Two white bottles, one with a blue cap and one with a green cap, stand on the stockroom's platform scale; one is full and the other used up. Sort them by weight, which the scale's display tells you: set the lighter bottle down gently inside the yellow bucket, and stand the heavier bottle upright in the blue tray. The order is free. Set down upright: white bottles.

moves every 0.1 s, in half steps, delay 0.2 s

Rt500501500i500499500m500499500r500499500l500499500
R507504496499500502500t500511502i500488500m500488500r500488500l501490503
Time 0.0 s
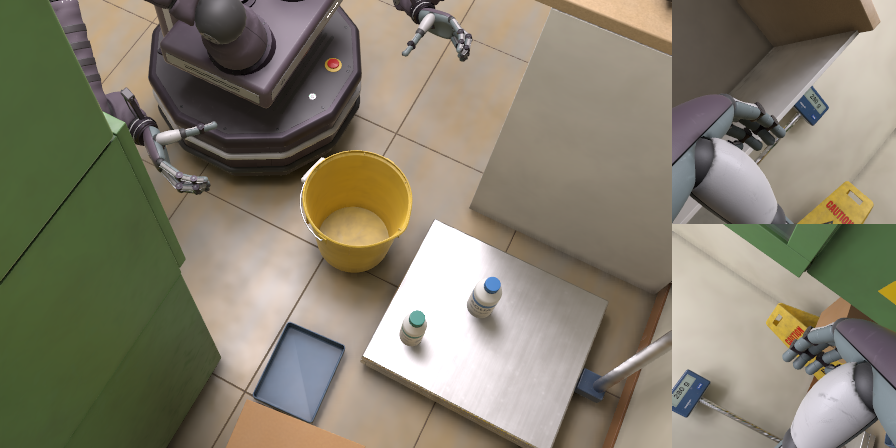C565 R437826451599492492493501400114t515476637i521609641m504609641r487610636l472611618e363774545 L562846535475493403409535521114t515524637i521391641m504391641r487390636l472389618e566784632

R521512487499498504500t500512502l501489502
R542524473500498508500t500516501i500489500m500488500r500488500l500485501
R563538458498496514500t500514500i500488500m500488500r500488500l500488500
R583550446498496520500t500511500i500488500m500488500r500488500l500489500
R596556437499494525500t500505500i500490500m500490500r500495500l500495500
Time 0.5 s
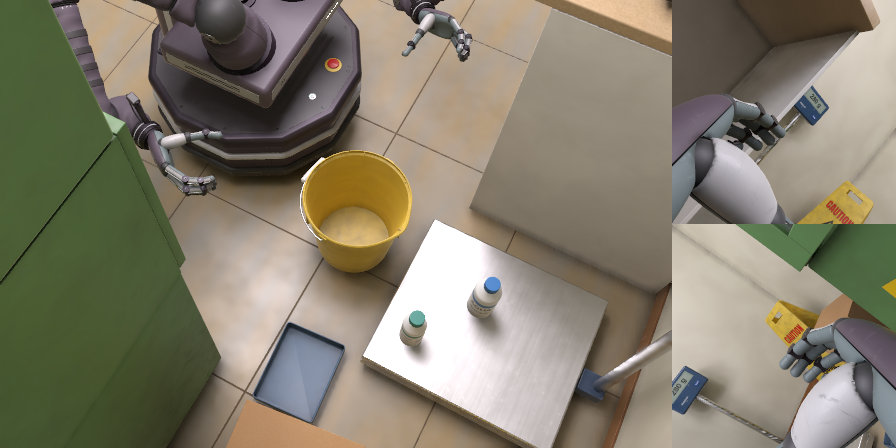C565 R440828449600494493493501400089t515492640i521596641m504596641r488596636l473595621e361776543 L562846535475493403409535521114t515524637i521391641m504391641r487390636l472389618e566784632

R604560433498492529500t500502500r500495500l500497500
R606562432496492532500t500504501i500499500m500499500
R607562430496492534500t500511500i500496499m500499499e503556373
R609562431497492537500t500502500i500498500m500499500e514556371
R609562431497492539500t500497499i500501500
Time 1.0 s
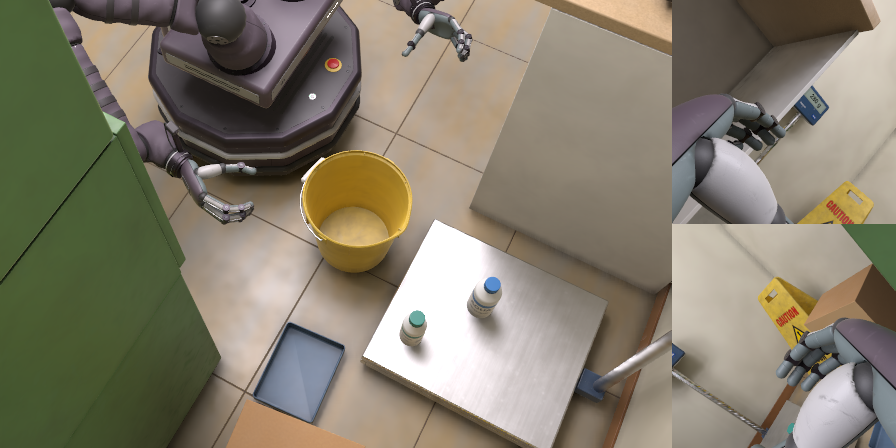C565 R462842435599514499499498400065t515504640i521583640m504584640r488584636l473587621e356790518 L562846535475494403409535521114t515524637i521391641m504391641r487390636l472389618e566784632

R609562431496492541500i500502501
R608562433496490541500t500497500i500501500
R609562431496490541500
R609562431496490541500
R609562431494492540500
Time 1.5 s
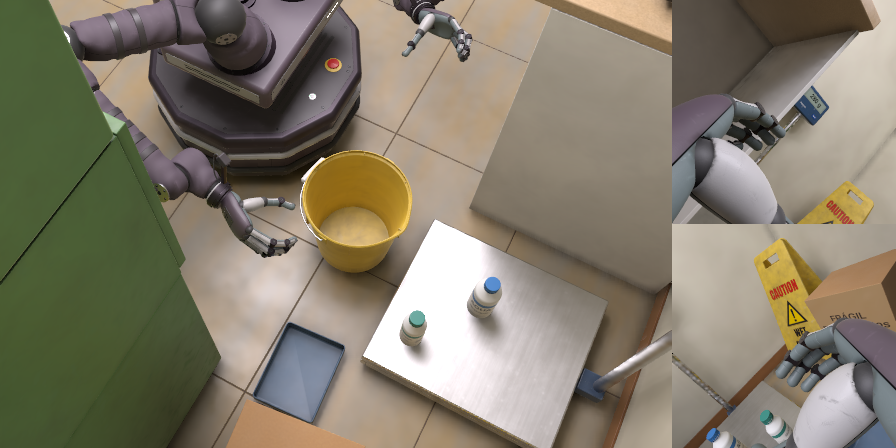C565 R482855423593537505506496400068t515501639i521583641m504583641r488584636l473587621e361799497 L562846535475494403409535521114t515524637i521391641m504391641r487390636l472389618e566784632

R610562433494492540500e600518378 L499498502
R610562433494492540500e617500383
R610562433496490541500e634484388
R610562433496490541500e650474397
R610562433495492538500e661476409
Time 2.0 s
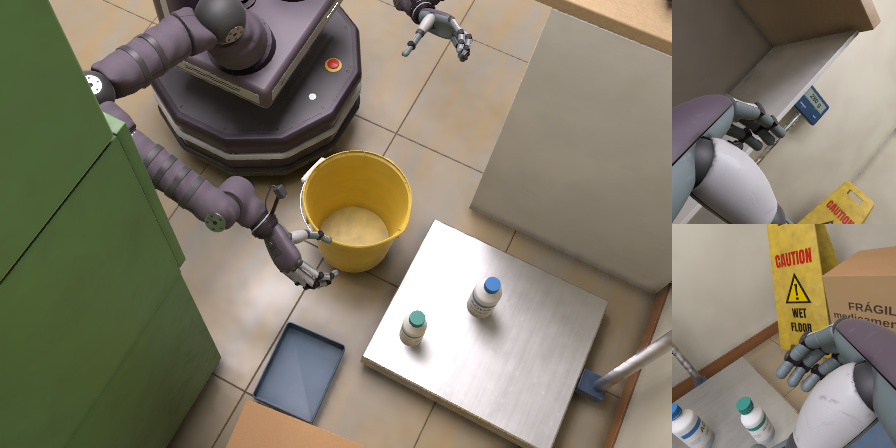C565 R503870409579561509515496401068t515501640i521583641m504583641r488584636l473587621e379803471 L562846535475494403409535521114t515524637i521391641m504391641r487390636l472389618e566784632

R612562434495492536500e664490422
R612562434494492534500e656518435
R612564434495492532500e644550446
R607564438495492530500e632570457
R600566445496494526500
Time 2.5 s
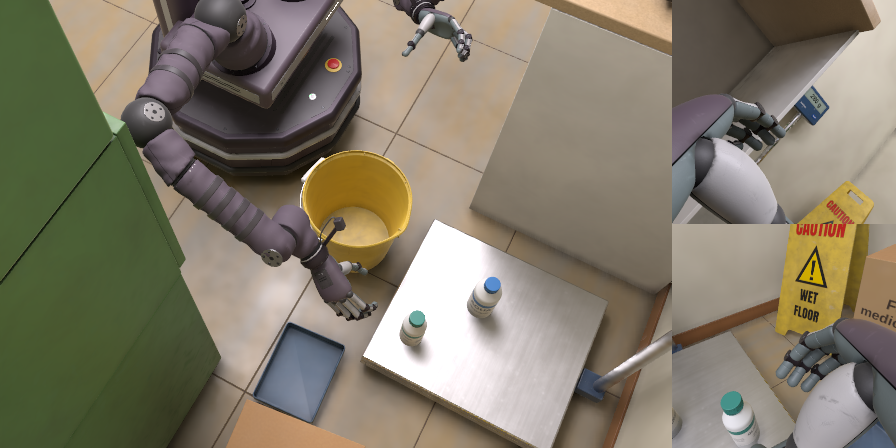C565 R525884396560579512522498402068t515501640i521583641m504583641r488584636l473587621e410799452 L562846535475494403409534521114t515524637i521391641m504391641r487390636l472389618e566784632

R586556457496496520500
R565546472498498514500
R541530483
R519516491499500504500
hold
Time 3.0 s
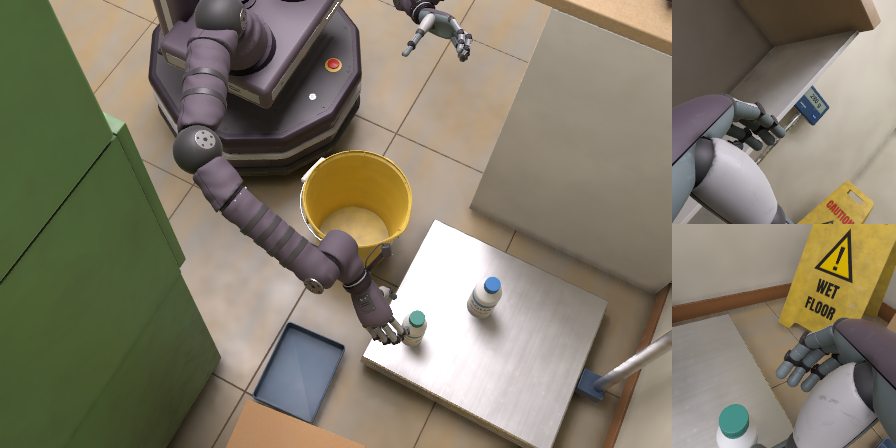C565 R542896387547587513526500403068t515501640i521583641m504583641r488584636l473587621e434814446 L562846535475494403409535521114t515524637i521391641m504391641r487390636l472389618e566783632

hold
hold
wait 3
R500494500
hold
hold
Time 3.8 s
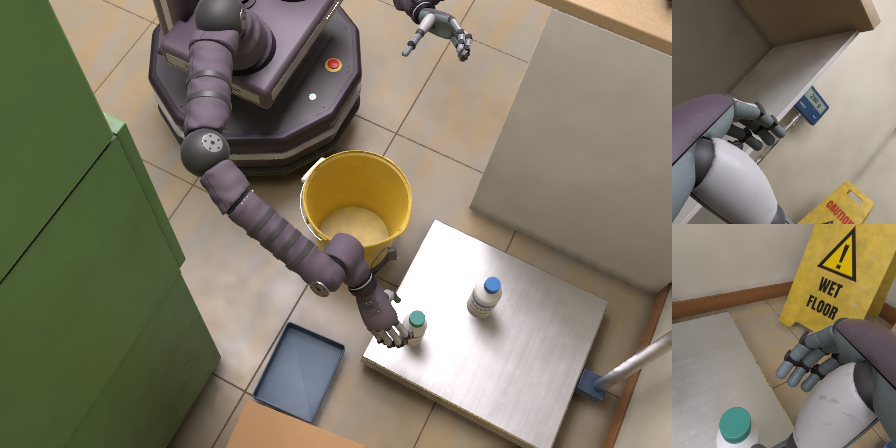C565 R544898386546588513526500403068t515501640i521583641m504583641r488584636l473587621e437816446 L562846535475494403409535521114t515524637i521391641m504391641r487390636l472389618e566784632

hold
R499498502t500501500i500499500m500499500r500499500l500499500
R505512504t500505500i500495500m500495500r500495500l500495500
R512530508
R527558514i500495500m500495500r500495500l500495500
R538576520t500502500i500497500m500497500r500496500l500496500
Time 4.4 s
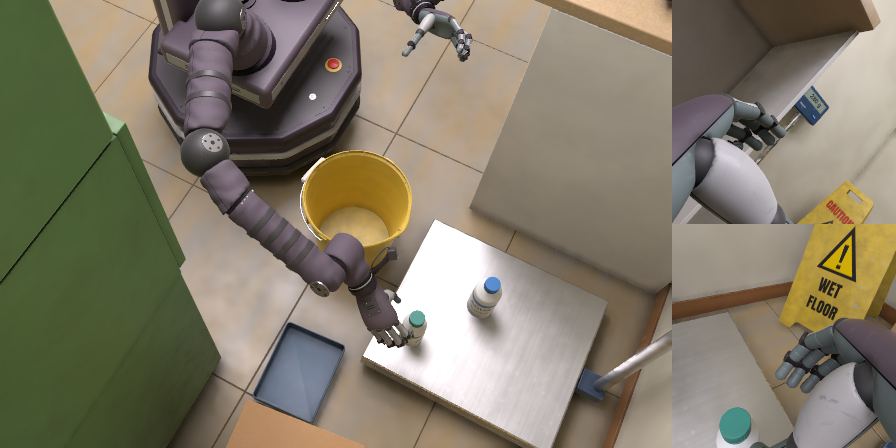C565 R544899386546588513526500403060t515505640i521579641m504579641r488580636l473583621e438817446 L562846535475494403409535521114t515524637i521391641m504391641r487390636l472389618e566783632

R542582519t500502500e560548503
R543572517t500501500r500499500l500499500e556544507
R536556511t500504500i500496500m500498500
R529538509t500499500i500499500m500499500
R517522505t499500500m500501500
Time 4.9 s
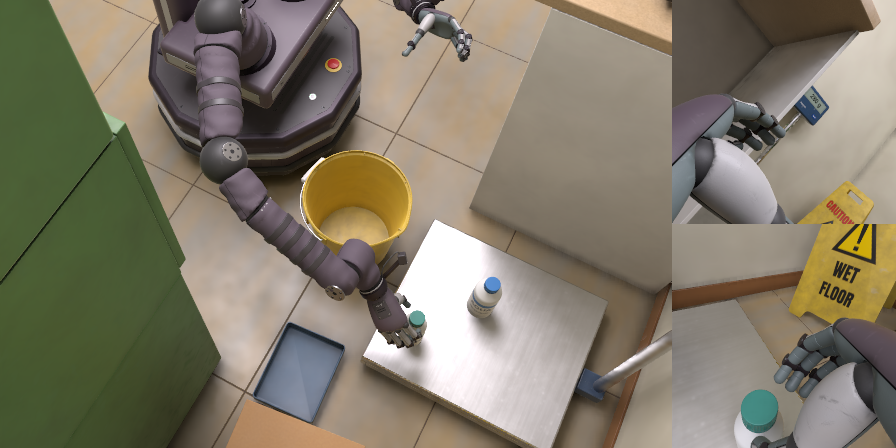C565 R552913389546588513526501403054t515507640i521576641m504576641r488577636l473579621e445824446 L562846535475494403409535521114t515524637i521391641m504391641r487390636l472389618e566783632

Rm500501500
Ri500501500
R501498502
hold
hold
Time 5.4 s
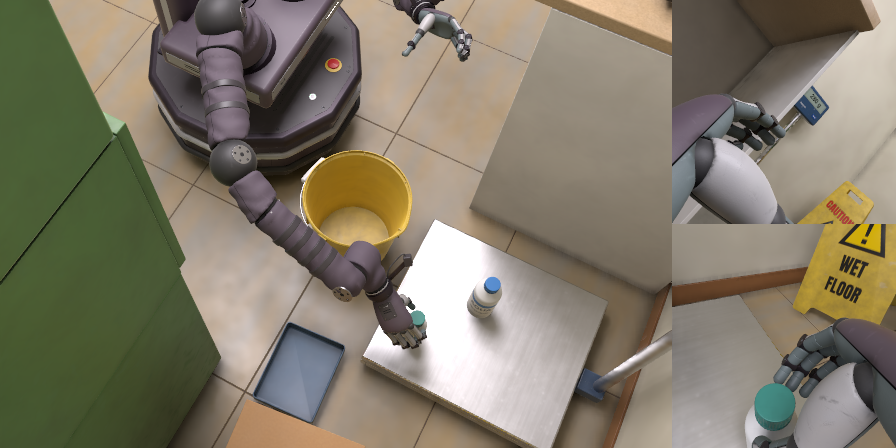C565 R554917390546588513526500403053t515508640i521576641m504576641r488577636l473579621e450828447 L562846535475494403409535521114t515524637i521391641m504391641r487390636l472389618e566783632

hold
Rt500505500i500495500m500495500r500495500l500495500
hold
Ri500495500m500495500r500495500l500495500
Ri500495500m500495500r500495500l500495500
Ri500495500m500495500r500495500l500495500
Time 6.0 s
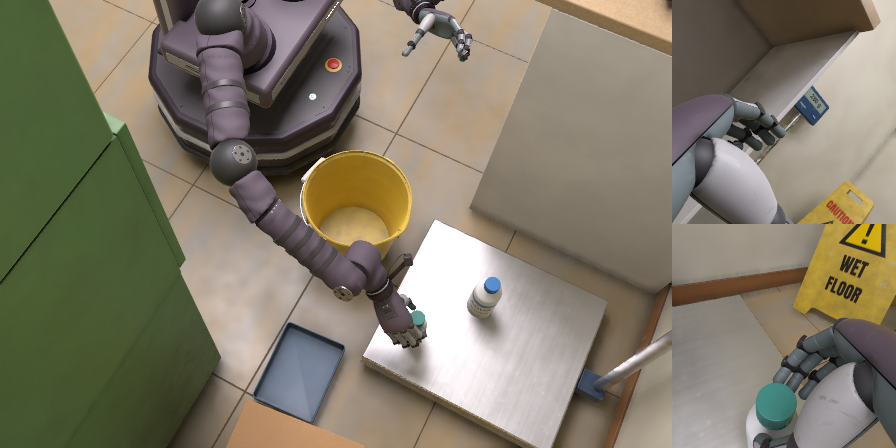C565 R555917390546588513526500403046t515511640i521572641m504572641r488573636l473575621e450828447 L562846535475494403409535521114t515524637i521391641m504391641r487390636l472389618e566783632

Rt500502500i500495500m500495500r500495500l500495500
Rt500504500i500495500m500495500r500495500l500495500
Rt500505500i500495500m500495500r500495500l500495500
Rt500505500i500495500m500495500r500495500l500495500
Rt500500499i500500499m500495500r500495500l500495500
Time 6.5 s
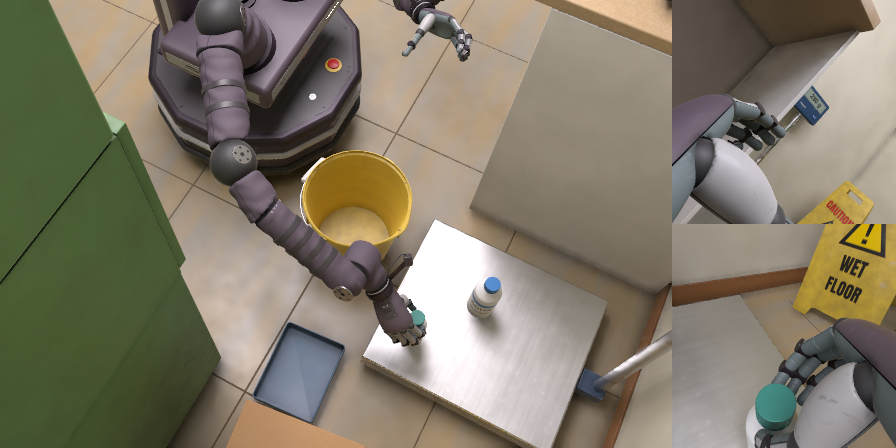C565 R555917390546588513526500403036t515514640i521565641m504565641r488565636l473568621e450828447 L562846535475494403409535521114t515524637i521391641m504391641r487390636l472389618e566783632

Rm500498500r500495500l500495500
Rt501509499i500494499m500499499r500496500l500496500
Rt501518497i499490498m500497498
hold
R500492500t501516497i499489496m500495498r500499500l500499500
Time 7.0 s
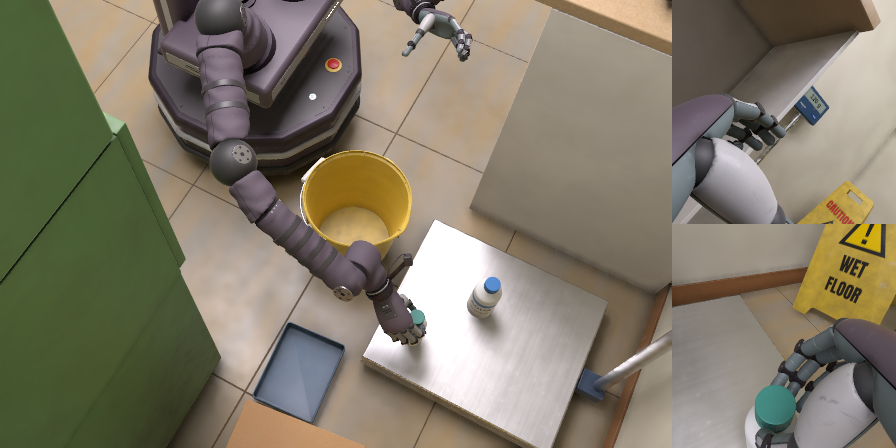C565 R555917390546588513526500403032t515515639i521564640m504561641r488558636l473560621e450828447 L562846535475494403409535521114t515524637i521391641m504391641r487390636l472389618e566783632

R500480500
R500464500m500494498e486488498
R500444500t502517497i499488496e483482495
R498438499t503519496i499487496e478476496
R500442500t503521496i499486496m501494498
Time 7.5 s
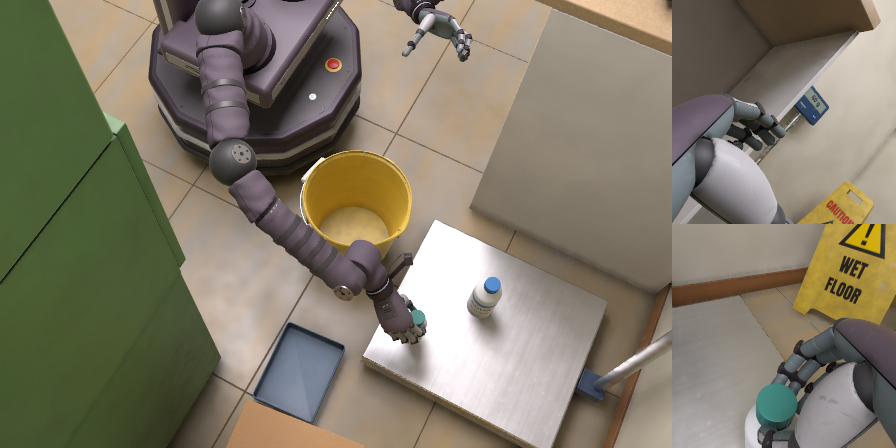C565 R555916390546588513526500403029t514518639i521563641m504561640r488556636l473558621e450827447 L562846535475494403409535521114t515524637i521391641m504391641r487390636l472389618e566783632

R498458499
Rt502520496i499485495
R499488502
hold
hold
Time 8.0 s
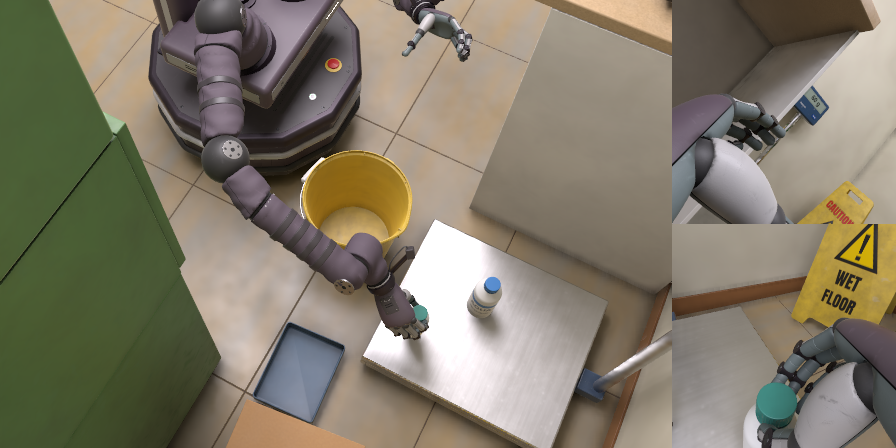C565 R554906390546588513526500403028t515520639i522564642m504561641r488556636l473558621e446823446 L562846535475494403409535521114t515524637i521391641m504391641r487390636l472389618e566783632

hold
hold
hold
R486488498500502500500
R469482493500504500500
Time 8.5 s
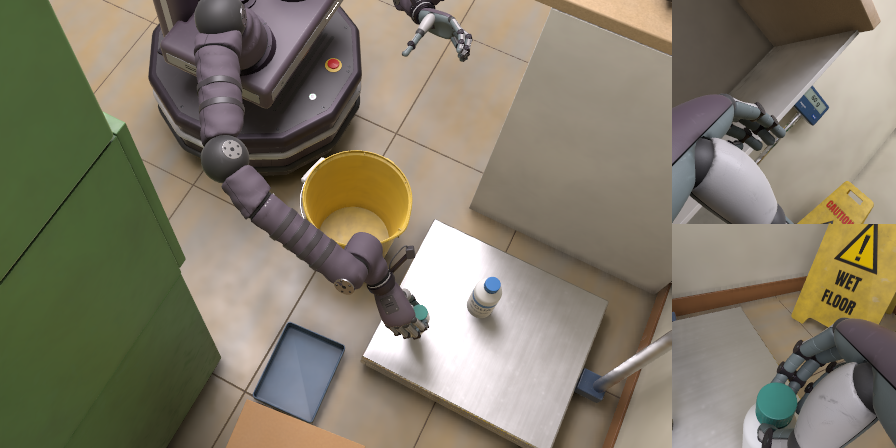C565 R555906390546588513526500403028t515520639i522564642m504561641r488556636l473558621e446823446 L562846535475494403409535521114t515524637i521391641m504391641r487390636l472389618e566783632

R440474484500510500500
R413472478500516500500
R389474473500520500500
R375478472500524500500e415456504
R369484471500528500500i498484494e407468509
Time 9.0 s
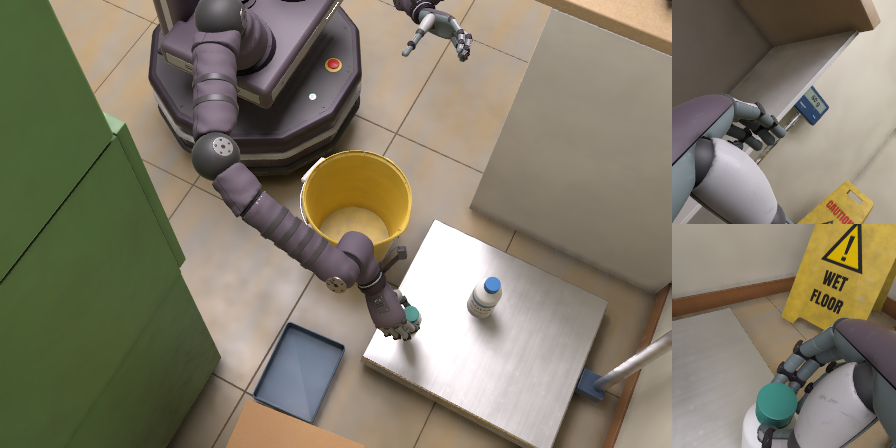C565 R547903388547588511522500402028t515520639i522564641m504561641r488556636l473558621e441819446 L562846535475494403409535521114t515524637i521391641m504391641r487390636l472389618e566783632

R365488469500530500500e411478511
R366496467500532500500e419482513
R366504467500532500500e426482515
R367516470500534500500
R369526471500534500500
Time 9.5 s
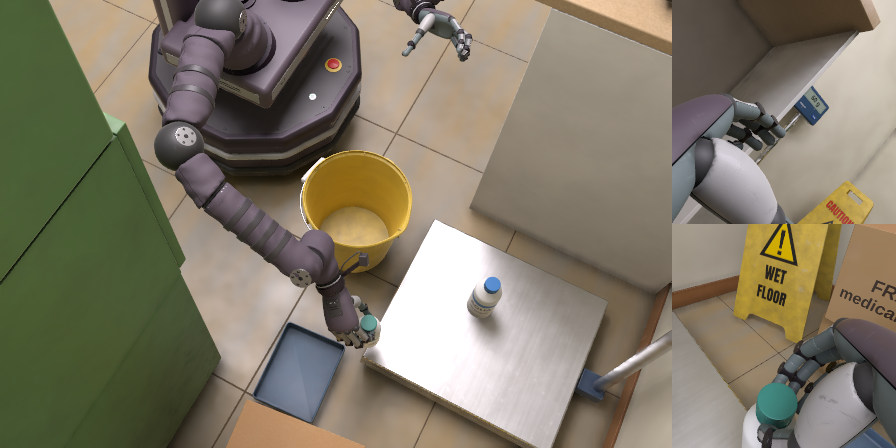C565 R522901381548588502503500400028t515519639i521563641m504561641r488556636l473558621e423812447 L562846535475493403409535521114t515524637i521391641m504391641r487390636l472389618e566783632

R375542472500534500500
R381558472499532502500
R396578477499530502500
R412594480499528502500e486558504 Le499500502
R437608487500526500500e502572501
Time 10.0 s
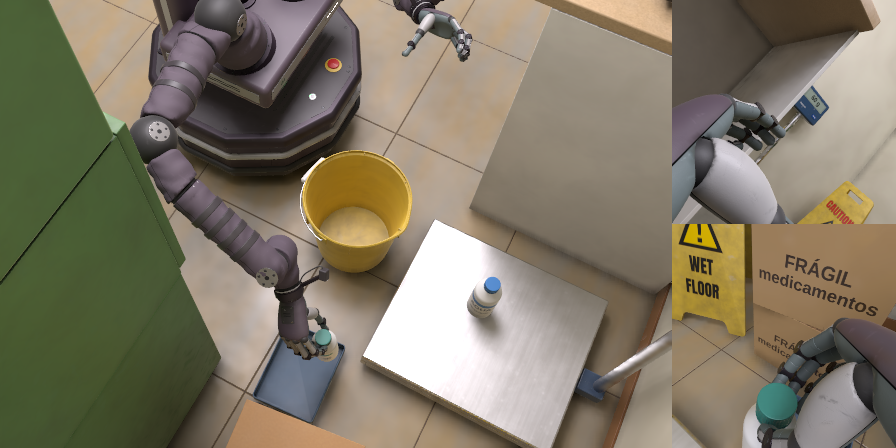C565 R496908374547588491480500402028t515519639i521563641m504561641r488556636l473558621e410812451 L562846535475494403409535521114t515524637i521391641m504391641r487390636l472389618e566784632

R459610492500522500500
R478596497500516500500
R492576500498510499500
R498552501
R500534500
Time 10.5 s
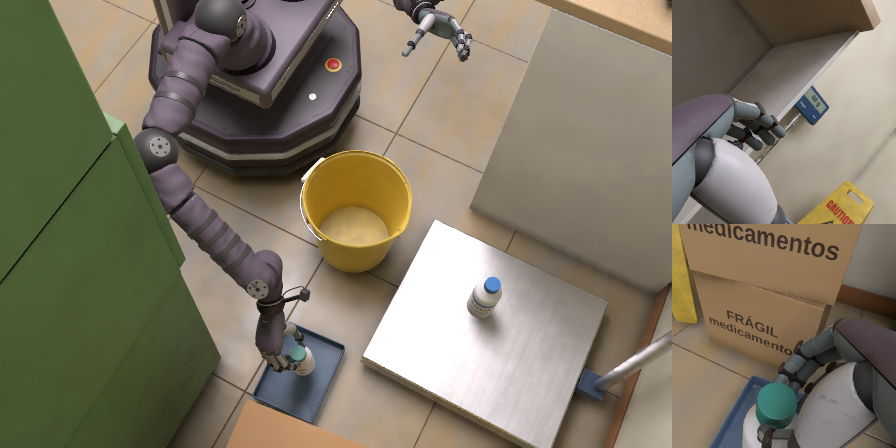C565 R483928371545588483463501407028t515519639i521563641m504560641r488556636l473558621e410826451 L562846535475494403409535521114t515524637i521391641m504391641r487390636l472389618e566784633

R500516500499502502500
R500506500
hold
hold
hold
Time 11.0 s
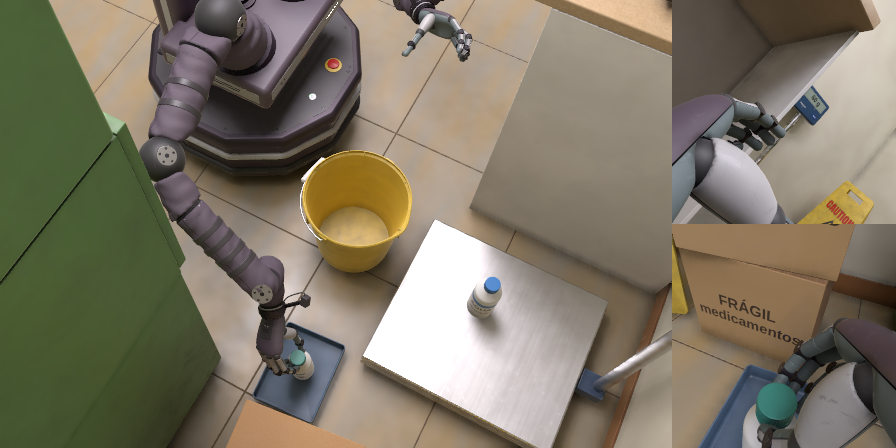C565 R483936371544588482461500408028t515519639i521563641m504560641r488556636l473558621e412833451 L562846535475494403409535521114t515524637i521391641m504391641r487390636l472389618e566784633

Rt501514497i499487495m500496498
Rt500505500i500496499m500499500
Rt500499500i500501500m500501500r500501500l500501500
Rt500497500i500504500m500504500r500504500l500504500
Rt500496500i500505500m500506500r500506500l500506500
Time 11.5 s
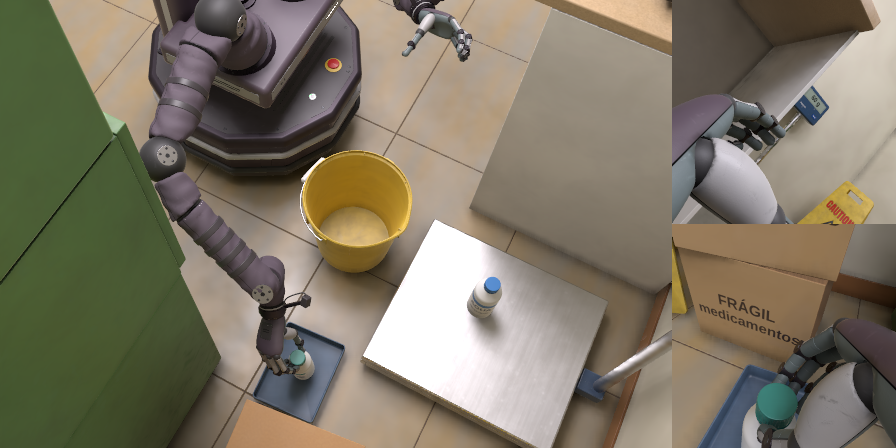C565 R483936371544588482461500408029t515518640i521563641m504560641r488556636l473558621e412833451 L562846535475494403409535521114t515524637i521391641m504391641r487390636l472389618e566784633

Rt500484499i500517499m500518499r500522500l500518501
Rt500482500i500518500m500518500l500525500
Rt500487500i500513500m500515500
Ri500504500r500509500
Rt500501500
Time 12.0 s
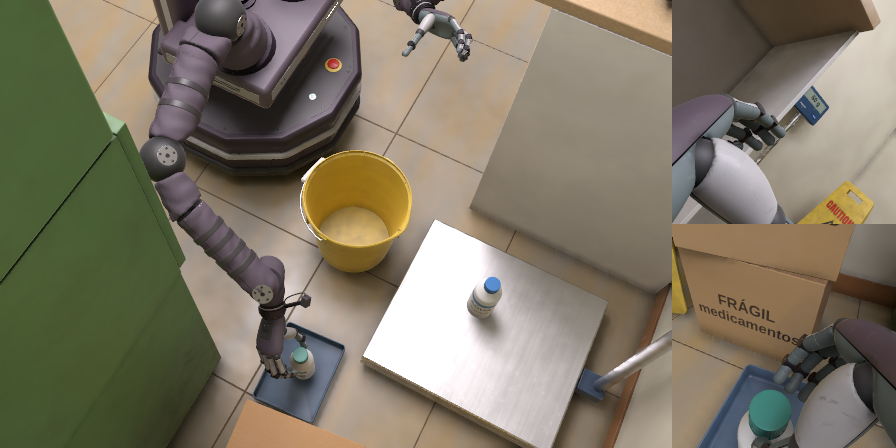C565 R482936371544588482461500408065t515501639i521582641m504580640r488578636l473582622e412833451 L562846535475494403409535521114t515524637i521391641m504391641r487390636l472389618e566784633

Rr500504500
hold
hold
R499480502
R499460502
R501428504499498498500
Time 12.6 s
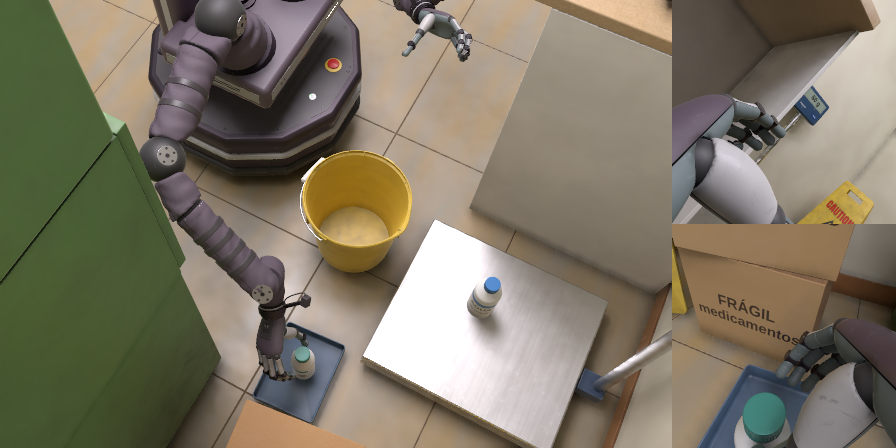C565 R482936371544588482461500408068t515500640i521584641m504584641r488584636l473587621e412832451 L562846535475494403409535521114t515524637i521391641m504391641r487390636l472389618e566784633

R510404509499494498500
R532392518499490498500
R559390526501488498500
R584400534501486498500
R601412539501486496500
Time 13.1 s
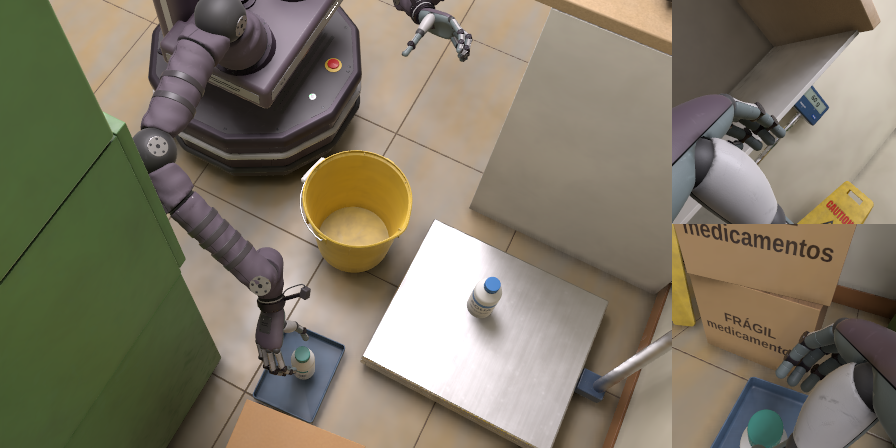C565 R484923372545587482463500407068t515500640i521584641m504584641r488584636l473587621e408823451 L562846535475493403409535521114t515524637i521391641m504391641r487390636l472389618e566784633

R612426545499484496500
R620436545499484496500
R622444546499484496500
R626450547499484496500
R628456547499482496500
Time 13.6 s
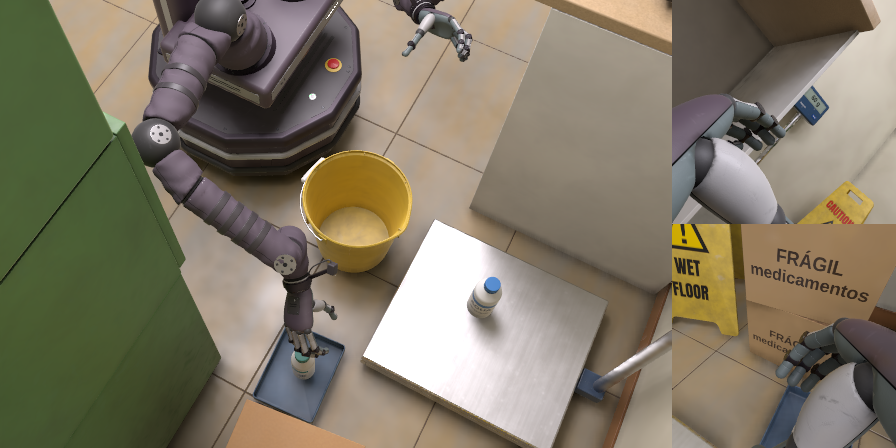C565 R503906380548586486472500404068t515500640i521584641m504584641r488584636l473587621e413813450 L562846535475494403409535521114t515524637i521391641m504391641r487390636l472389618e566784633

R628462545499482496500
R630468546499482496500
R632470546499484496500
R632472546499484496500
R632474546499484496500
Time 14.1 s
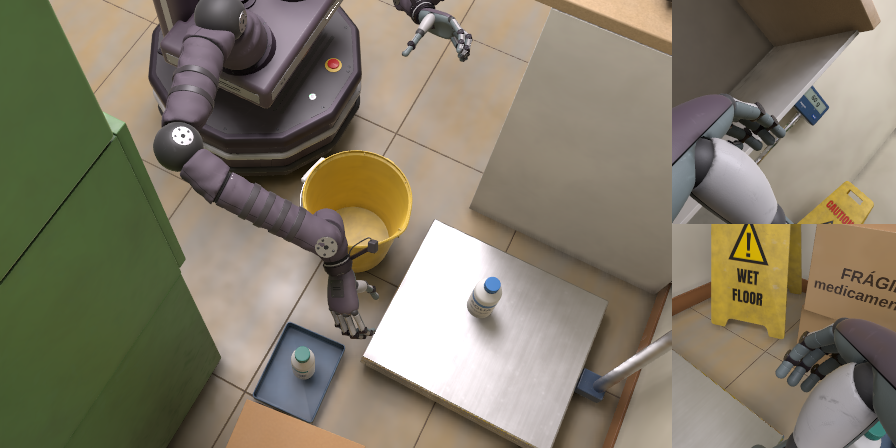C565 R529898389552585492484501401068t515500640i521584641m504584641r488584636l473587621e426813447 L562846535475494403409535521114t515524637i521391641m504391641r487390636l472389618e566784633

R632478546499484496500e590514498
R632480546499484496500e596512502
R632484546499484496500
R632486546499486498500
R626488545499488498500
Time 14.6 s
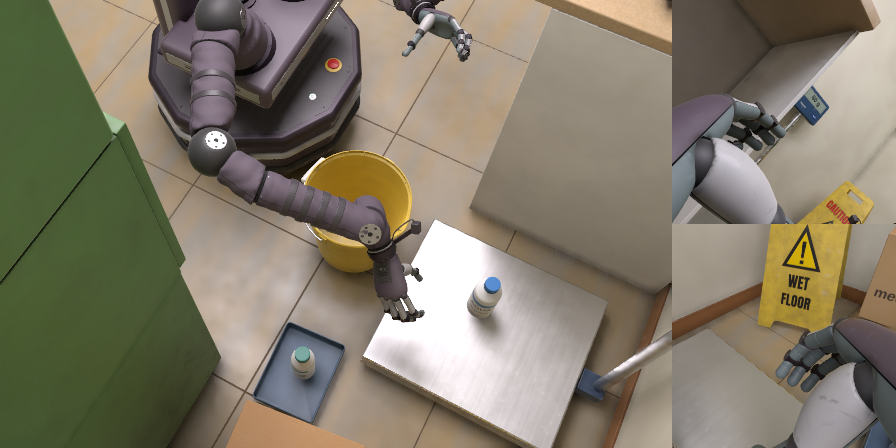C565 R559893400555583499496501400068t515500640i521584641m504584641r488584636l473587621e447816446 L562846535475494403409535521114t515524637i521391641m504391641r487390636l472389618e566784633

R617492542499490498500
R593496532499492498500e566546518
R568498523e543558515
R538500512e520552510
hold
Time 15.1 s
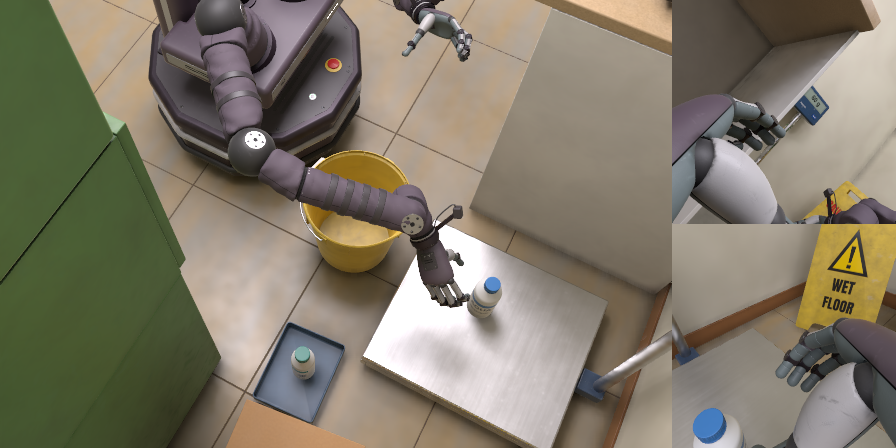C565 R581892408556583503504501400068t515500640i521584641m504584641r488584636l473587621e462820449 L562846535475494403409534521114t515524637i521391641m504391641r487390636l472389618e566784633

hold
hold
hold
hold
R497492497501500498500
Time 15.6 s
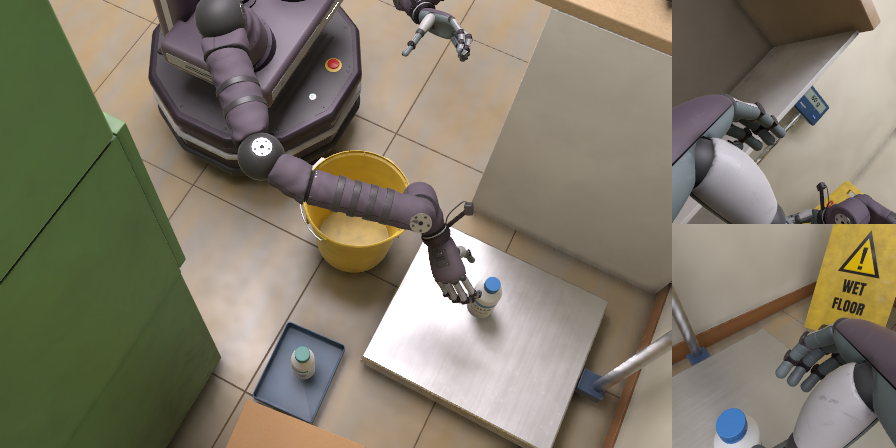C565 R586892409556583503505500400068t515500640i521584641m504584641r488584636l473587621e464826450 L562846535475493403409535521114t515524637i521391641m504391641r487390636l472389618e566784633

R490482491499500496500
R481466480
R473450471500500494500e466476490
R464436462499500491500e456466487
R455420455500500487500e444454485
R444406452498500487500e434448484
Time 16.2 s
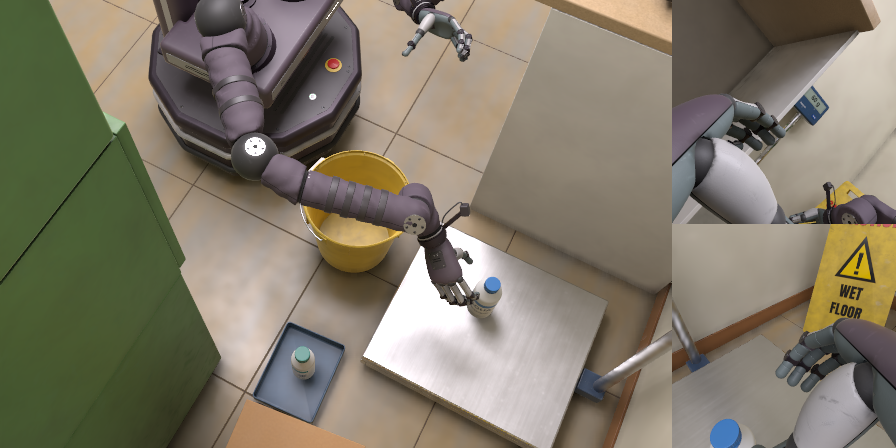C565 R583887406559581503505500400068t515500640i521584641m504584641r488584636l473587621e461825449 L562846535475493403409535521114t515524637i521391641m504391641r487390636l472389618e566784633

R436392449498500485500e426436488
R426380448496498484500e417432491
R417370450495498484500e409424497
R408360457493496483500e400416505
R404354466492496485500e397408515
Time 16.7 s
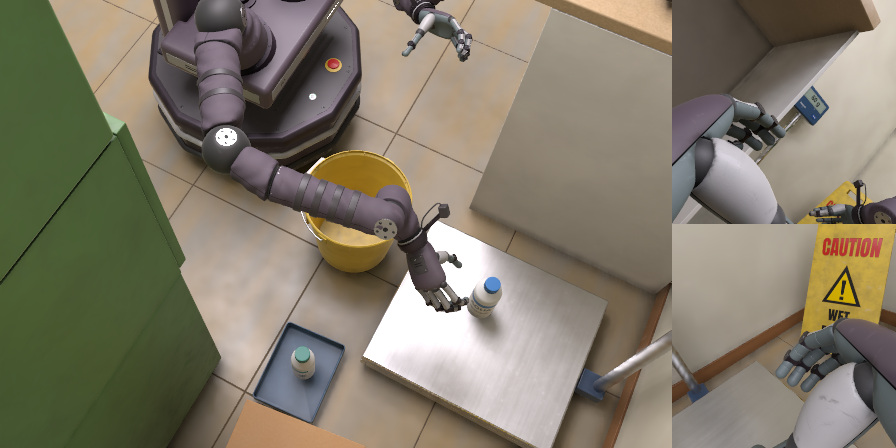C565 R572867396566575501505498400068t515500640i521584641m504584641r488584636l473587621e448814446 L562846535475493403409535521114t515524637i521391641m504391641r487390636l472389618e566784633

R401352476491496487500e398400525
R401352489490496486500e401394537
R401354501489496488500e406388549
R405362517488494490500e410386561
R412372530487494494500e422384570
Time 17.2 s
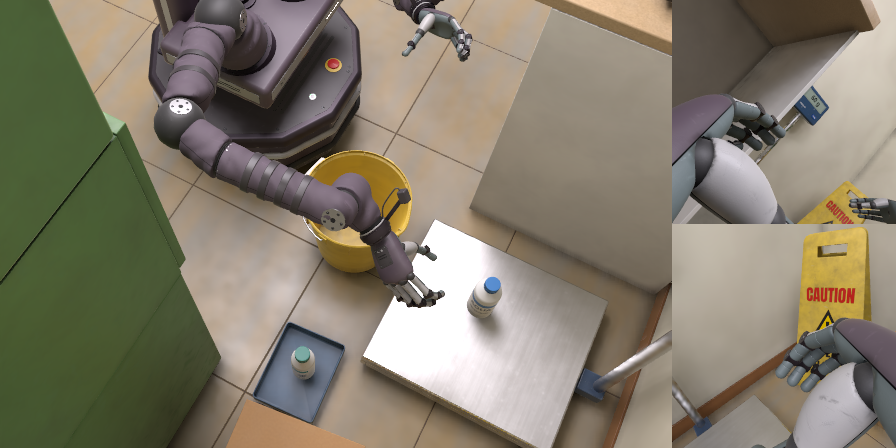C565 R551835390574567498506490401068t515500640i521584641m504584641r488584636l473587621e424790451 L562846535475493403409535521114t515524637i521391641m504391641r487390636l472389618e566784633

R420386543489494497500e436384581
R430402552487494500500e450384587
R440420559491496503500e467386595
R450438562492496506500e485390596
R458460562494498506500e502398597
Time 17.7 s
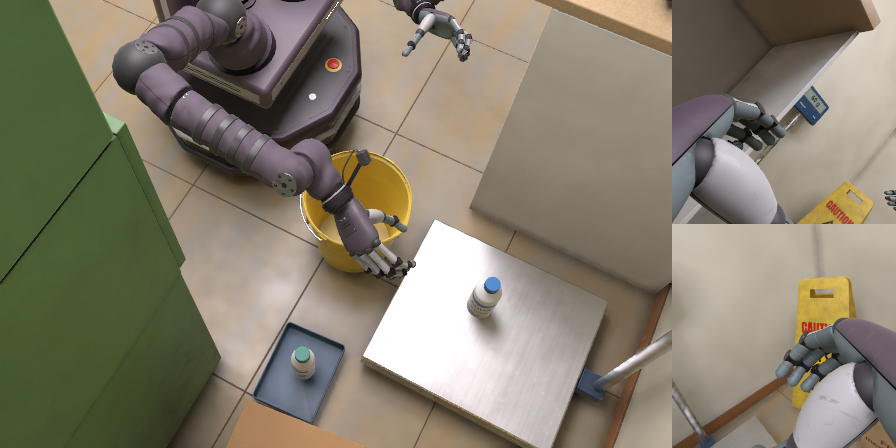C565 R535812397576565495510481402068t515500640i521584641m504584641r488584636l473587621e411766468 L562846535475493403409535521114t515524637i521391641m504391641r487390636l472389618e566784633

R467480561495500509500e517406595
R474500559497500510500e533416590
R479516554500502513500e546424583
R481532549502504513500
R481544540502508513500
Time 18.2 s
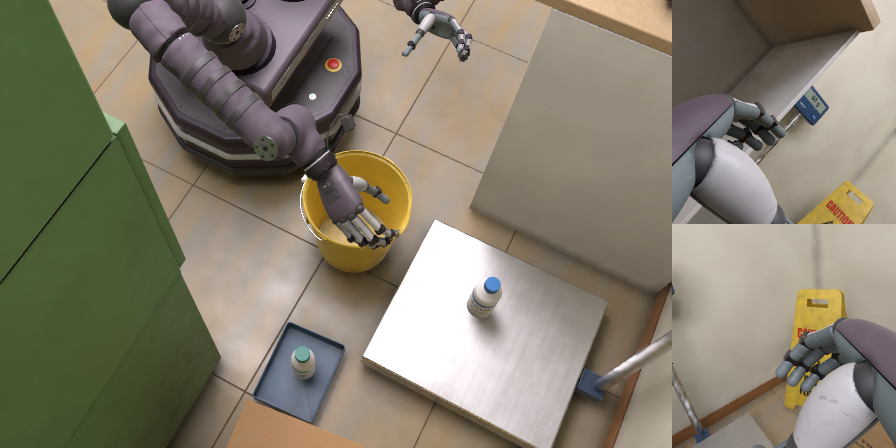C565 R528808408572569493511479403068t515500640i521584641m504584641r488584636l473587621e413749484 L562846535475493403409535521114t515524637i521391641m504391641r487390636l472389618e566784633

R479554535504510514500
R479562529504510514500e576462552
R476566524505512512500e573472541
R474568517505512512500e574480533
R473566513505512512500e572484526
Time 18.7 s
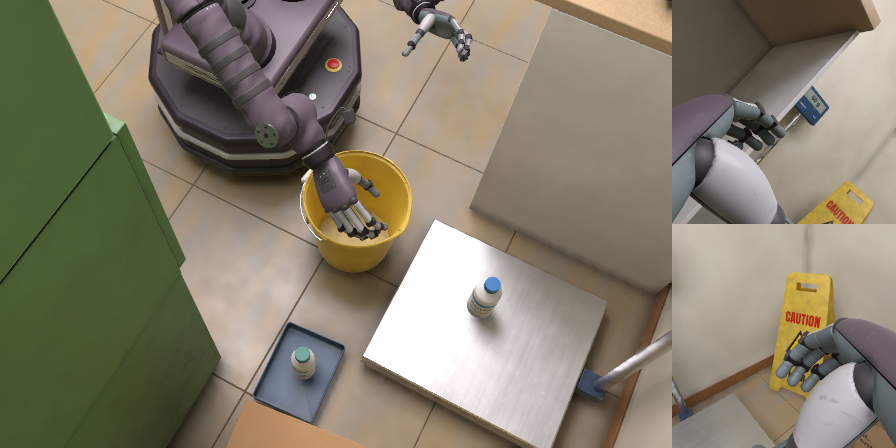C565 R524818415565576491507482402068t515500640i521584641m504584641r488584636l473587621e427737498 L562846535475493403409535521114t515524637i521391641m504391641r487390636l472389618e566784633

R472562508505512512500e567490520
R472558508505510510500e562494515
R473550506503510509500e555498511
R477542506502508507500e546500508
R482534503500508506500e534502504
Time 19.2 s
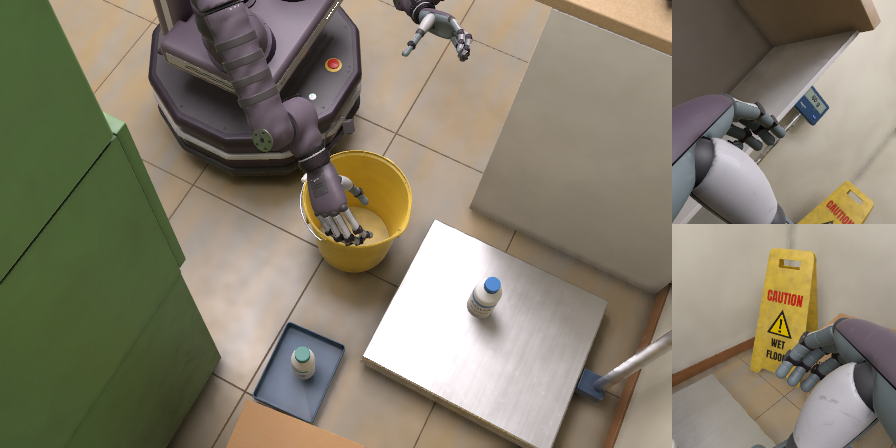C565 R518832417558581489501485401068t515500640i521584641m504584641r488584636l473587621e440734503 L562846535475494403409535521114t515524637i521391641m504391641r487390636l472389618e566784633

R487524502e524502503
Re515500500
hold
hold
R498498501502500501500
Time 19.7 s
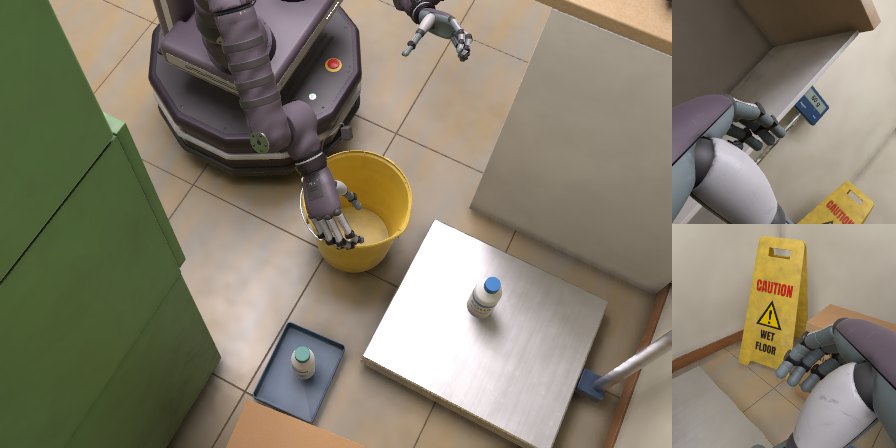C565 R515838418555583487497486401068t515500640i521584641m504584641r488584636l473587621e447734504 L562846535475493403409534521114t515524637i521391641m504391641r487390636l472389618e566784633

hold
hold
R514508496500498500500
R532520491500496500500
R560540483502490501500e580526470
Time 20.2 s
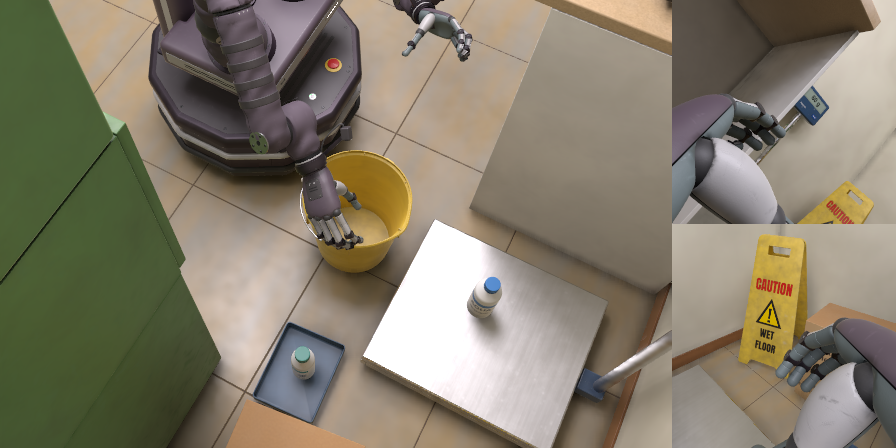C565 R515838418554583487497487401068t515500640i521584641m504584641r488584636l473587621e447734504 L562846535475493403409535521114t515524637i521391641m504391641r487390636l472389618e566784633

R582558477502486501500e598540454
R602574473504482499500e603556437
R611584471506478500500e593568422
R616586468508476500500
R618586469508474500500
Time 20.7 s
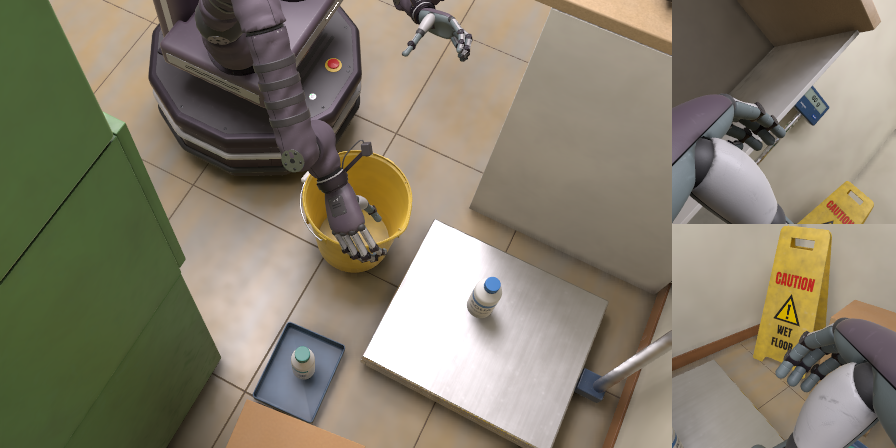C565 R532849413555583494507489401068t515500640i521584641m504584641r488584636l473587621e464742494 L562846535475494403409534521114t515524637i521391641m504391641r487390636l472389618e566784633

R621586468508472500500
R621586468507472498500
R621584466507472498500
R621584466507472498500
R624584469506474500500
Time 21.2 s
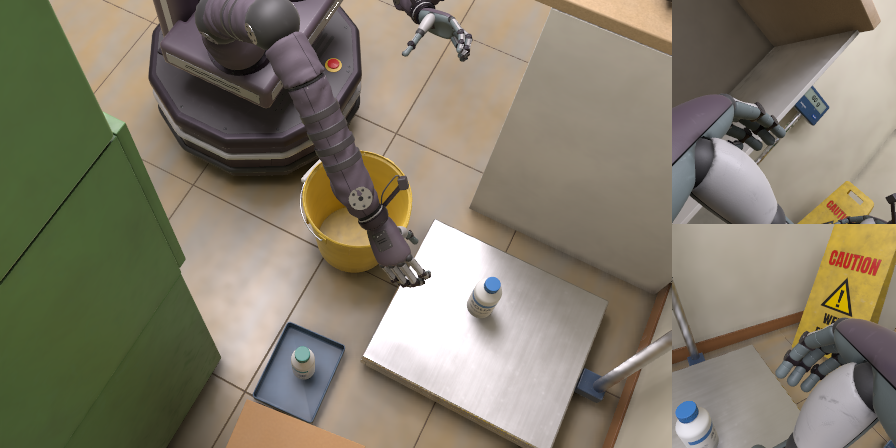C565 R555868408554583510526495404068t515500640i521584641m504584641r488584636l473587621e477761477 L562846535475494403409535521114t515524637i521391641m504391641r487390636l472389618e566783633

R623586473506474500500
R618584477504478499500
R608578483502480501500
R586564491502486501500
R565548499500490500500
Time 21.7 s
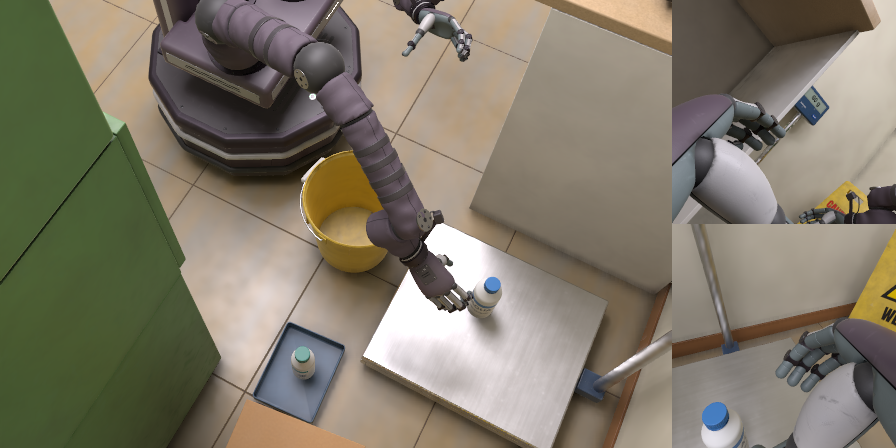C565 R577884403552582523541500409068t515500640i521584641m504584641r488584636l473587621e495783474 L562846535475494403409534521114t515524637i521391641m504391641r487390636l472389618e566783633

R539526503
hold
hold
R502498501
hold
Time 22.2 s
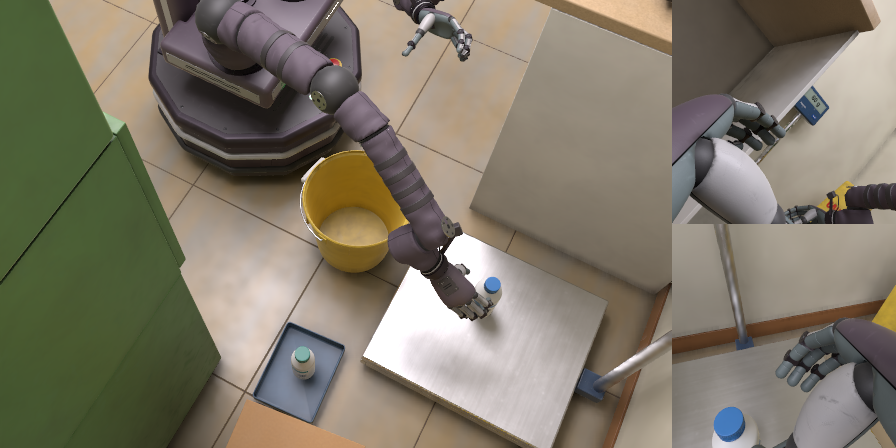C565 R587892403550582527546500411068t515500640i521584641m504584641r488584636l473587621e502801474 L562846535475494403409535521114t515524637i521391641m504391641r487390636l472389618e566783633

hold
R508512507t500505500i500495500m500495500r500495500l500495500
R521528513
R541556525i500495500m500495500r500495500l500495500
R553576533t500502500i500496500m500496500r500496500l500496500
R558584536t500502500
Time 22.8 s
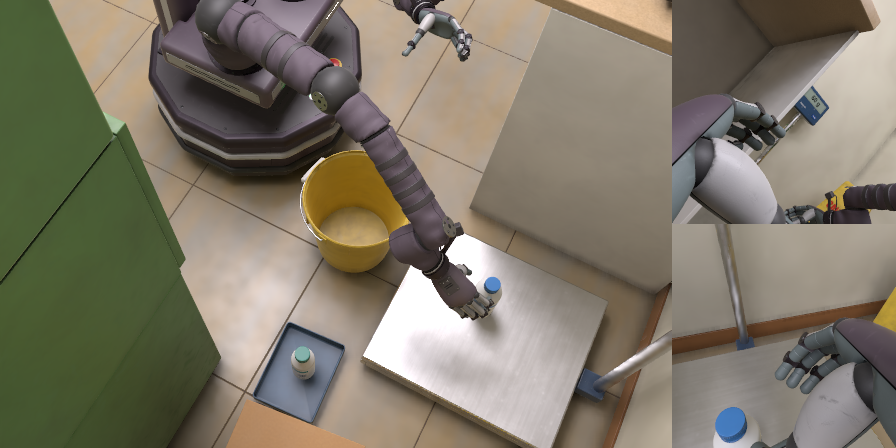C565 R588894403550582526546500411061t515504640i521580641m504580641r488580636l473583621e503803475 L562846535475493403409535521114t515524637i521391641m504391641r487390636l472389618e566784633

R552578535t500502500
R542560525i500498500m500499500
R532544520t500506500i500495499m500498499
R519524512t500501500i500500499m499500500
Ri500502500m500501500
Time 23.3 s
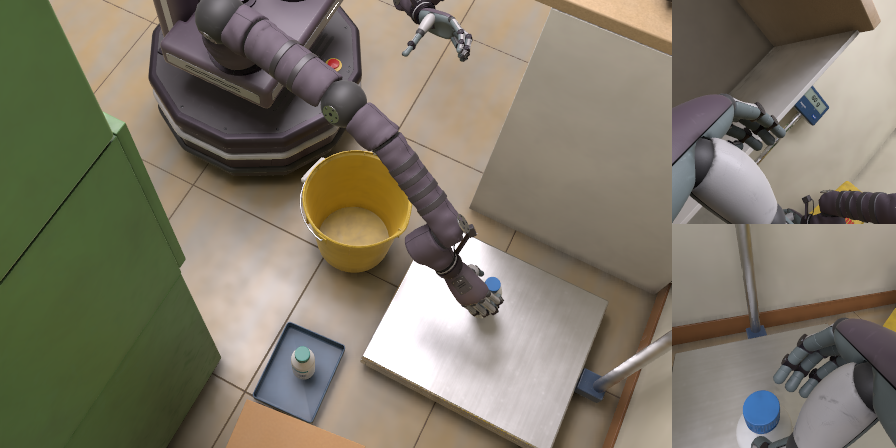C565 R598909410550583527547500412054t515507640i521576641m504576641r488577636l473579621e508820479 L562846535475494403409535521114t515524637i521391641m504391641r487390636l472389618e566783633

hold
R500498500
hold
hold
hold
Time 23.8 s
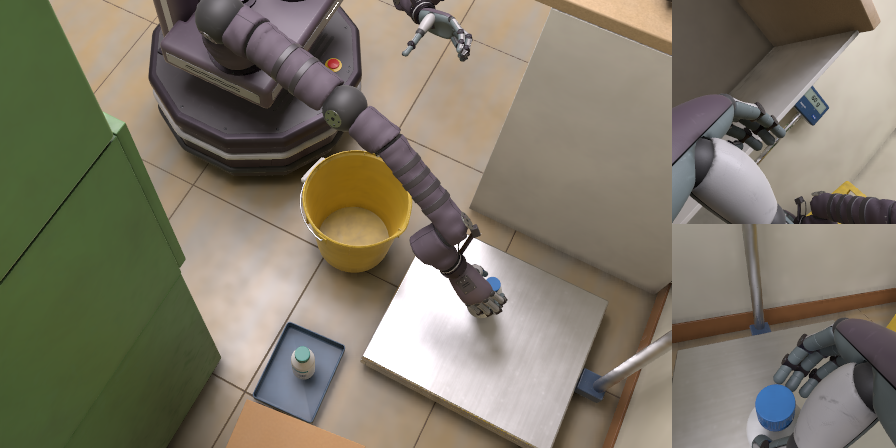C565 R601912411550582526546500411053t515508640i521576641m504576640r488577636l473579621e508825480 L562846535475493403409535521114t515524637i521391641m504391641r487390636l472389618e566783633

Rt500505500i500495500m500495500r500495500l500495500
hold
Ri500495500m500495500r500495500l500495500
Ri500495500m500495500r500495500l500495500
Ri500495500m500495500r500495500l500495500
Rt500501500i500495500m500495500r500494500l500495500
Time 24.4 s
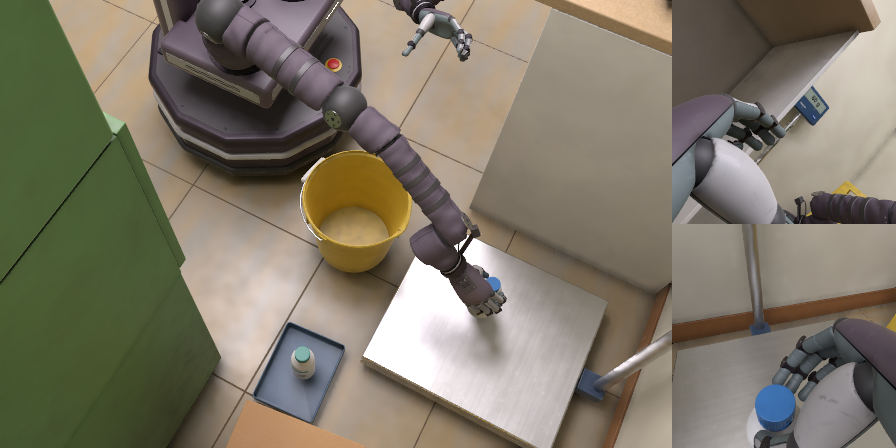C565 R601912411550582526546500411044t515513640i521571641m504571640r488572636l473574621e508826480 L562846535475493403409535521114t515524637i521391641m504391641r487390636l472389618e566784633

Rt500504500i500495500m500495500r500494500l500495500
Rt500505500i500495500m500495500r500494500l500495500
Rt500505500i500495500m500495500r500494500l500495500
Rt500499500i500499500m500495500r500494500l500495500
Rt500502500i500498500m499500500l500495500
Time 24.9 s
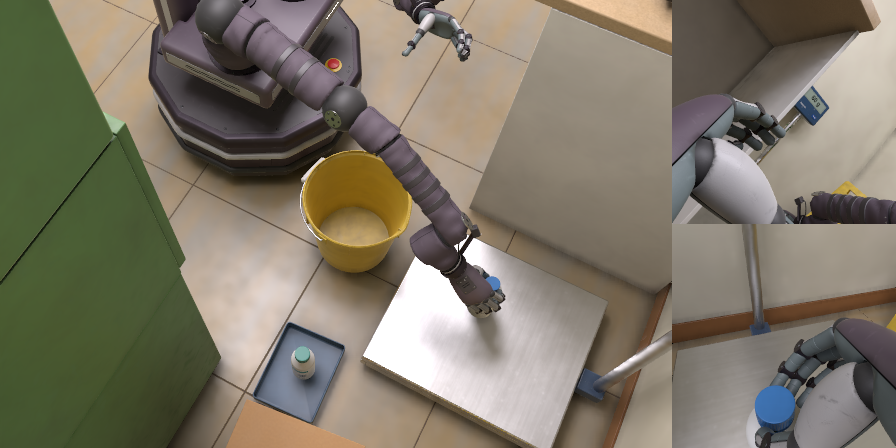C565 R601912411550582526546500411032t515516640i521564641m504563641r488562636l473565621e508826480 L562846535475493403409535521114t515524637i521391641m504391641r487390636l472389618e566784633

Rt501511498i499495498m500499499
Rt501520496i499491497m500498498
Rt502523495i499488496m500495498
R498490501i499487495
R498480501i499485495m500492497r500499500l500498500
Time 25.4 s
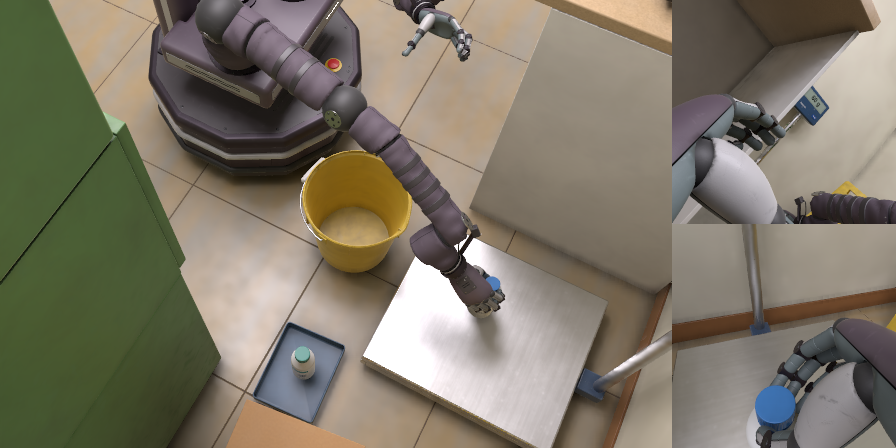C565 R601912411550582526546500411030t515518639i521563641m504562640r488557636l473560621e508826480 L562846535475493403409535521114t515524637i521391641m504391641r487390636l472389618e566784633

R500464500
R500446500t501521495
R500442500
R498446499
R498462501
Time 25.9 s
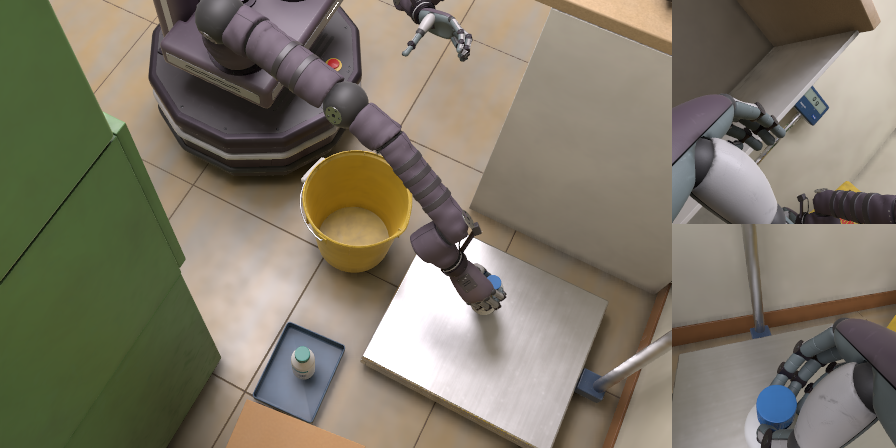C565 R601907411550582526546500411029t515519639i521563641m503561640r488556636l473558621e509819480 L562846535475493403409535521114t515524637i521391641m504391641r487390636l472389618e566784633

R498478501
hold
hold
hold
R498480501
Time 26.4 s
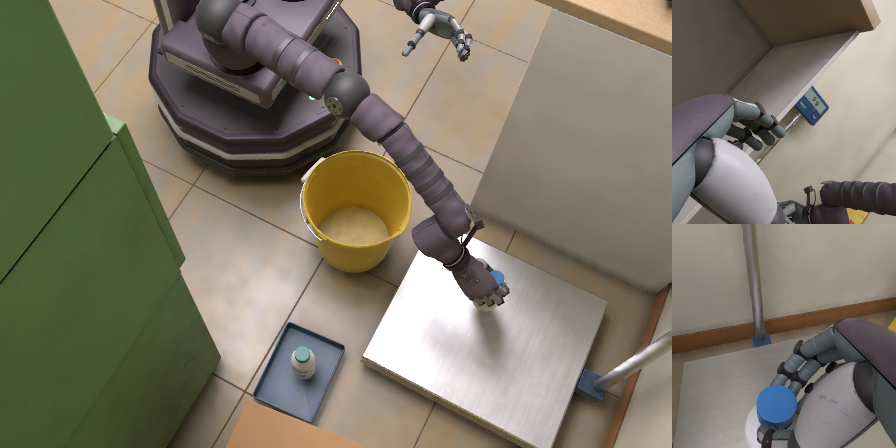C565 R601901411550582526546500411029t515519639i521563641m503561640r488556636l473558621e509814480 L562846535475493403409535521114t515524637i521391641m504391641r487390636l472389618e566784633

R494460505500502500500
R484426512500506500500e505418516
R473402521500508500500e498382527
R453388532500510500500e484350533
R435384543500512500500e467338534
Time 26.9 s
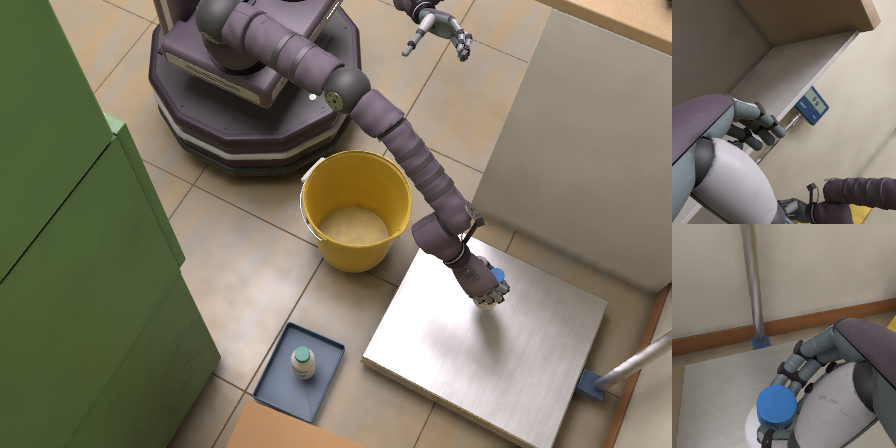C565 R600896411550582526545500411029t515519639i521563641m503561640r488556636l473558621e509809481 L562846535475493403409535521114t515524637i521391641m504391641r487390636l472389618e566784633

R418392557500512500500e448334532
R409400566500514500500e430340531
R401412572502514501500e411352523
R398424575502514501500e396368512
R406442568502512501500e389396495
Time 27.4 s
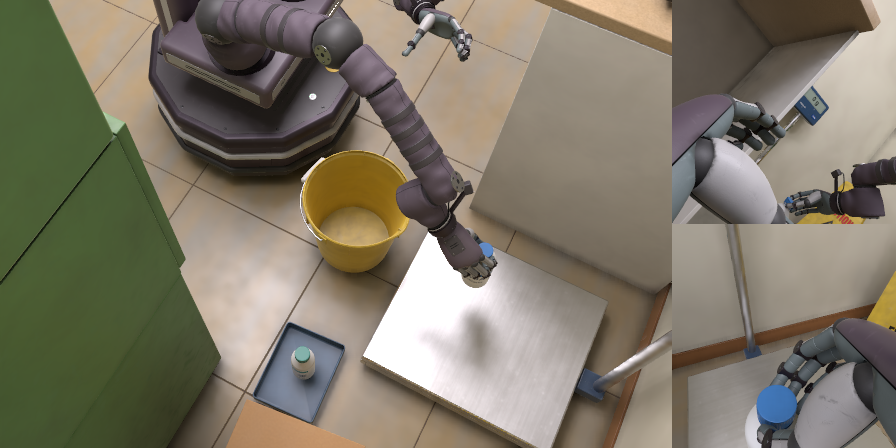C565 R586873421553582520537499407029t515519639i521563641m503561640r488556636l473558621e498770488 L562846535475493403409535521114t515524637i521391641m504391641r487390636l472389618e566784633

R417458558501512502500e385424473
R429470549501510502500e383450460
R428472551501510502500e386460463
R415468560500510500500
R399466572500512500500
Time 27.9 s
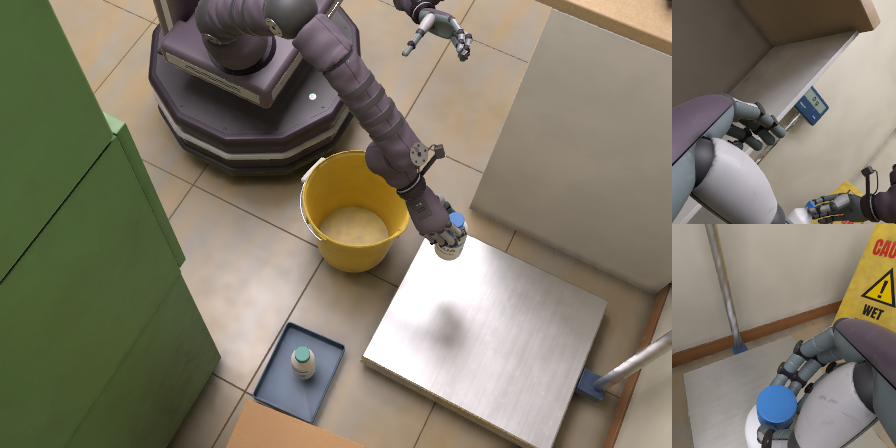C565 R571863431555582516528500404029t515519639i521563641m503561640r488556636l473558621e479756485 L562846535475493403409535521114t515524637i521391641m504391641r487390636l472389618e566784633

R386470580500514500500
R380480585500516500500
R378498586500518500500
R380518585500516500500
R388544579500516500500
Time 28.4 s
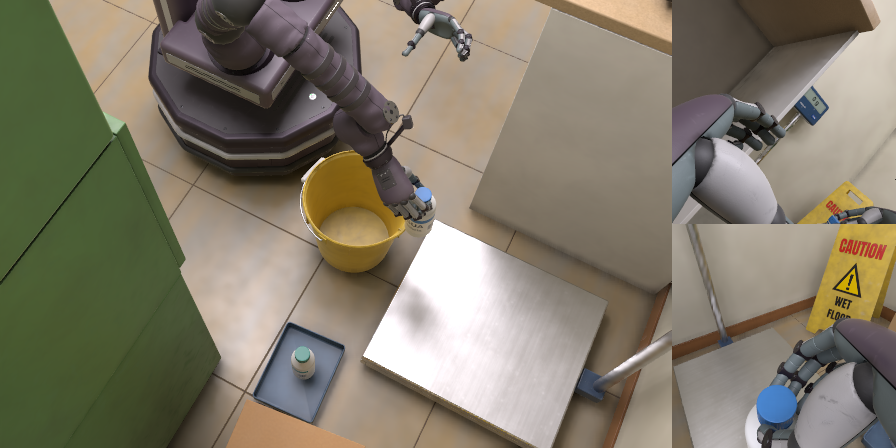C565 R549857447556582510518500402029t515519639i521563641m503561640r488556636l473558621e454744487 L562846535475493403409535521114t515524637i521391641m504391641r487390636l472389618e566784633

R404570569500516500500
R429598549502514501500
R455620532502514501500
R478636518500512500500
R491642510500510500500e605616409
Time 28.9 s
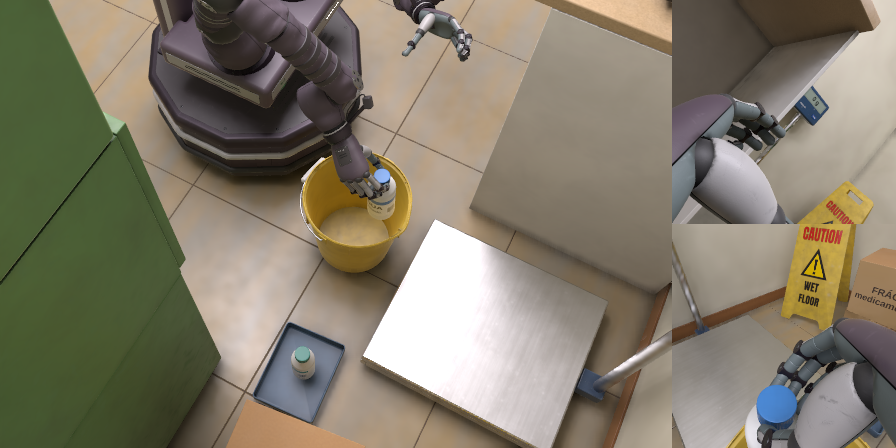C565 R530866459557582504508500400029t515519639i521563641m503561640r488556636l473558621e452743487 L562846535475493403409535521114t515524637i521391641m504391641r487390636l472389618e566784633

R498644506500508500500e598632411
R498646501
R498646501
R498646501
R499642502
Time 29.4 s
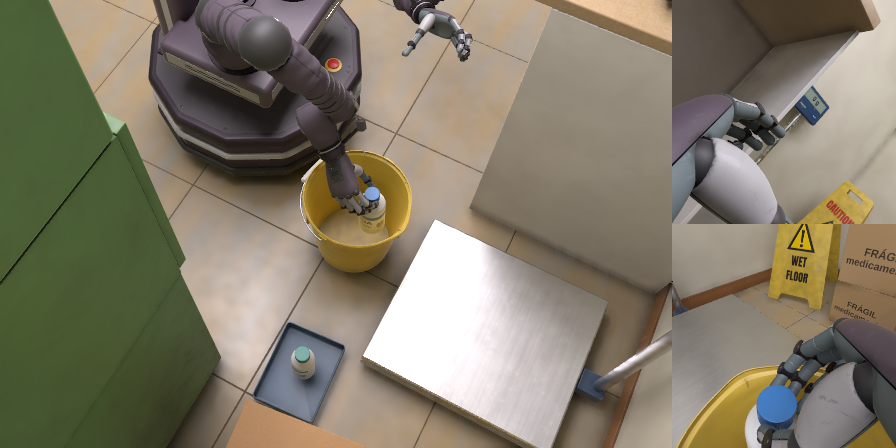C565 R528895461557582501501500400029t515519639i521563641m503561640r488556636l473558621e472765470 L562846535475494403409535521114t515524637i521391641m504391641r487390636l472389618e566783633

R498634501
R499612502
R498586499
R498558499
R500536500
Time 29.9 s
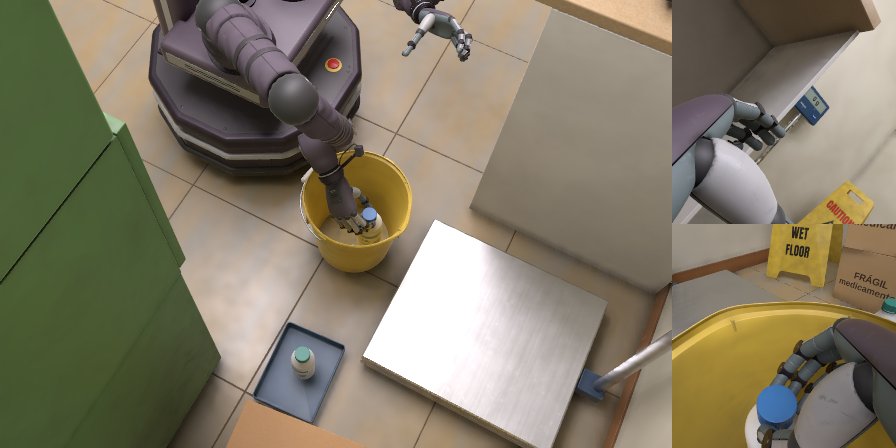C565 R527923461557582501501501400029t515519639i521563641m503561640r488556636l473558621e483794461 L562846535475494403409535521114t515524637i521391641m504391641r487390636l472389618e566783633

R500518500
hold
hold
hold
Rt500521496m501493498
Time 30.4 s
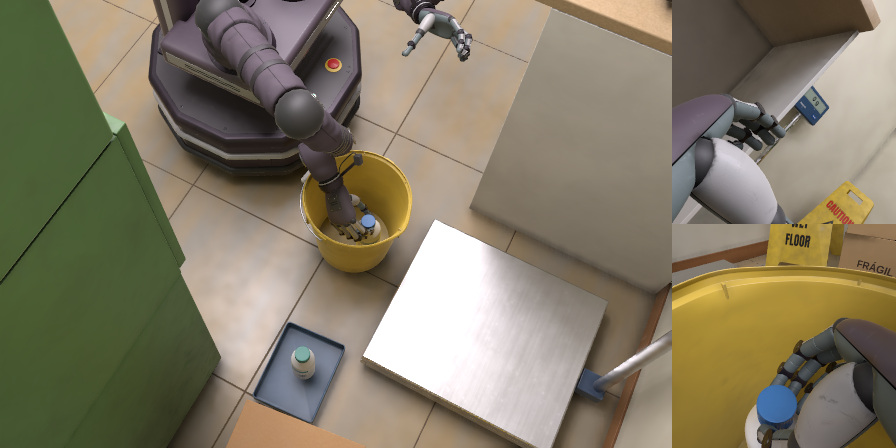C565 R527931461557582501501500400029t515519639i521563641m503561640r488556636l473558621e485802460 L562846535475493403409535521114t515524637i521391641m504391641r487390636l472389618e566784633

hold
R500500500
hold
hold
Rt501514497i499490497m500495498
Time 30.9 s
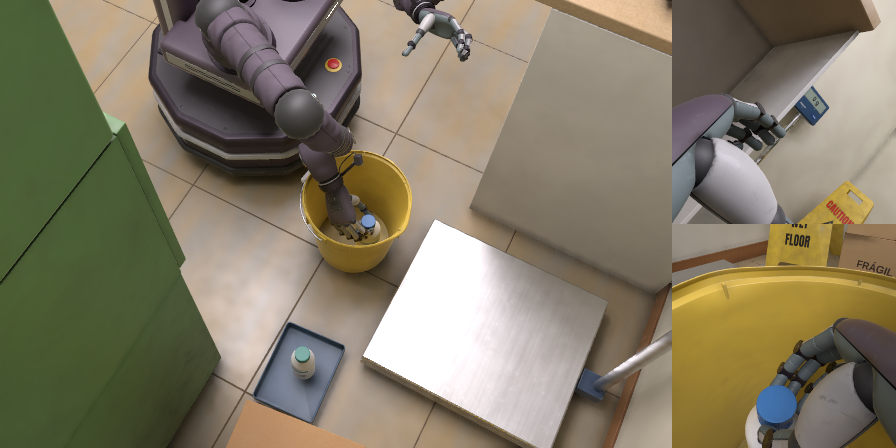C565 R527931461557582501501500400029t514518640i521563641m504562641r488556636l473558621e485802460 L562846535475493403409535521114t515524637i521391641m504391641r487390636l472389618e566784633

Rt500503500i500498500m500499500
Rt500498500i500502500m500502500r500502500l500502500
Rt500497500i500504500m500504500r500504500l500504500
Rt500494500i500507500m500508500r500509500l500509500
Rt500483499i500518499m500518499r500522500l500525500
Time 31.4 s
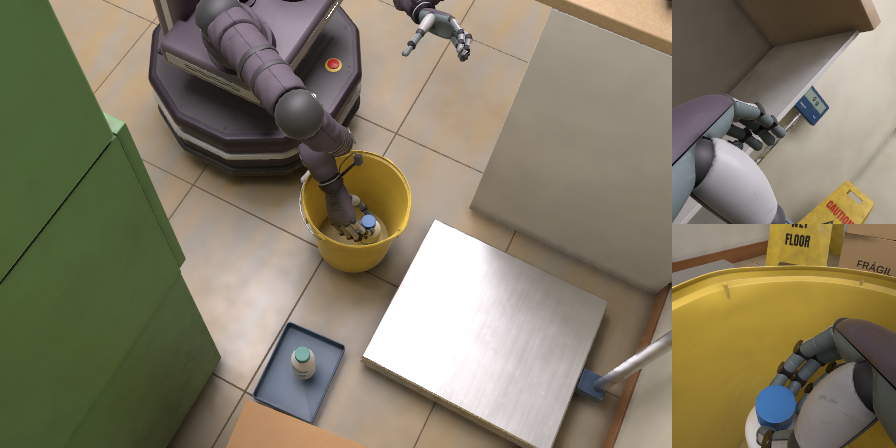C565 R527931461557582501501500400032t515517640i522564641m504562641r488556636l473558621e485802460 L562846535475493403409535521114t515524637i521391641m504391641r487390636l472389618e566784633

Rt500487500i500514499m500515500l500522500
Rt500493500r500515500
hold
hold
R500494500
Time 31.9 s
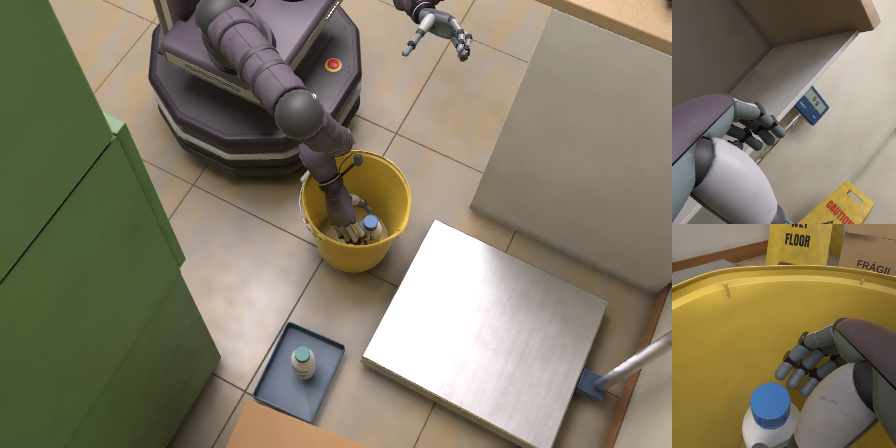C565 R527931461557582501501500400064t514502640i522581640m504581641r488579636l473584621e485802460 L562846535475493403409535521114t515524637i521391641m504391641r487390636l472389618e566784633

R500482500
R500464500
R498438499
R494416500
R489394501
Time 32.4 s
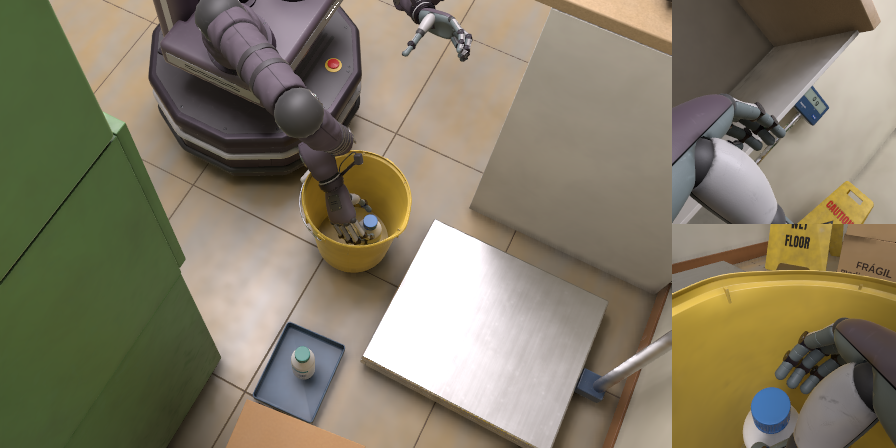C565 R527929461557582501501500400064t514503640i522581640m504581641r488582636l473584621e485800460 L562846535475493403409535521114t515524637i521391641m504391641r487390636l472389618e566784633

R483382501
R479376500
R477376501
R479384502
R479400502
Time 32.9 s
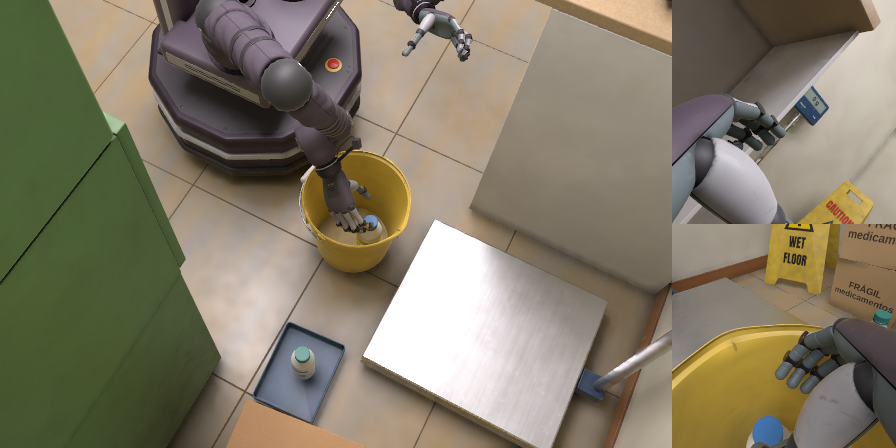C565 R525909461557582500501500400064t514503640i522581640m504581641r488582636l473584621e478780464 L562846535475493403409535521114t515524637i521391641m504391641r487390636l472389618e566784633

R484422499
R489446501
R494468500
hold
hold
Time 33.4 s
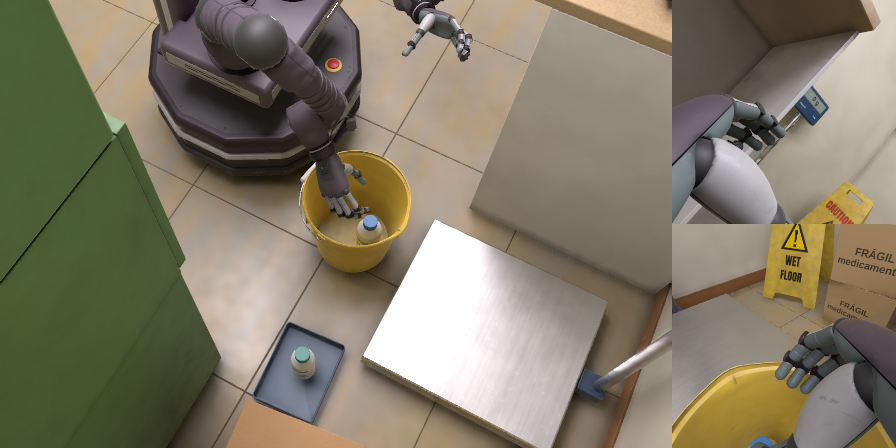C565 R521890461557582501501500400064t514503640i522581640m504581641r488582636l473584621e468760473 L562846535475493403409535521114t515524637i521391641m504391641r487390636l472389618e566784633

R500498500
hold
hold
hold
hold
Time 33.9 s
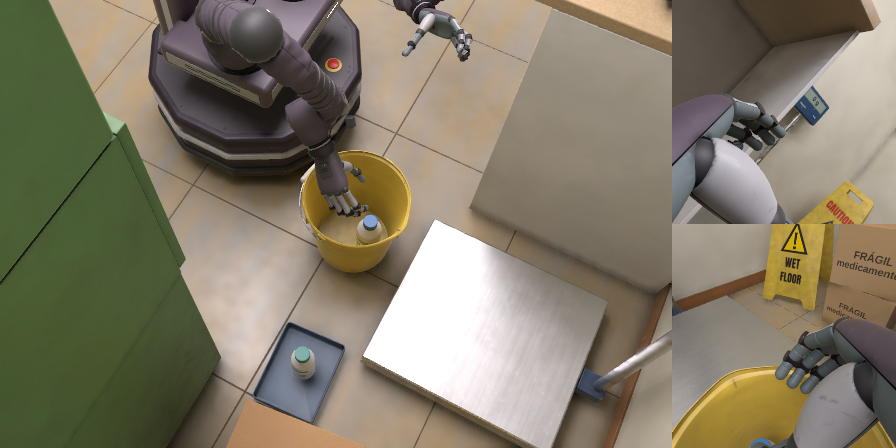C565 R521889461557582501501500400064t514503640i522581640m504581641r488582636l473584621e466759474 L562846535475493403409535521114t515524637i521391641m504391641r487390636l472389618e566784633

hold
hold
hold
hold
hold
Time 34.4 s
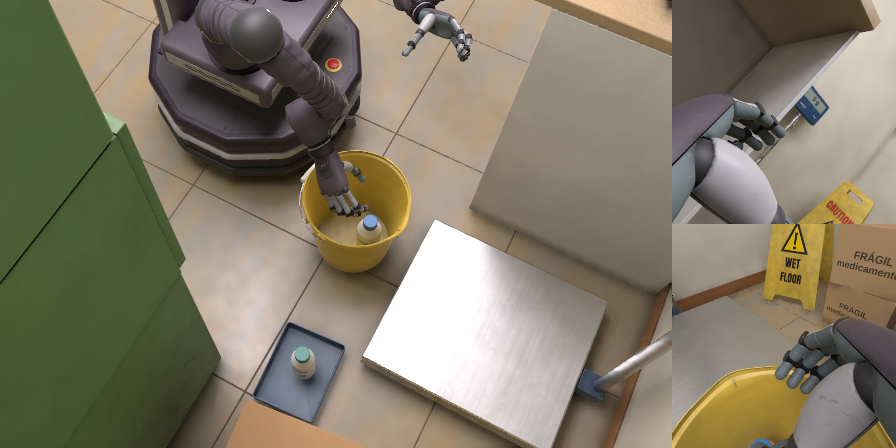C565 R521889461557582501501500400064t514503640i522581640m504581641r488582636l473584621e466759474 L562846535475493403409535521114t515524637i521391641m504391641r487390636l472389618e566784633

hold
hold
hold
hold
hold
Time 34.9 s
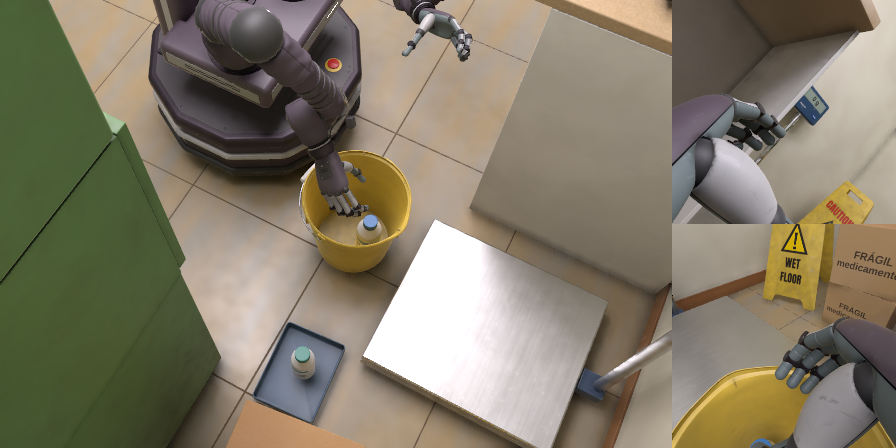C565 R521889461557582501501500400064t514503640i522581640m504581641r488582636l473584621e466759474 L562846535475493403409535521114t515524637i521391641m504391641r487390636l472389618e566784633

done
